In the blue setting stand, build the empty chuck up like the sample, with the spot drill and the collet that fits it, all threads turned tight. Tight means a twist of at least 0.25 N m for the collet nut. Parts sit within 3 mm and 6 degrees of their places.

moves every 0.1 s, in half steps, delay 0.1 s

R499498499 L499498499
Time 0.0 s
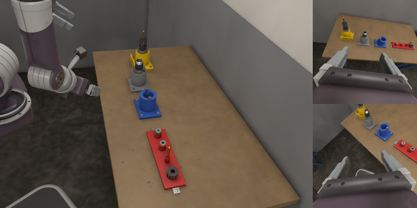C540 R451628418514567573595512470094e436521374 L423615504579559517520503402094e363517470

B504504500
B512514500
B520524500
B524529500
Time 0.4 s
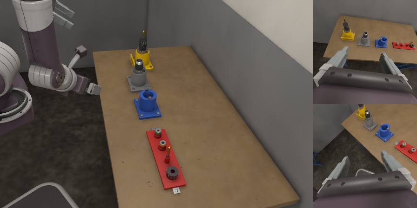C540 R451627421514566573595513470094e436520377 L423614507579559518520503402094e362517473

B522525501
B513515501
hold
hold
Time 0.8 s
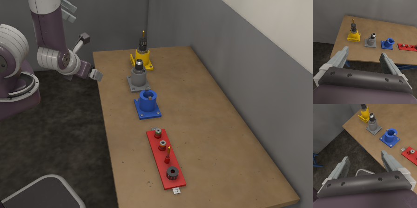C540 R450628438514568572595512470094e435520391 L421616524579560517520501402094e361517487

hold
hold
hold
hold
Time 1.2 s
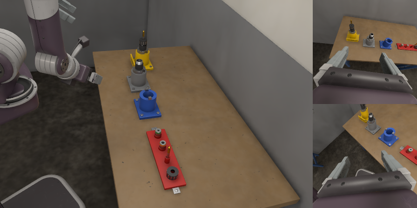C540 R450627433514567573595512471094e435520390 L421615519579559518520503402094e361517486

hold
hold
R500500497
R509506520499496499500
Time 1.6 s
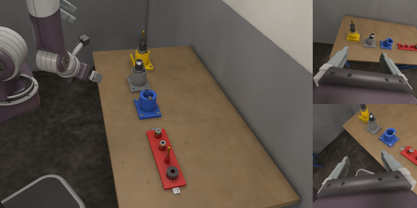C540 R450627435514567573595512470094e435520391 L421615521579559517520502402094e361517487

R521512545497490497495
R529516567497486497500
R535520579497486497497
R538522584497484497500
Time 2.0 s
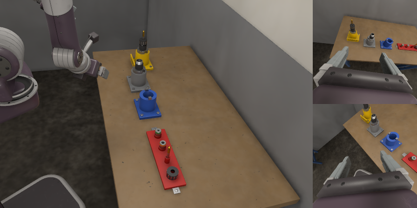C540 R455631446509568573597510478086e438523397 L421615520579559517520503402094e361517486

R538520584496484496496
R538520584497484494500
R538520584497484494497
R538520584497484494500
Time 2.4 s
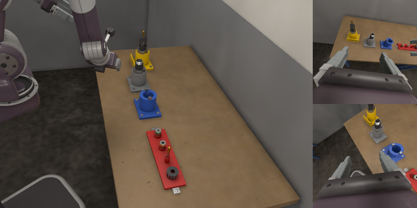C540 R464636466502570571599508490079e445529410 L421615520579559517520503402094e361517486

R538520584499484496497
R538522584499484496500
R540520583497484494496
R540520583497484494500
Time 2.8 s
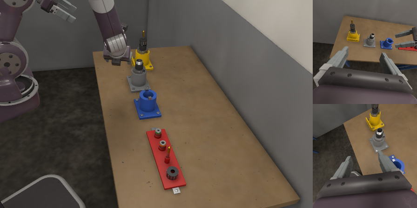C540 R472641485494572569600505503072e452536423 L421615520579559517520503402094e361517486

R540520586496484496497
R540520586497484494500
R541520584497486494497
R540520583499486496500
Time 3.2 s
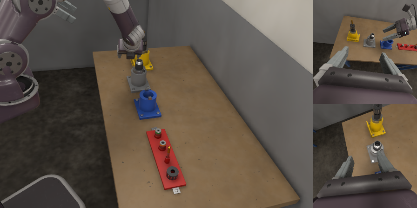C540 R480646504488575565599502516066e458547434 L421615520579559517520503402094e361517486

R538520579499486496500
R532516565499488496500
R523510545500492497500
R512502522
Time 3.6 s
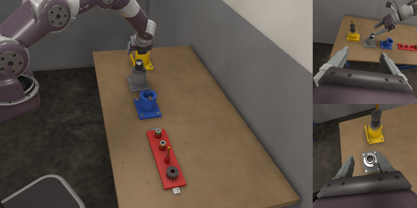C540 R487650519483577562597501525066e462561443 L421615520579559517520503402094e361516486

R504498504501500499497
R500498497501500499497
hold
hold
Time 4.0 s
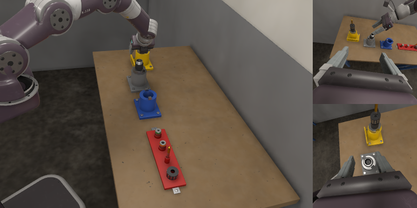C540 R488651522482576562596501527063e462565445 L421615520579559517520503402094e361516486

hold
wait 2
R499496496
hold
hold
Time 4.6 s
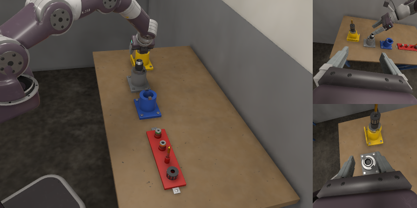C540 R489651522482576562596500527063e462564444 L421615520579559517520503402094e361516486

R499496499
hold
R499500499500500500497
R500518497
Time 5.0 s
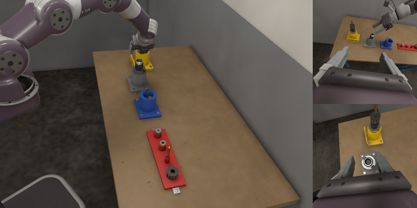C540 R489651522482576562596500527061e462564444 L421615520579559517520503402094e361516486

R501536499501500499496
R503546500
R504546501
R501544501
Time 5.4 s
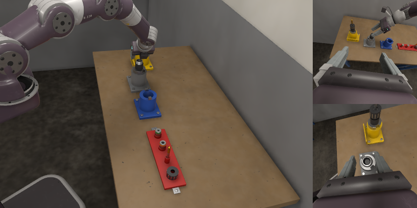C540 R489659522482576562596500527056e463570445 L421615520579559517520503402094e361516486

R499538499
R497532497
R500526497
R500516497
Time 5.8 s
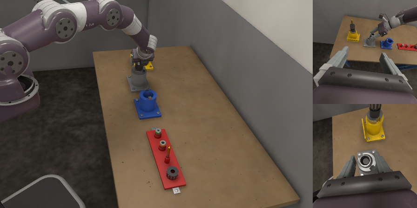C540 R489668522482576562596500527056e464578446 L421615520579559517520503402094e361516486

hold
hold
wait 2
R497498497500500500460
R499498499500500500460
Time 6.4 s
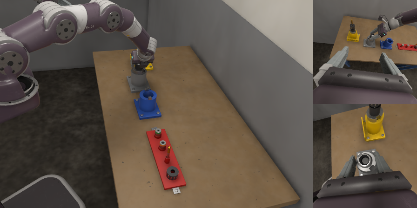C540 R490669522483576562596500527056e464580446 L421615520579559517520503402094e361516486

R499498499500500500460
R499498499500500500490
R499498499500500500490
R499498499500500500490
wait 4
R499474499
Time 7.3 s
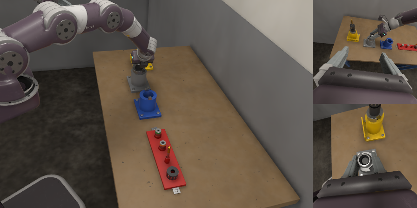C540 R490669522483576562596500527040e464580446 L421615520579559517520503402094e361517486

R499450499
R499426499
R499412496
R500410494501502499500
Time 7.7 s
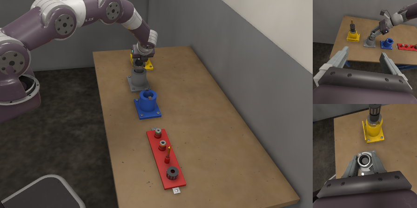C540 R489660522482577561596500527040e464573446 L421615521579559517520502402094e361516486

R503418489501504499500
R508436466503510500500
R515454436503520500500
R517472413501526501500
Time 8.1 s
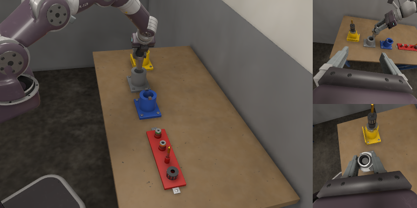C540 R490646517487577563598500521040e462559442 L421615521579559517520502402094e361516486

R517484405500528500500
R518492401500530500500
R517494402500530500500
R517496402500530500500
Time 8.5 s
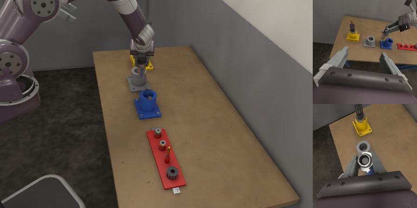C540 R495645496501577564600500499040e461547432 L421615520579559517520502402094e361516486

R517496402501530501500
R517496402501530501500
R517496408500528500500
R513496426500522500500e502490466
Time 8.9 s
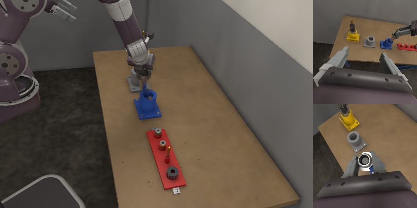C540 R499646475515577563597500476040e460542421 L421615520579559517520502402094e361516486

R508494449500516500500e502494477
R504494473e503498489
Re501500496
R499490499501502499500
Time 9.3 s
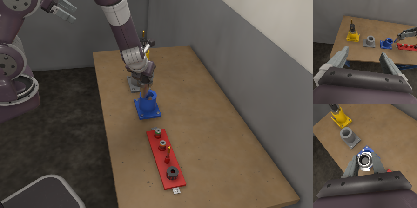C540 R501647466520577560595500467040e460541415 L421615520578560517520503402094e361516487

hold
R497490497
hold
hold
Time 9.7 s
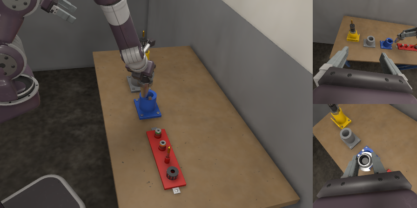C540 R501646466521577560594500467040e460540415 L421615520579559517520503402094e361516486

R507492518501500499500
R516494541
R516508546
R515526539500500497500
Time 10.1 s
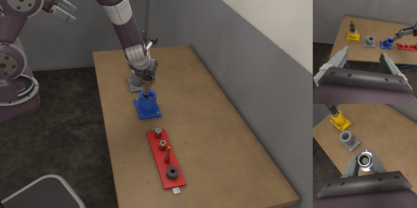C540 R503647470521577561594500467040e461542418 L421615520579559517520503402094e361516486

R506542520
R497552503501500499500
R493556496
R494552494
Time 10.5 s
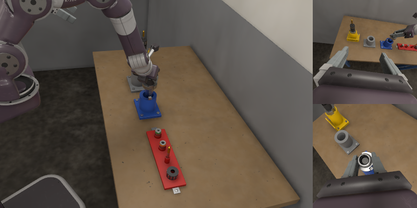C540 R505659477522576561594499467040e464552422 L421615520578559517520503402094e361516486

R496538496
R496524496
R496514496
R497510497
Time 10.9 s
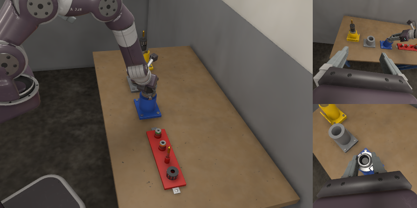C540 R505668476522576561594499467040e467561424 L421615520579559517520503402094e361516486

R497504497
hold
hold
R499502499499500499518
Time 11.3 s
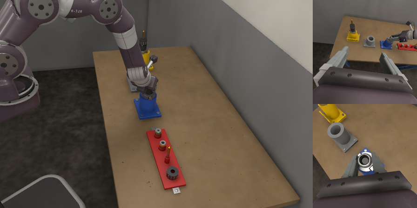C540 R505669476522576561594499467040e467563424 L421615520579559517520503402094e361516487

R499500499
R499496499
R497490494500500500500
R491476480
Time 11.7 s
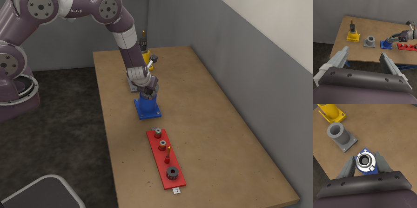C540 R505669476522576561594499467058e467563424 L421615520579559517520503402094e361516487

R487460465
R492458442500506500500
R502470424500514500496e502462460 Le499500499
R517498413499522501500
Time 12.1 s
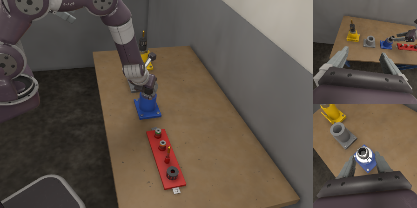C540 R504662469524576560594499465058e465555419 L421615520579559517520502402094e361516487

R531522408497528503497
R535534406497532503500
R537536405499534501500
R537536402499534501500
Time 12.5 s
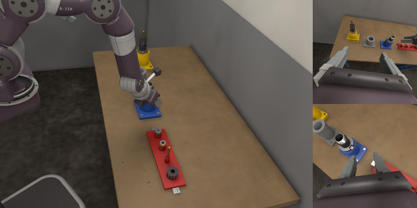C540 R511666447535577553583500444050e469556409 L421615520579559517520503402094e361517486

R535536400499534501495
R535534403497532500500
R532532409496530501500
R526526425496526501500
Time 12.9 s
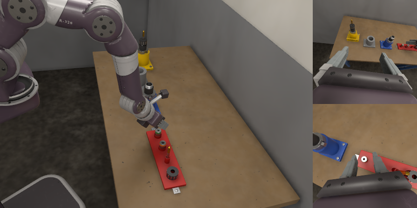C540 R518673428545578544570501428045e473562399 L421615520579559517520503402094e361517486

R519518446497520500500
R509508470
R501502487500504500500
hold
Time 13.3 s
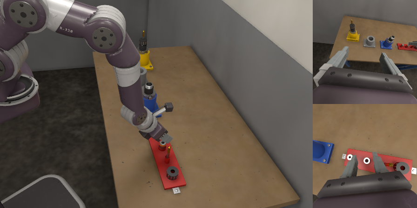C540 R522678416550579536559500419045e474566393 L421615520579559517520503402094e361517486

R497498500
hold
hold
R499498501
hold
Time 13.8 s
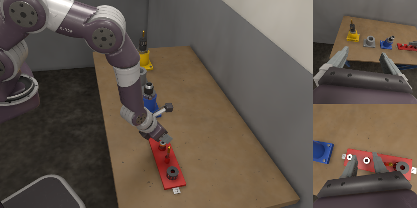C540 R522678416550579536558500419045e474566393 L421615520579559517520503402094e361517486

hold
hold
R501518501500500500493
R504536504
R503536503
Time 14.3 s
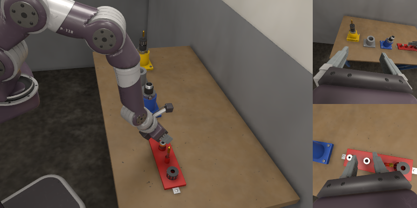C540 R523680416550579536558501419038e475568393 L421615520579559517520503402094e361517486

R500528500
R497514497
R497502497
hold
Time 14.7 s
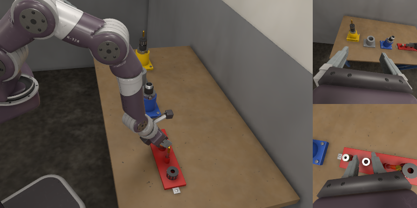C540 R523687417549579536559501419038e476574393 L421615520578559517520503402094e361517486

R499498501499500499461
R499498501
hold
hold
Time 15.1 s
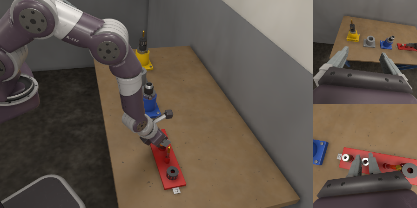C540 R523687417550579536558500419023e476574394 L421615520579559517520503402094e361517486

hold
hold
R499472499
R497446500
R492428511500498500500
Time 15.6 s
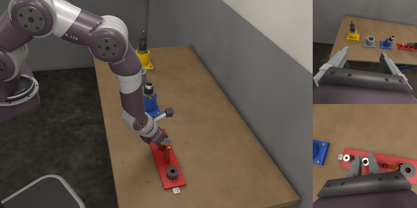C540 R524683417550579536558500419023e476572394 L421615520578559517520503402094e361517486

R488424527500496500500
R480436553501490501500
R470452574501486501500
R466460584501484499500
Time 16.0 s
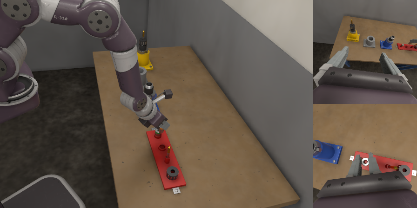C540 R520669425548579538562500422023e471559397 L421615520579559517520503402094e361517486

R465464588501482499500
R465464588501482501500
R463464587501484501500
R463464587500484500500
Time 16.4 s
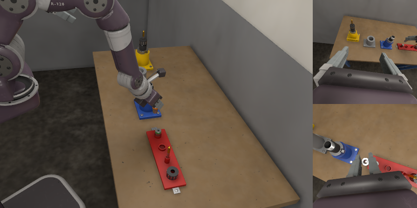C540 R513661444543579544571500430023e465552408 L421615520578559517520503402094e361517486

R465464588501482499500
R465464585503482500500
R466466581501484501500
R471474564500488500500
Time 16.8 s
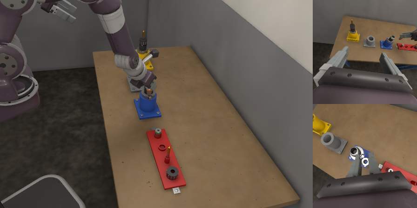C540 R506655461539579548578500438023e459547417 L421615520579559517520503402094e361517486

R478480546500490500500
R488488524
hold
hold
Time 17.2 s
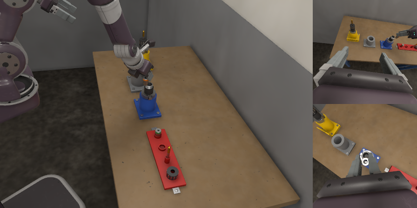C540 R502651472535579550583500444023e455544422 L421615520579559517520503402094e361517486

hold
hold
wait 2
R500498497
hold
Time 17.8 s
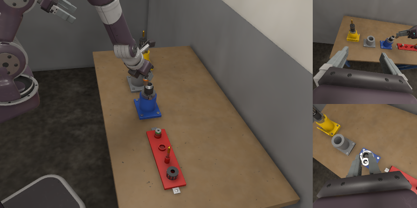C540 R502651472535579551583500444023e455545422 L421615520579559517520503402094e361517486

hold
hold
R507500513
R517504525
R516514524
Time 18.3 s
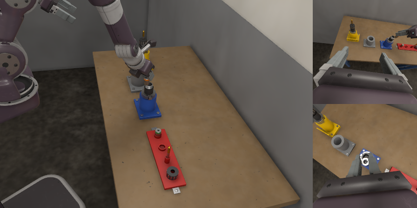C540 R504651473534579551583500444023e456545422 L421615520579559517520503402094e361517486

R510524515
R504526507
R500524500
R497520497
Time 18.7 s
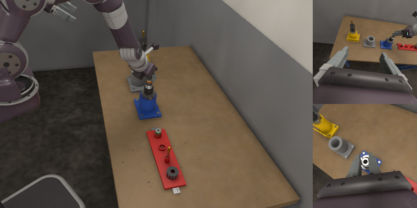C540 R506657477534579551583500444023e458550425 L421615520579559517520503402094e361517486

R497514497
R499506499
hold
hold
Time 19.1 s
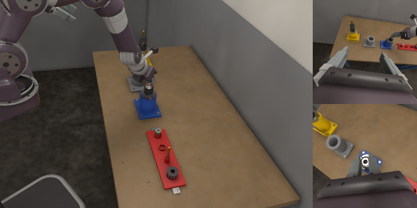C540 R506660477535579551583500444023e459554426 L421615520579559517520503402094e361517486

R497500497
R497502497
R497504497
R499498499500500500500
hold
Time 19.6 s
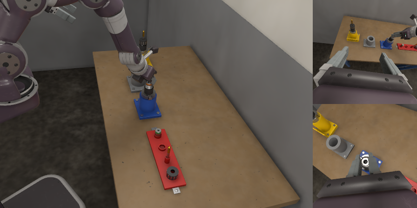C540 R506660477535579551583500444023e459554426 L421615520579559517520503402094e361517486

hold
hold
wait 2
R499498499500500500516
hold
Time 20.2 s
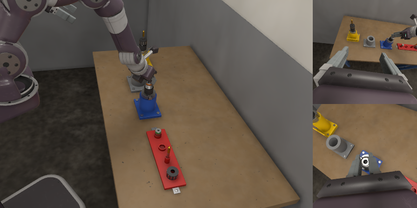C540 R506660477535579551583500444023e459554426 L421615520579559517520503402094e361517486

hold
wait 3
R497496497
R491482483
R487466465500502500500
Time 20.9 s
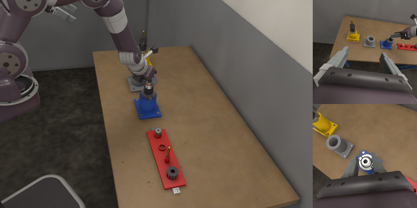C540 R506659477535579551583500444039e459554426 L421615520579559517520503402094e361517486

R500476439500510500500
R518500412500516500500
R529514401500520500500
R534518399500522500500
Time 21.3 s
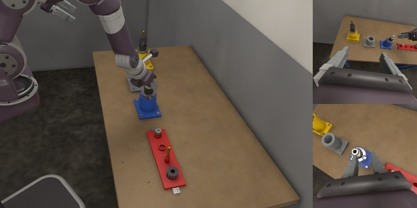C540 R507656461539579548578500437039e458549418 L421615520579559517520502402094e361517486

R534520399500522500500
R532520398500520500497
R532518395500520500500
R531518396499522499500
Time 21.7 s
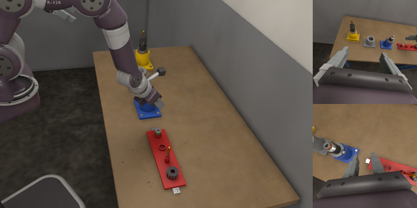C540 R514660442545579543568501427037e463551407 L421615520579559517520502402094e361517486

R532518398499524499500
R534518396499522499500
R532518398499522501500
R531518402499522501500
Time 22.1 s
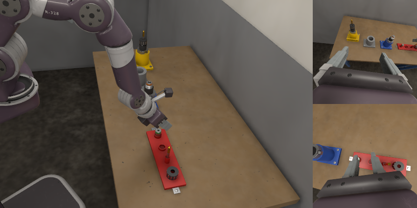C540 R521665419551578535556501417036e468555395 L421615520579559517520503402094e361517486

R527514415499518499500
R517510436499514499500
R511504463
hold
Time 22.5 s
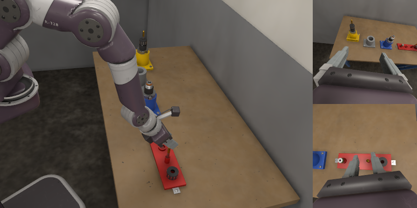C540 R527669400555579528544501410036e471558385 L421615520579559517520503402094e361517486

hold
hold
hold
hold
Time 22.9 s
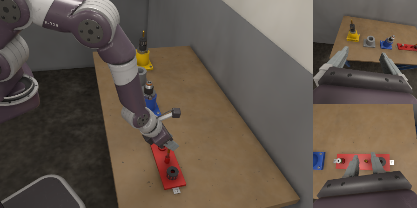C540 R528669400555579527544500410036e471559385 L421615520579559517520503402094e361517486

R499518501500500500494
R500540503500500500491
R500548503
R499544501
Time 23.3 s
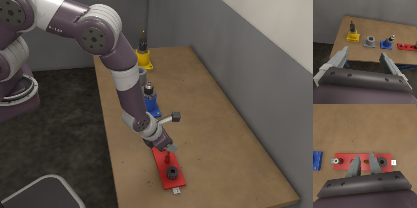C540 R528675400555579527544500410027e472563385 L421615520579559517520503402094e361517486

R497538500
R497530500
R497516500
hold
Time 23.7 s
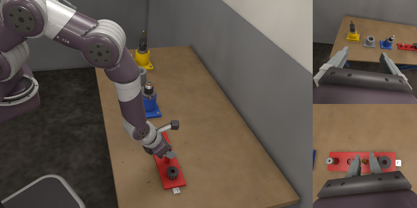C540 R528683400555579527544501410027e474571385 L421615520579559517520503402094e361517486

hold
hold
R499498499500502500472
hold
hold
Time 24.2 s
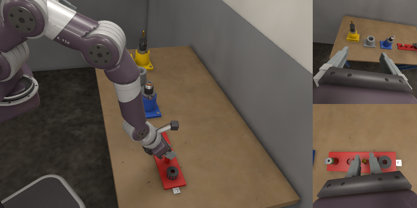C540 R528683400555579527543500410017e474572385 L421615520579559517520503402094e361517486

hold
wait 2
R497470500
R497442500
R496422504500498500500
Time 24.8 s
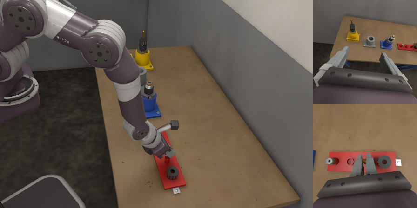C540 R528683400555579527543501410013e474570385 L421615520579559517520503402094e361517486

R493414513500494500500
R485420536500484500500
R476434563500476500500
R470452583500470500500
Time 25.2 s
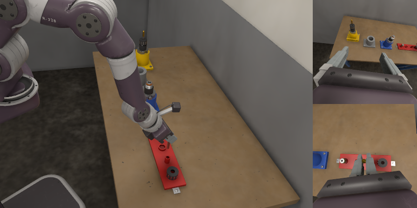C540 R527664404554579529548500412013e469554387 L421615520579559517520503402094e361517486

R465466594503464500500
R461472595503462500500
R459472594501462501500
R461472595501462501500
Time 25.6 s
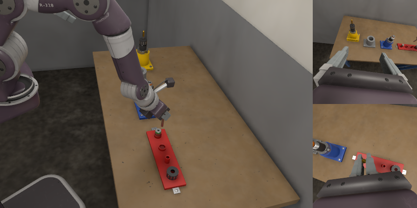C540 R521657421547579540565500424013e466547395 L421615520578559517520503402094e361517486

R461474595503462500500
R459474594501462499500
R459472594500464500500
R459474594501464501500
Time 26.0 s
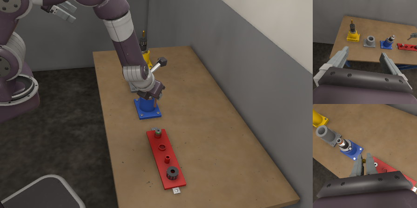C540 R511651444533579552585499448013e464543404 L421615520578559517520503402094e361517486

R460476590501464501500
R469478573503470500500
R478482551503480500500
R486490526501488501500
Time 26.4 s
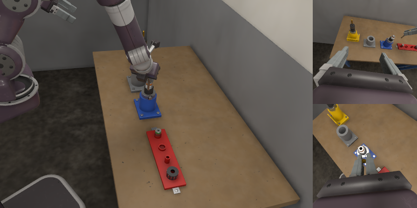C540 R504646463518579558596500470013e462540413 L421615520579559517520503402094e361517486

R494494506500496500500
hold
R499498499
R499500501
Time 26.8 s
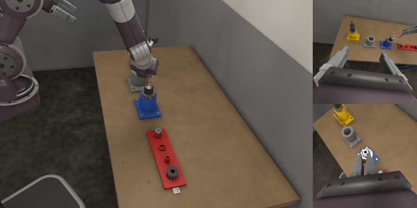C540 R502645467515579559597500475013e462540415 L421615520579559517520503402094e361517486

R502500513
R506502525
R508502532
R508502532
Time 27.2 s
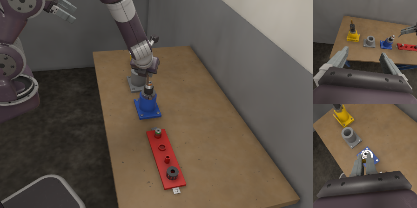C540 R503645470515579559597500475013e462541417 L421615520579559517520503402094e361517486

R508502530
R505502521
R502498513
hold
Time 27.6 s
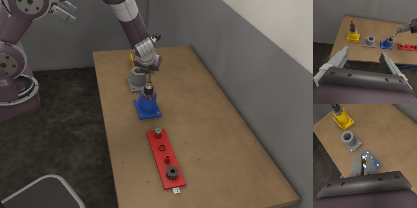C540 R505646476515579559597500475013e463543421 L421615520579559517520503402094e361517486

R499498499
hold
hold
R499502499
R499508499
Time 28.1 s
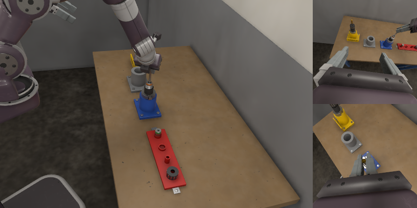C540 R505646477515579560597500475013e463544421 L421615520579559517520503402094e361517486

R499510499
R499508499
R499508499
R497508497
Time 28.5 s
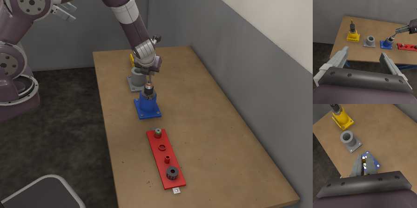C540 R505648477515579560597500475013e464545421 L421615520579559517520503402094e361517486

R497508497
R499508499
R499510499
R499508499
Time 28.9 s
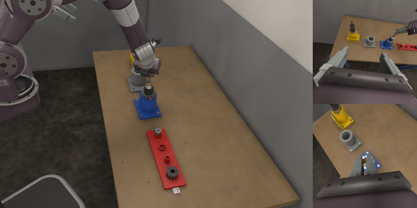C540 R505651477515579560597500475013e465547422 L421615520579559517520503402094e361517486

R499508499
R499508499
R499508499
R497510497
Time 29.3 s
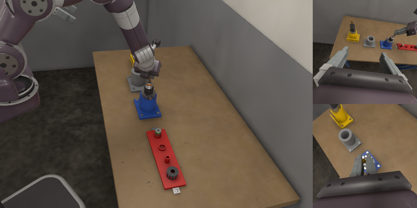C540 R505653477515579560597500475013e465549422 L421615520579559517520503402094e361517486

R497510497
R499508499
R499508499
R499508499
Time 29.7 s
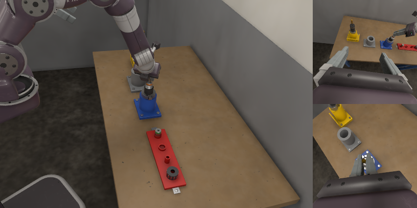C540 R505656477515579560597500475013e466551423 L421615520579559517520503402094e361517486

hold
hold
hold
R499504499500500500525
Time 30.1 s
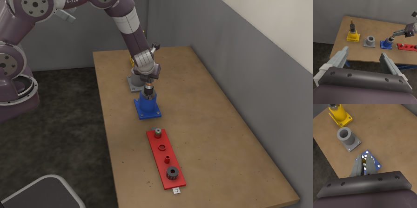C540 R505656477515579560597500475013e466552423 L421615520579559517520503402094e361517486

R499502499
R499496499
R497490494
R493474482
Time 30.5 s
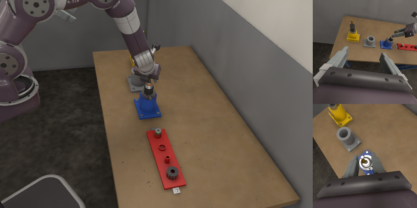C540 R505657477515579560597500475038e466552423 L421615520579559517520503402094e361517486

R492458468
R491452449497496500500
R495458436493488499503
R503484431490480496500
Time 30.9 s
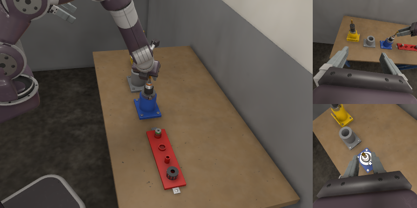C540 R504649470515579559597499476038e464544418 L421615520579559517520502402094e361517486

R514514430487474496500
R519532429484470496500
R521534429483468495505
R520534430483468492500
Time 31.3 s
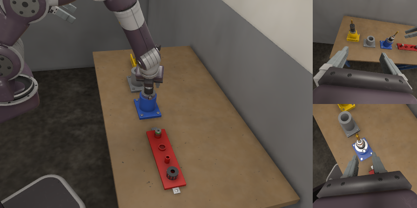C540 R507651455508584554600494495041e469543410 L421615520579559517520503402094e361517486

R519532429483470492500
R519532429484470493500
R521532429484470493504
R520534430484470493500
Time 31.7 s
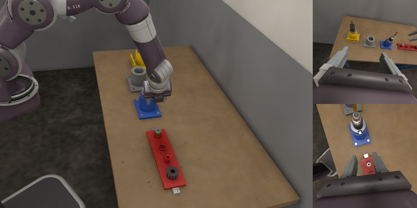C540 R511657441501589546598490516046e475548404 L421615520579559517520503402094e361517486

R520532430483470492500
R522532432483470492500
R522530432483470492504
R521532429483470492500
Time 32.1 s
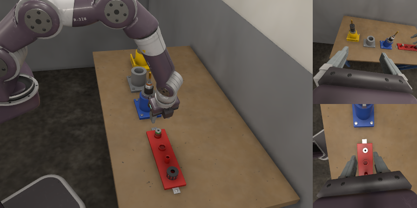C540 R516666424496594533590489542050e480554398 L421615520579559517520503402094e361517486

R521532429483470492500
R523532430484470493500
R523530430484470493505
R523530430483470492500
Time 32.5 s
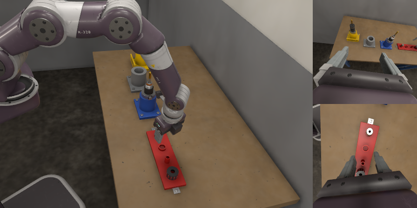C540 R522673408495598521577491563054e484561393 L421615520579559517520503402094e361517486

R522530432483470492500
R522530432483470492500
R523528436483472492503
R518522450487478493500
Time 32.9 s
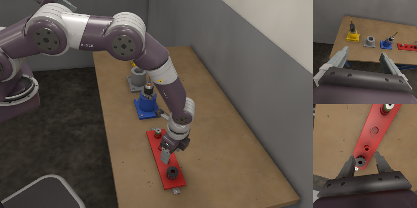C540 R526680395496599509562495578059e487568388 L421615520579559517520503402094e361517486

R511514466491484494500
R505506483494490497500
R500500494
R499498499499500499500
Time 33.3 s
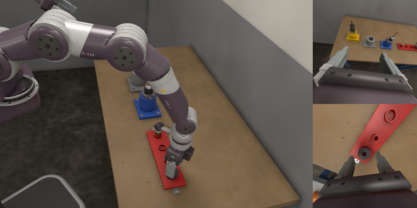C540 R530685384499600501549500587062e487573385 L421615520579559517520503402094e361517486

hold
R497500500500500500495
R496512501
R494524500500500497495
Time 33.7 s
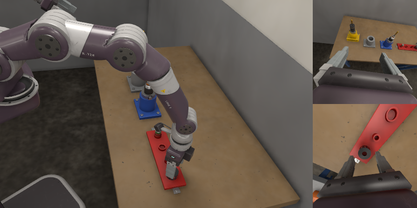C540 R530685384500600500549500587062e488573385 L421615520579559517520503402094e361517486

R494528500
R496528501500500500500
R497522500
R497516500
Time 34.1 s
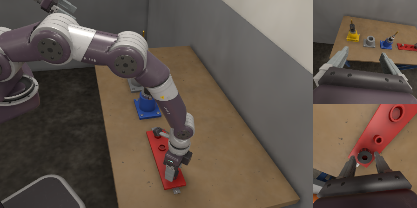C540 R530691384500600500549500587055e488578385 L421615520579559517520503402094e361517486

R497510500
hold
hold
R497496500500500500460
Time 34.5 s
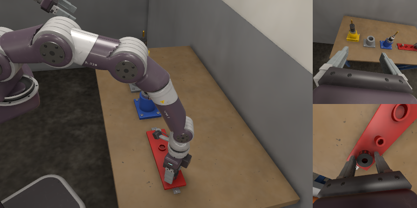C540 R530694384500600500549500587055e488581385 L421615520579559517520503402094e361517486

R497496500500500500460
R497498500500500500460
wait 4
R497496500
hold
hold
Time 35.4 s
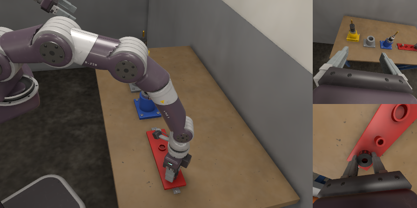C540 R530694384500600500549500587041e488581385 L421615520578559517520503402094e361517486

R499468501
R497440503
R493422513500492500500
R488418524500482500500
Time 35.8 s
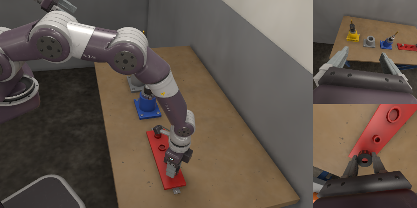C540 R530686385500600500548500588041e488575386 L421615520578559517520503402094e361517486

R486430537500474500500
R484448546500468503500
R484458551500464503500
R484462551500462500500
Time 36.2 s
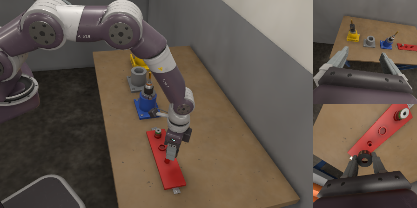C540 R527673394500600500528500596041e484561390 L421615520579559517520503402094e361517486

R482462550500464500500
R482462550501464501500
R482462550501464501500
R482462550500464500500
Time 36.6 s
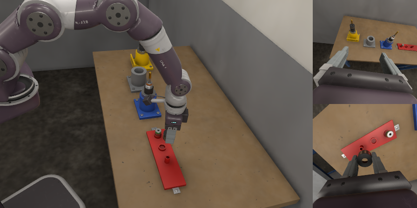C540 R524665405500600500501500600041e481554397 L421615520578559517520503402094e361517486

R482464550500464500500
R484462551501464501500
R485462550501464501500
R484464548500464500500
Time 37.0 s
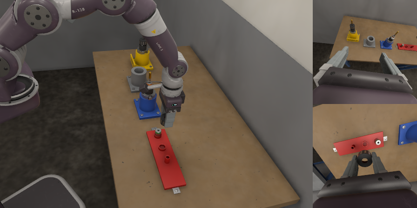C540 R521658415500600500477500597041e477548404 L421615520578559517520503402094e361517486

R482464550500464500500
R482464550501464501500
R485466550501464501500
R484470551500464500500
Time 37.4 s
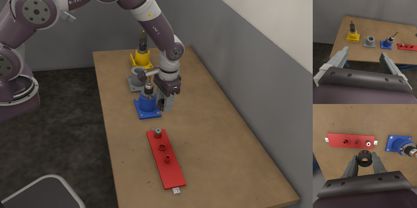C540 R517650427500600500447500585041e472543410 L421615520579559517520503402094e361517486

R482472553500464500500
R482476553501464501500
R482480553501464501500
R482482553501464499500
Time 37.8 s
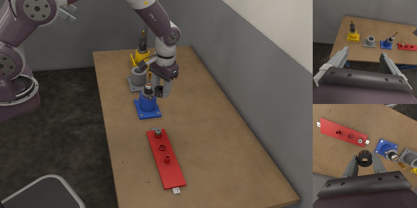C540 R514644439500600500426500567041e468541416 L421615520579559517520503402094e361517486

R483484555501466499500
R481488557500466500500
R481492557500464500500
R483494558501464501500
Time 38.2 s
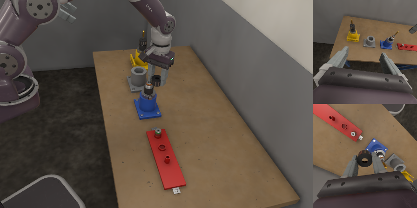C540 R510642452500600499410500544041e465540422 L421615520579559517520503402094e361517486

R483496558501464501500
R483498558501464499500
R480498558501464499500
R483498555501466499500
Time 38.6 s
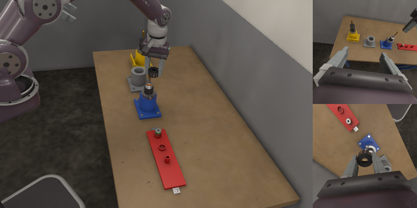C540 R506642465500600499402500518041e463543429 L421615520578559517520503402094e361517486

R485498544501474501500
R489496531501482501500
R495498514500490500500
hold
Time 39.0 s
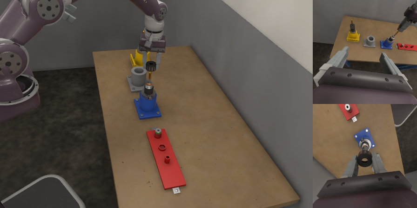C540 R504642475500600500400500499041e461546434 L421615520579559517520503402094e361517486

R497496497501500499500
R497496497
hold
hold
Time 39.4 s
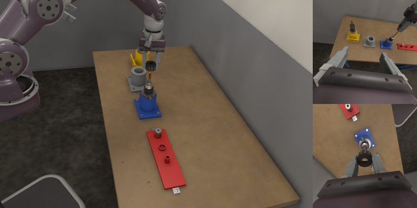C540 R504642475500600500400500499041e461546435 L421615520579559517520503402094e361517486

hold
R500498497
R501498496
hold
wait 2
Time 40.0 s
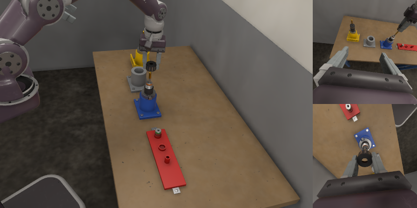C540 R504642474500600500400500499041e461546434 L421615520579559517520503402094e361517486

R496510499
R494522500
R496536501
R497546500
R499550499
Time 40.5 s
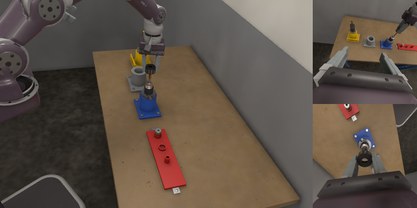C540 R504645475500600500400500499041e462549436 L421615520579559517520503402094e361517486

R499548499
R497544497
R499534499
R499518499
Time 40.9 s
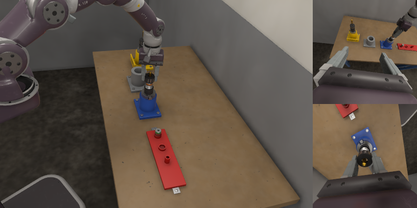C540 R503658475500600500400500499041e464557438 L421615520579559517520503402094e361517486

hold
hold
hold
hold
hold
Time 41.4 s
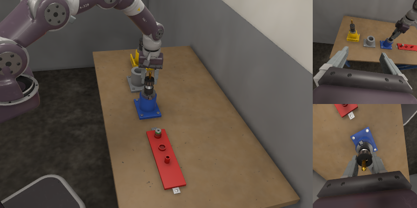C540 R503661475500600500400500499041e465558438 L421615520579559517520503402094e361517486

R500502497
R500508497
R499508499
R499506499
R499508499
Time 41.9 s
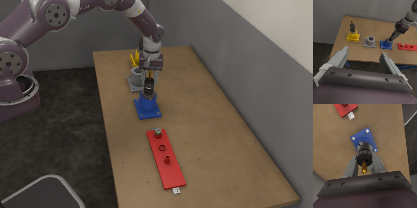C540 R504662474500600500400500499041e465560438 L421615520579559517520503402094e361517486

R499512499
R499498499
hold
hold
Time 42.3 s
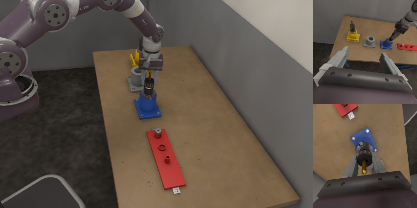C540 R504662474501600500400501499041e465560438 L421615520579559517520503402094e361517486

hold
hold
hold
R497498500501546501500
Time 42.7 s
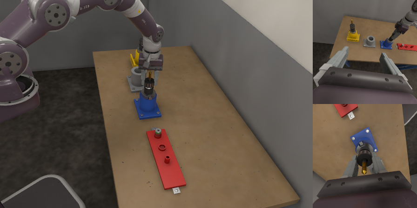C540 R504662474500600500400500499041e465560438 L421615520579559517520503402094e361517486

R497500500503590500500
R497500500501604499500
R497500500500608500500
R497500500500608500500
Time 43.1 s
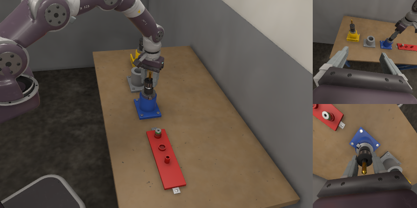C540 R504662474501600501409500541041e465559438 L421615520579559517520503402094e361517486

R497500500500606500500
R497500500500606500500
R497500500500608500500
R496500501501606499500
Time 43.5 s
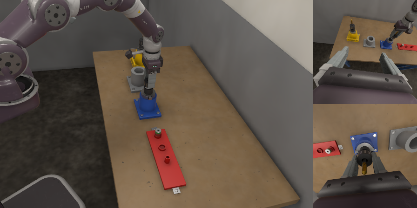C540 R504662474500600500479500598041e465560438 L421615520579559517520503402094e361517486

R497500503501606499500
R497500503500608500500
R497500503503606500500
R497500503503606500500
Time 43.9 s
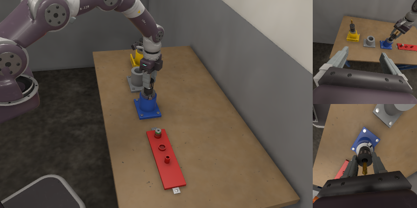C540 R504662474500600500557500582041e465560438 L421615520579559517520503402094e361517486

R499500504501606499500
R499500504501606499500
R499500504501608499500
R499500504501606499500
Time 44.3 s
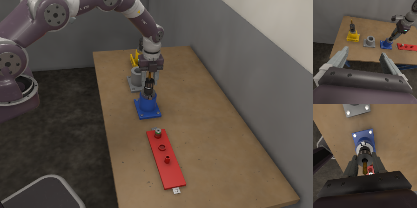C540 R503663474500600500599500515041e465560438 L421615520579559517520503402094e361517486

R499500504501600499500
R501500504501562499500
R501500504501520499500
hold
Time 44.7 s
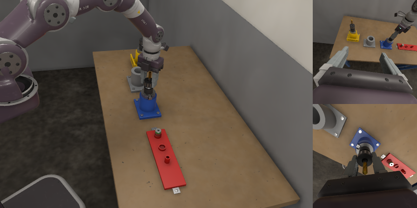C540 R503663474500600500587500450041e465560438 L421615520579559517520503402094e361517486

hold
R500498500500500500500
hold
hold
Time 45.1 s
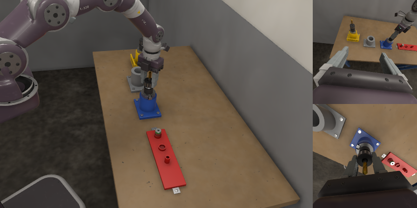C540 R503663474499600499586500449041e465560438 L421615520579559517520503402094e361517486

hold
R499498499500500500500
hold
hold
hold
R499498499500500500500
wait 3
R500498500501498499512
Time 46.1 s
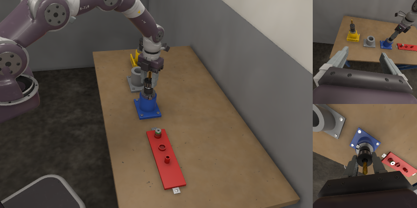C540 R503663474499600499585500448041e465560438 L421615520579559517520503402094e361517486

R501500504503488497500
R500502503501454499500
R499500499500416500500
R499498499500400500500
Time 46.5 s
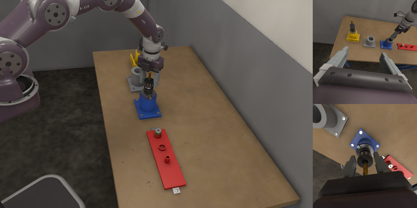C540 R504663475500600500593500463053e465560438 L421615520579559517520503402094e361517486

R499498499500396500500
R499498499500396500500
R499498499500396500500
R499498499500396500500
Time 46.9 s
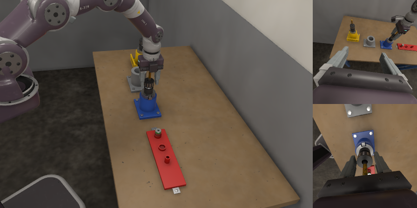C540 R503663475501600500592499539053e465560438 L421615520579559517520503402094e361517486

R500498497500396500500
R500498497500396500500
R499498499499394501500
R497498497499394501500
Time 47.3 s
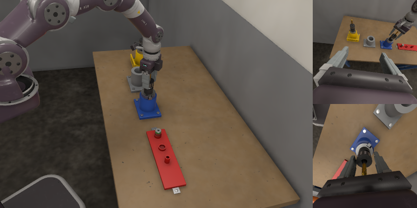C540 R504663475501600501536499593053e465560438 L421615520579559517520503402094e361517486

R499498499500396500500
R499498499500396500500
R499498499500396500500
R499498499500396500500
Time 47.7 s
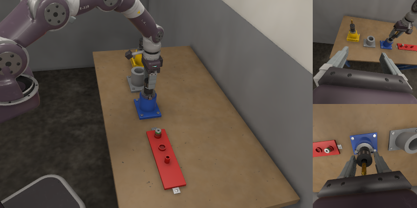C540 R504663475500600500466500594053e465560438 L421615520579559517520503402094e361517486

R499498499500396500500
R499498499500396500500
R499498499500396500500
R499498499500394500500
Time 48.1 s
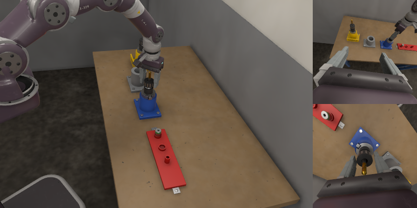C540 R504663475500600501409500541053e465560438 L421615520579559517520503402094e361517486

R497498497500396500500
R497498497500396500500
R500498497500394500500
R500500497500396500500
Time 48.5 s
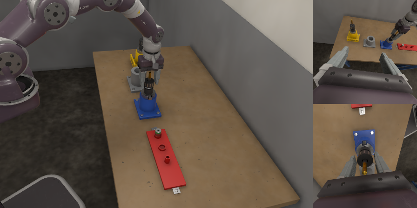C540 R503663475500600501411500454053e465560438 L421615520579559517520503402094e361517486

R499498499500396500500
R499498499500396500500
R499498499501396499500
R499498499501396499500
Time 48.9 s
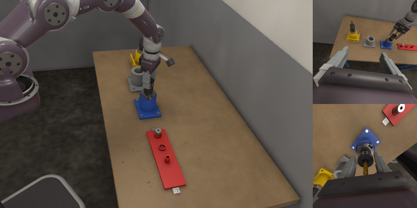C540 R504663475500600500472500404053e465560438 L421615520579559517520503402094e361517486

R499498499500402500500
R499498499500440500500
hold
hold
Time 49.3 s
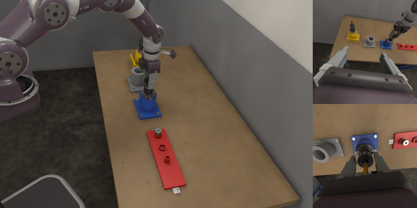C540 R504663475500600500537500407053e465560438 L421615520579559517520503402094e361517486

hold
R499498499500502500460
R499498499500508500460
R500498500500544500460
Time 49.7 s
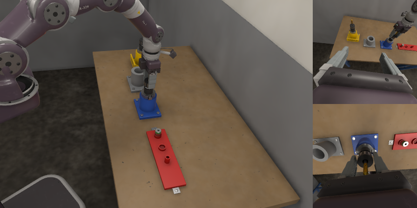C540 R504663474500600500537500407041e465560438 L421615520579559517520503402094e361517486

R499498501500584500500
R499498501500602500500
R499498501500606500500
R499498501500606500500
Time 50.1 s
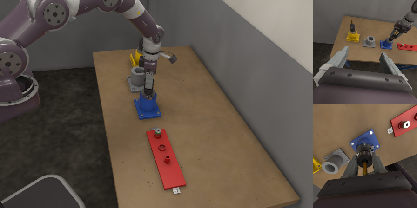C540 R504663474500600501485500401041e465560438 L421615520579559517520503402094e361517486

R499498501500604500500
R499498501500606500500
R499498501500606500500
R499498501500606500500
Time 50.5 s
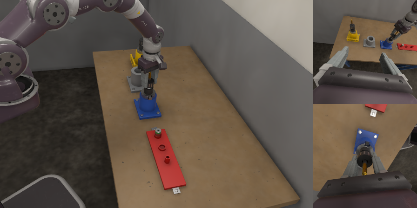C540 R504663474500600501419500442041e465560438 L421615520579559517520503402094e361517486

R499498501500606500500
R500498503500606500500
R500498503500606500500
R500498503500606500500
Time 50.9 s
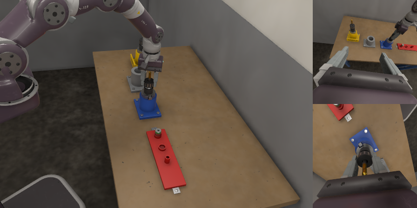C540 R503663474500600500402500519041e465560438 L421615520579559517520503402094e361517486

R500498503501606499500
R500498503501604499500
R501498501501606499500
R501498501501608499500
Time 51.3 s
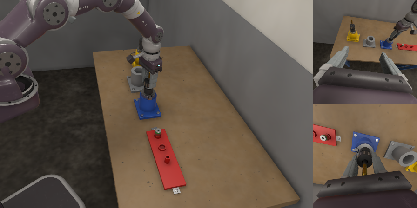C540 R503663474500600500445500583041e465561438 L421615520579559517520503402094e361517486

R501498501501606499500
R501498501500606500500
R501498501500606500500
R500498500501606499500
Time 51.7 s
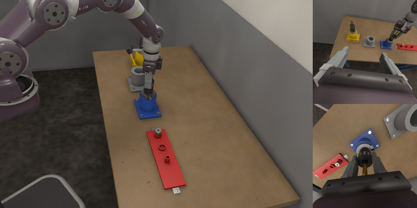C540 R503663474500600500513500599041e465561438 L421615520579559517520503402094e361517486

R500498500501606499500
R500498500500606500500
R500498500500606500500
R500498500500606500500
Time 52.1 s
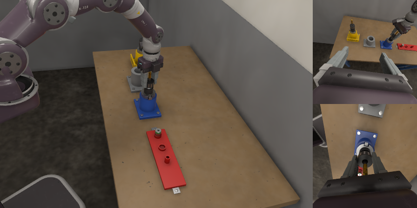C540 R503663474500600500580500560041e465561438 L421615520579559517520503402094e361517486

R500498500500606500500
R500498500500606500500
R500498500500598500500
R500498500500562500500
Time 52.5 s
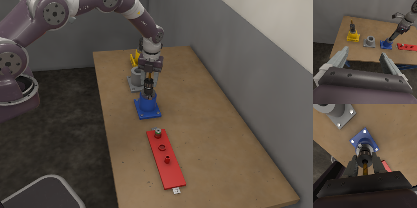C540 R503663474500600500599500483041e465561438 L421615520579559517520503402094e361517486

hold
hold
hold
R500498500500500500512
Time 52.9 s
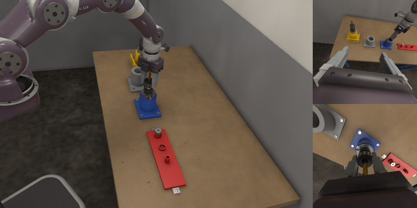C540 R503663474500600500586500448041e465561438 L421615520579559517520503402094e361517486

R500498500500492500500
R499498499500454500500
R497498497500416500500
R497498497500400500500
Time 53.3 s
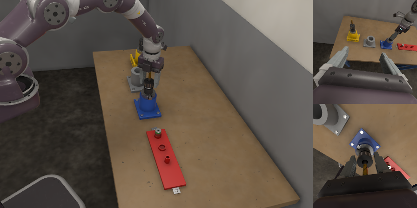C540 R504663475500600500596500470053e465561438 L421615520579559517520502402094e361517486

R499498499500396500500
R499498499500396500500
R499498499500394500500
R499498499500396500500
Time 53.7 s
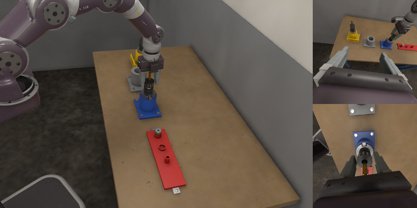C540 R503663475500600500588500548053e465561438 L421615520579559517520503402094e361517486

R499498499500396500500
R499498499500396500500
R499498499500396500500
R499498499500396500500
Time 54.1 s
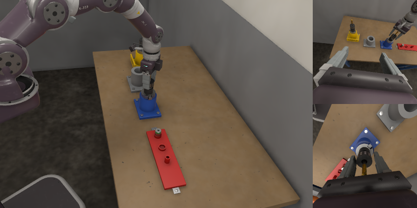C540 R503663475501600500527499596053e465561438 L421615520579559517520503402094e361517486

R500498497500394500500
R500498497500396500500
R499498499499396501500
R499498499499396501500
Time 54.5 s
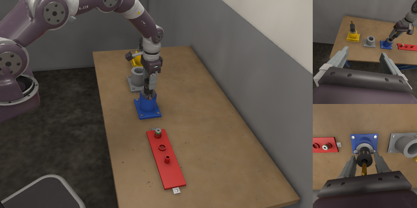C540 R504663474500600501449500586053e465561438 L421615520579559517520503402094e361517486

R499498499500394500500
R499498499500396500500
R499498499500396500500
R499498499500396500500
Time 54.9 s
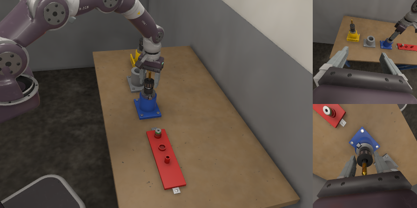C540 R504663475500600500405500533053e465561438 L421615520579559517520503402094e361517486

R499498499500396500500
R499498499500394500500
R497498497500396500500
R497498497500396500500
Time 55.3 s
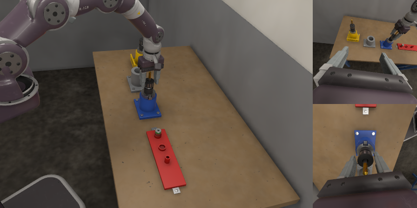C540 R504663475500600500411500454053e465561438 L421615520579559517520503402094e361517486

R499498499501394499500
R499498499501396499500
R499498499500396500500
R499498499500396500500
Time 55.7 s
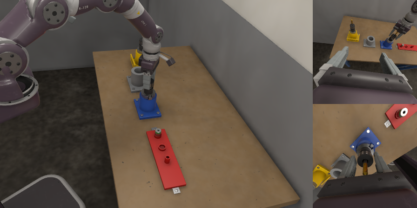C540 R503663475500600501471501404053e465561438 L421615520579559517520503402094e361517486

R500498497500402500500
R500498497500440500500
R499498499500480500500
hold
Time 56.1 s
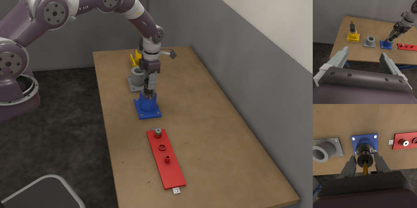C540 R504663474500600500537500407053e465561438 L421615520579559517520503402094e361517486

hold
R499498499500502500460
R499498499500510500460
R499498499500546500460
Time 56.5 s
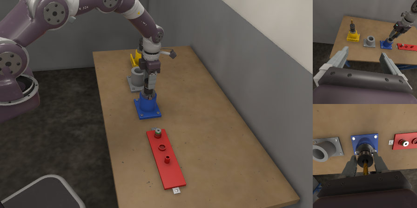C540 R504663474500600500536500407041e465561438 L421615520579559517520503402094e361517486

R500498500501584499490
R499498501500600500490
R499498501500604500490
R499498501500606500500
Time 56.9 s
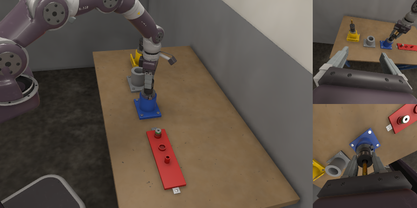C540 R504663474500600500485500401041e465561438 L421615520579559517520503402094e361517486

R499498501500606500500
R499498501500604500500
R499498501500606500500
R499498501500606500500
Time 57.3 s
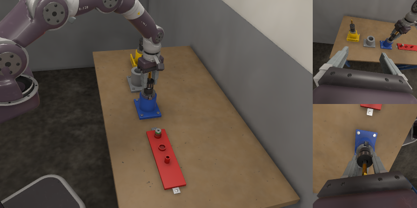C540 R503663474500600500413500451041e465561438 L421615520579559517520503402094e361517486

R499498501500604500500
R499498501500604500500
R500498503500604500500
R500498503500606500500
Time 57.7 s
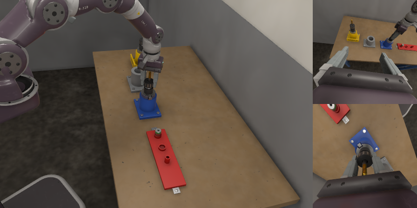C540 R503663474500600500404500529041e465561438 L421615520579559517520503402094e361517486

R500498503501606499500
R501498501501606499500
R501498501501606499500
R501498501501604499500
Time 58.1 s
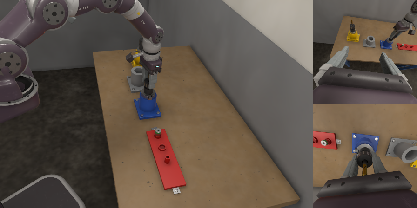C540 R503663474500600500455500589041e465561438 L421615520579559517520503402094e361517486

R501498501501604499500
R501498501501604499500
R501498501500606500500
R500498500500606500500
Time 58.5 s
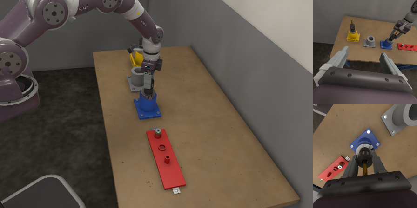C540 R503664474500600500533500594041e465561438 L421615520579559517520503402094e361517486

R500498500501604499500
R500498500501604499500
R500498500500606500500
R500498500500606500500
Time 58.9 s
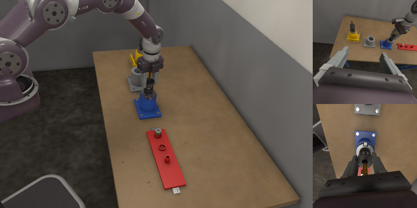C540 R503664474500600500591500542041e465561438 L421615520579559517520503402094e361517486

R500498500500604500500
R500498500500604500500
R500498500500598500500
R500498500500560500500
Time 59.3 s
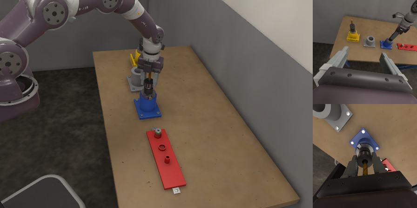C540 R503664474500600500593500464041e465561438 L421615520579559517520503402094e361517486

R500498500500520500500
hold
hold
R500498500500498500511
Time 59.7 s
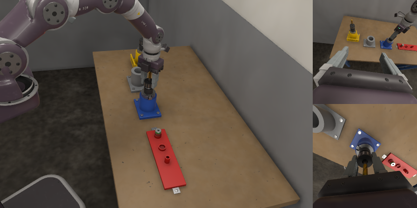C540 R503664474500600500586500448041e465562438 L421615520579559517520503402094e361517486

R500498500500490500500e504494504 Le500500500
R497498497500454500500e504494504
R497498497500418500500
R497498497500400500500
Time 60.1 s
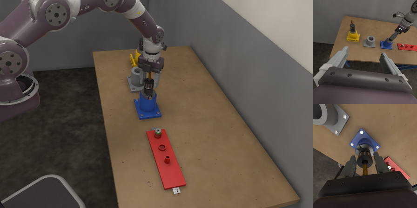C540 R504664475500600500593500462052e465561438 L421615520579559517520502402094e361517486

R499498499500396500500
R499498499500396500500
R499498499500396500500
R499498499500396500500
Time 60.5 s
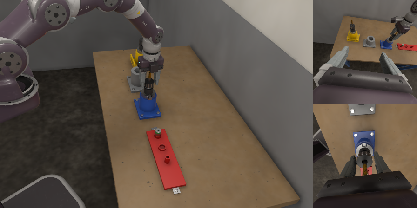C540 R504664475500600500588500547052e465561438 L421615520579559517520503402094e361517486

R499498499500394500500
R499498499501394501500
R499498499500396500500
R500498497500396500500
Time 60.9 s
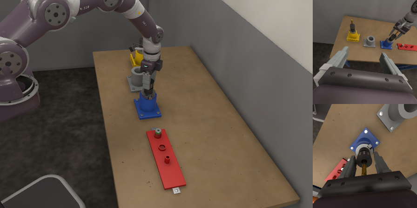C540 R504664475500600501527499596052e465560438 L421615520579559517520503402094e361517486

R499498499500396500500
R499498499500396500500
R497498497500396500500
R497498497500396500500
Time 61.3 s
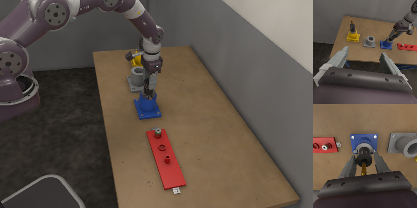C540 R504663475500600501449499586052e465560438 L421615520579559517520503402094e361517486

R499498499499396499500
R499498499499396499500
R499500499500394500500
R499498499500394500500
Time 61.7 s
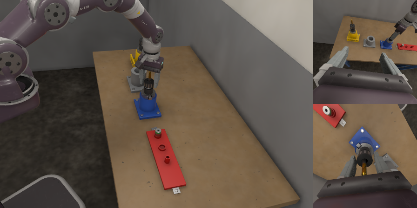C540 R503663475500600501403500523052e465560438 L421615520579559517520503402094e361517486

R500498497500396500500
R499498499500396500500
R499498499500396500500
R499498499500396500500
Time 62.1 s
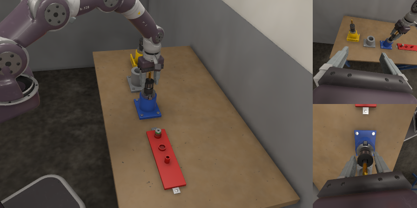C540 R504664475500600501416500446052e465561438 L421615520579559517520503402094e361517486

R499498499500396500500
R499498499500396500500
R499498499501394499500
R499498499501394499500
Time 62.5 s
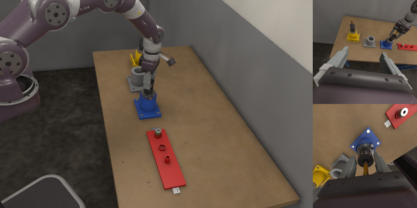C540 R504664475500600500481500402052e465561438 L421615520579559517520503402094e361517486

R497498497500404500500
R499498499500440500500
hold
hold
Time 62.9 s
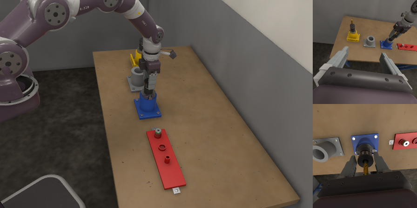C540 R503664475500600500536500407052e465561438 L421615520579559517520503402094e361517486

hold
R499498496500502500460
R500498497500510500460
R499498499500546500460
R499498501500582500490
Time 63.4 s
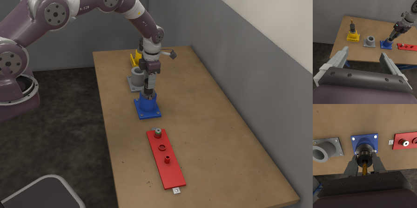C540 R504664474500600500534500406041e465561438 L421615520579559517520503402094e361517486

R499498501500600500490
R499498501500606500490
R499498501500606500500
R499498501500606500500
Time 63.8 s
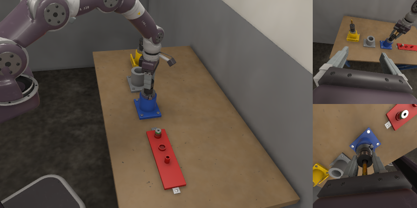C540 R504664474500600501465501406041e465561438 L421615520579559517520503402094e361517486

R499498501500604500500
R499498501500604500500
R499498501500606500500
R500498503500606500500
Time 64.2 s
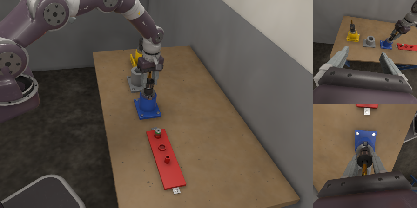C540 R503664474500600501409500460041e465561438 L421615520579559517520503402094e361517486

R500498503500606500500
R500498503500606500500
R500498503500604500500
R500498503501604499500
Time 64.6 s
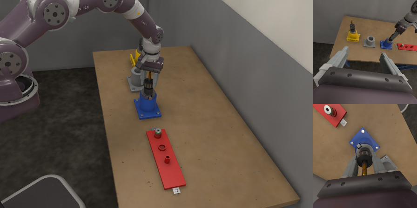C540 R503664474500600500408500539041e465561438 L421615520579559517520503402094e361517486

R500498503501604499500
R501498501501606499500
R501498501501606499500
R501498501501604499500
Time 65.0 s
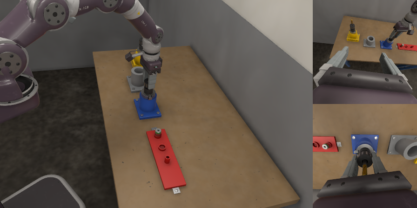C540 R503664474500600500464500593041e465561438 L421615520579559517520503402094e361517486

R501498501500606500500
R501498501500606500500
R501498501501606499500
R500498500501606499500
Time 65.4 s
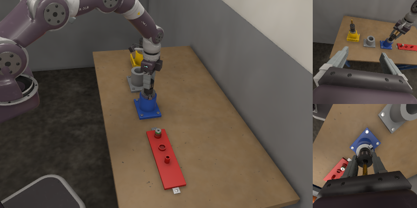C540 R503664474500600500542500591041e465561438 L421615520579559517520503402094e361517486

R500498500500604500500
R500498500500604500500
R500498500500606500500
R500498500500606500500
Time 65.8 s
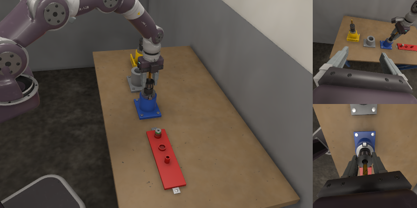C540 R503664474500600501595500532041e465561438 L421615520579559517520503402094e361517486

R500498500500604500500
R500498500500596500500
R500498500500560500500
hold
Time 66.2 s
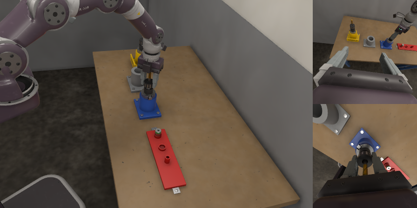C540 R503664474500600501593500464041e465561438 L421615520579559517520503402094e361517486

hold
R499498499500500500500
hold
R499498499500498500511
hold
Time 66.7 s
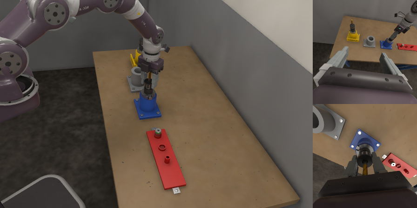C540 R504664474500600501585500448041e465561438 L421615520579559517520503402094e361517486

R499498499500490500500
R499498499500454500500
R499498499500418500500
R499498499500400500500
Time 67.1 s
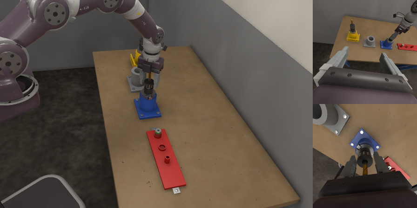C540 R504664475500600500595500470052e465561438 L421615520579559517520503402094e361517486

R499498499500396500500
R499498499500396500500
R499498499500396500500
R499498499500396500500
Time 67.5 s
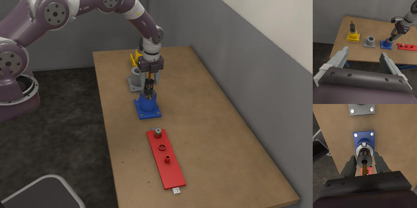C540 R504664475500600500588500547052e465561438 L421615520579559517520503402094e361517486

R499498499500396500500
R499498499500394500500
R499498499500396500500
R499498499500396500500
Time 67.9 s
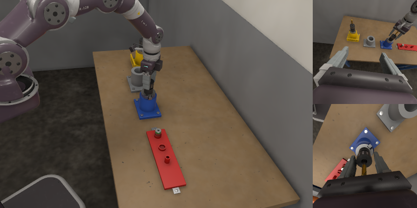C540 R504664475501600500527500596052e465561438 L421615520579559517520503402094e361517486

R500498497500394500500
R500498497500396500500
R499498499500396500500
R499498499500396500500
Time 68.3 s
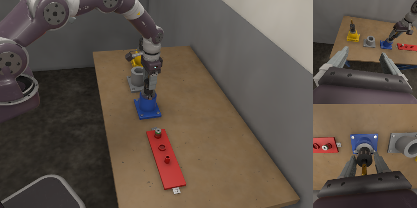C540 R504664475500600501449500586052e465561438 L421615520579559517520503402094e361517486

R499498499500394500500
R499498499500396500500
R499498499500396500500
R499498499500396500500
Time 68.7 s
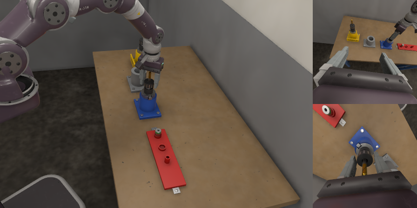C540 R504664475500600501405500533052e465561438 L421615520579559517520503402094e361517486

R497498497499396499500
R497498497499394499500
R499498499500396500500
R499498499500396500500
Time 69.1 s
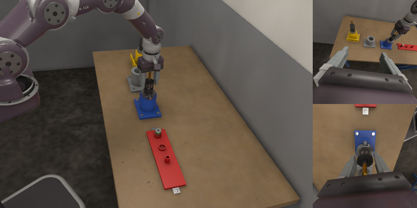C540 R503664475500600500416500446052e465561438 L421615520579559517520503402094e361517486

R499498499500396500500
R499498499500396500500
R500498497500394500500
R499498499500396500500
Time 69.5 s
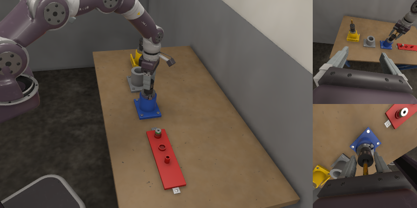C540 R503664475500600500481500402052e465561438 L421615520579559517520503402094e361517486

R499498499500404500500
R499498499500440500500
hold
hold
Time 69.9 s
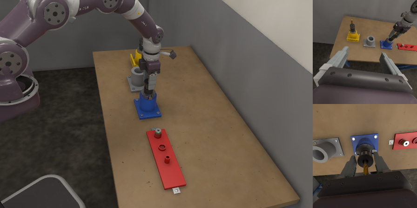C540 R504664475500600500537500407052e465561438 L421615520579559517520503402094e361517486

hold
R499498499500500500460
R499498499500508500460
R499498499503544500460
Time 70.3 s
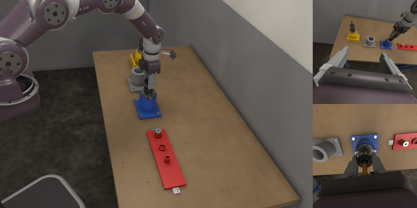C540 R504664474500600500537500407041e465561438 L421615520579559517520503402094e361517486

R499498499501580499500
R497498500500596500500
R497498500500600500500
R499498501500600500500
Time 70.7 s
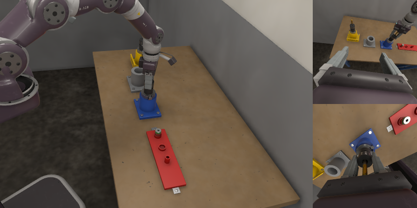C540 R504664474500600501477501403041e465561438 L421615520579559517520503402094e361517486

R499498501500600500500
R499498501500600500500
R499498501500600500500
R499498501500600500500
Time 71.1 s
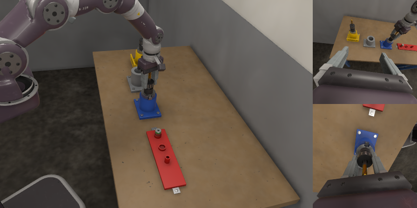C540 R504664474500600500416501446041e465561438 L421615520579559517520503402094e361517486

R500498503500600500500
R500498503500600500500
R500498503501602499500
R500498503501600499500
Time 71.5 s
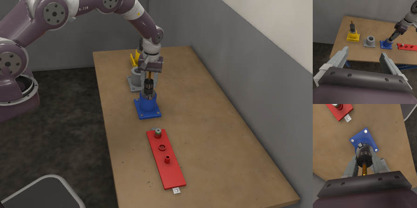C540 R503664474500600500402500520041e465562438 L421615520579559517520503402094e361517486

R500498503501600499500
R500498503501600499500
R500498503501600499500
R501498501501602499500
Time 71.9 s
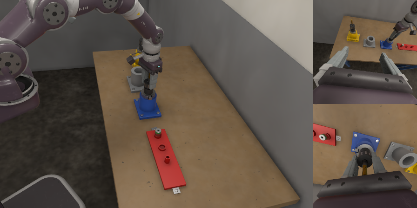C540 R503664474500600500443500582041e465562438 L421615520579559517520503402094e361517486

R501498501501602499500
R501498501501600499500
R501498501501600499500
R501498501500602500500
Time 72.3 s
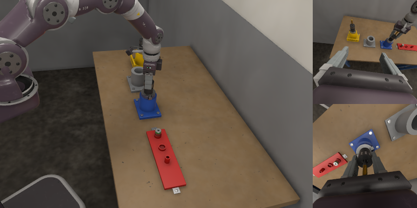C540 R503664474500600500517500599041e465562438 L421615520579559517520503402094e361517486

R501498501500598500500
R501498501500586497500
R501498499500576497500
R500498500500564500500
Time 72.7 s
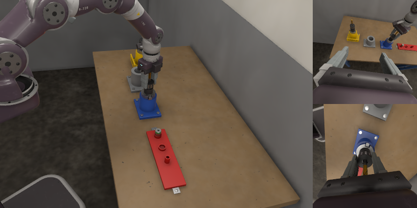C540 R503664474500600500576500565041e465562438 L421615520579559517520503402094e361517486

R500498500500554500500
R500498500500548500500
R500498500500542500500
R501498499500536500500
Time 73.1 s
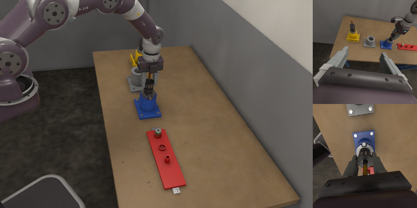C540 R503664474500600500594500534041e465562438 L421615520579559517520503402094e361517486

R500498500500532500500
R500498500500528500500
R501498499501522499500
R500498497500512500500
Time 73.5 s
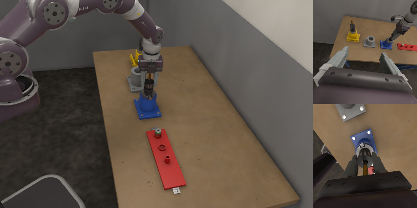C540 R503664475500600500600500510042e465562438 L421615520579559517520502402094e361517486

hold
hold
R501498499500502500524
hold
R499498499
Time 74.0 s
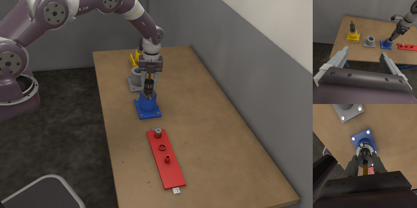C540 R504664475500600500600500506052e465562438 L421615520579559517520503402094e361517486

hold
R497498497
hold
R499492499
R499472499
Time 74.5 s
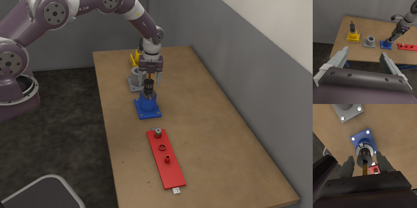C540 R504664475500600500600500506065e465562438 L421615520579559517520503402094e361517486

R499448499500500500503
R499428499
R497416497500500500503
R487416487
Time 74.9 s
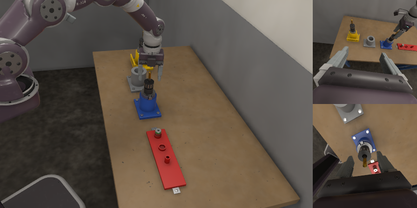C540 R504654475500600500600500506068e463555436 L421615520579559517520503402094e361517486

R476424476
R455450457e471430472 Le500500500
R437474439500500500504
R430484432
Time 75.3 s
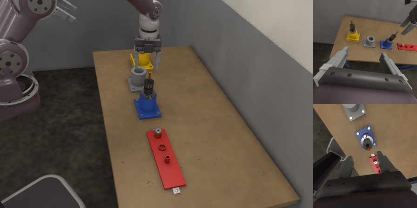C540 R498639470501600501600499506071e457540431 L421615520579559517520502402094e361517486

R430488435
R443490447
R461492462
R480496481
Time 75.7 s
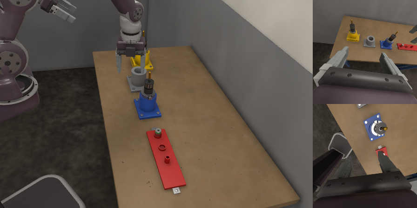C540 R485637457502600501600498506075e449529423 L421615520579559517520503402094e361517486

R493498493
hold
hold
hold
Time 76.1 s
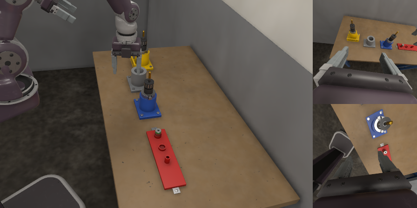C540 R482636454501600501600499506075e447527422 L421615520579559517520502402094e361517486

hold
hold
hold
hold
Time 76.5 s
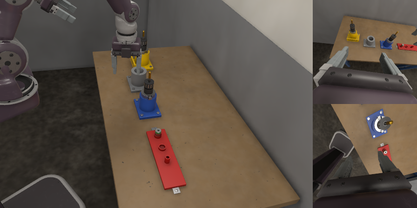C540 R482636454501600501600499506075e447527422 L421615520579559517520503402094e361517486

hold
hold
hold
hold
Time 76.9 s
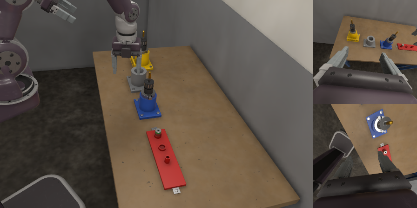C540 R482636454501600501600499506075e447527422 L421615520579559517520503402094e361517486

done
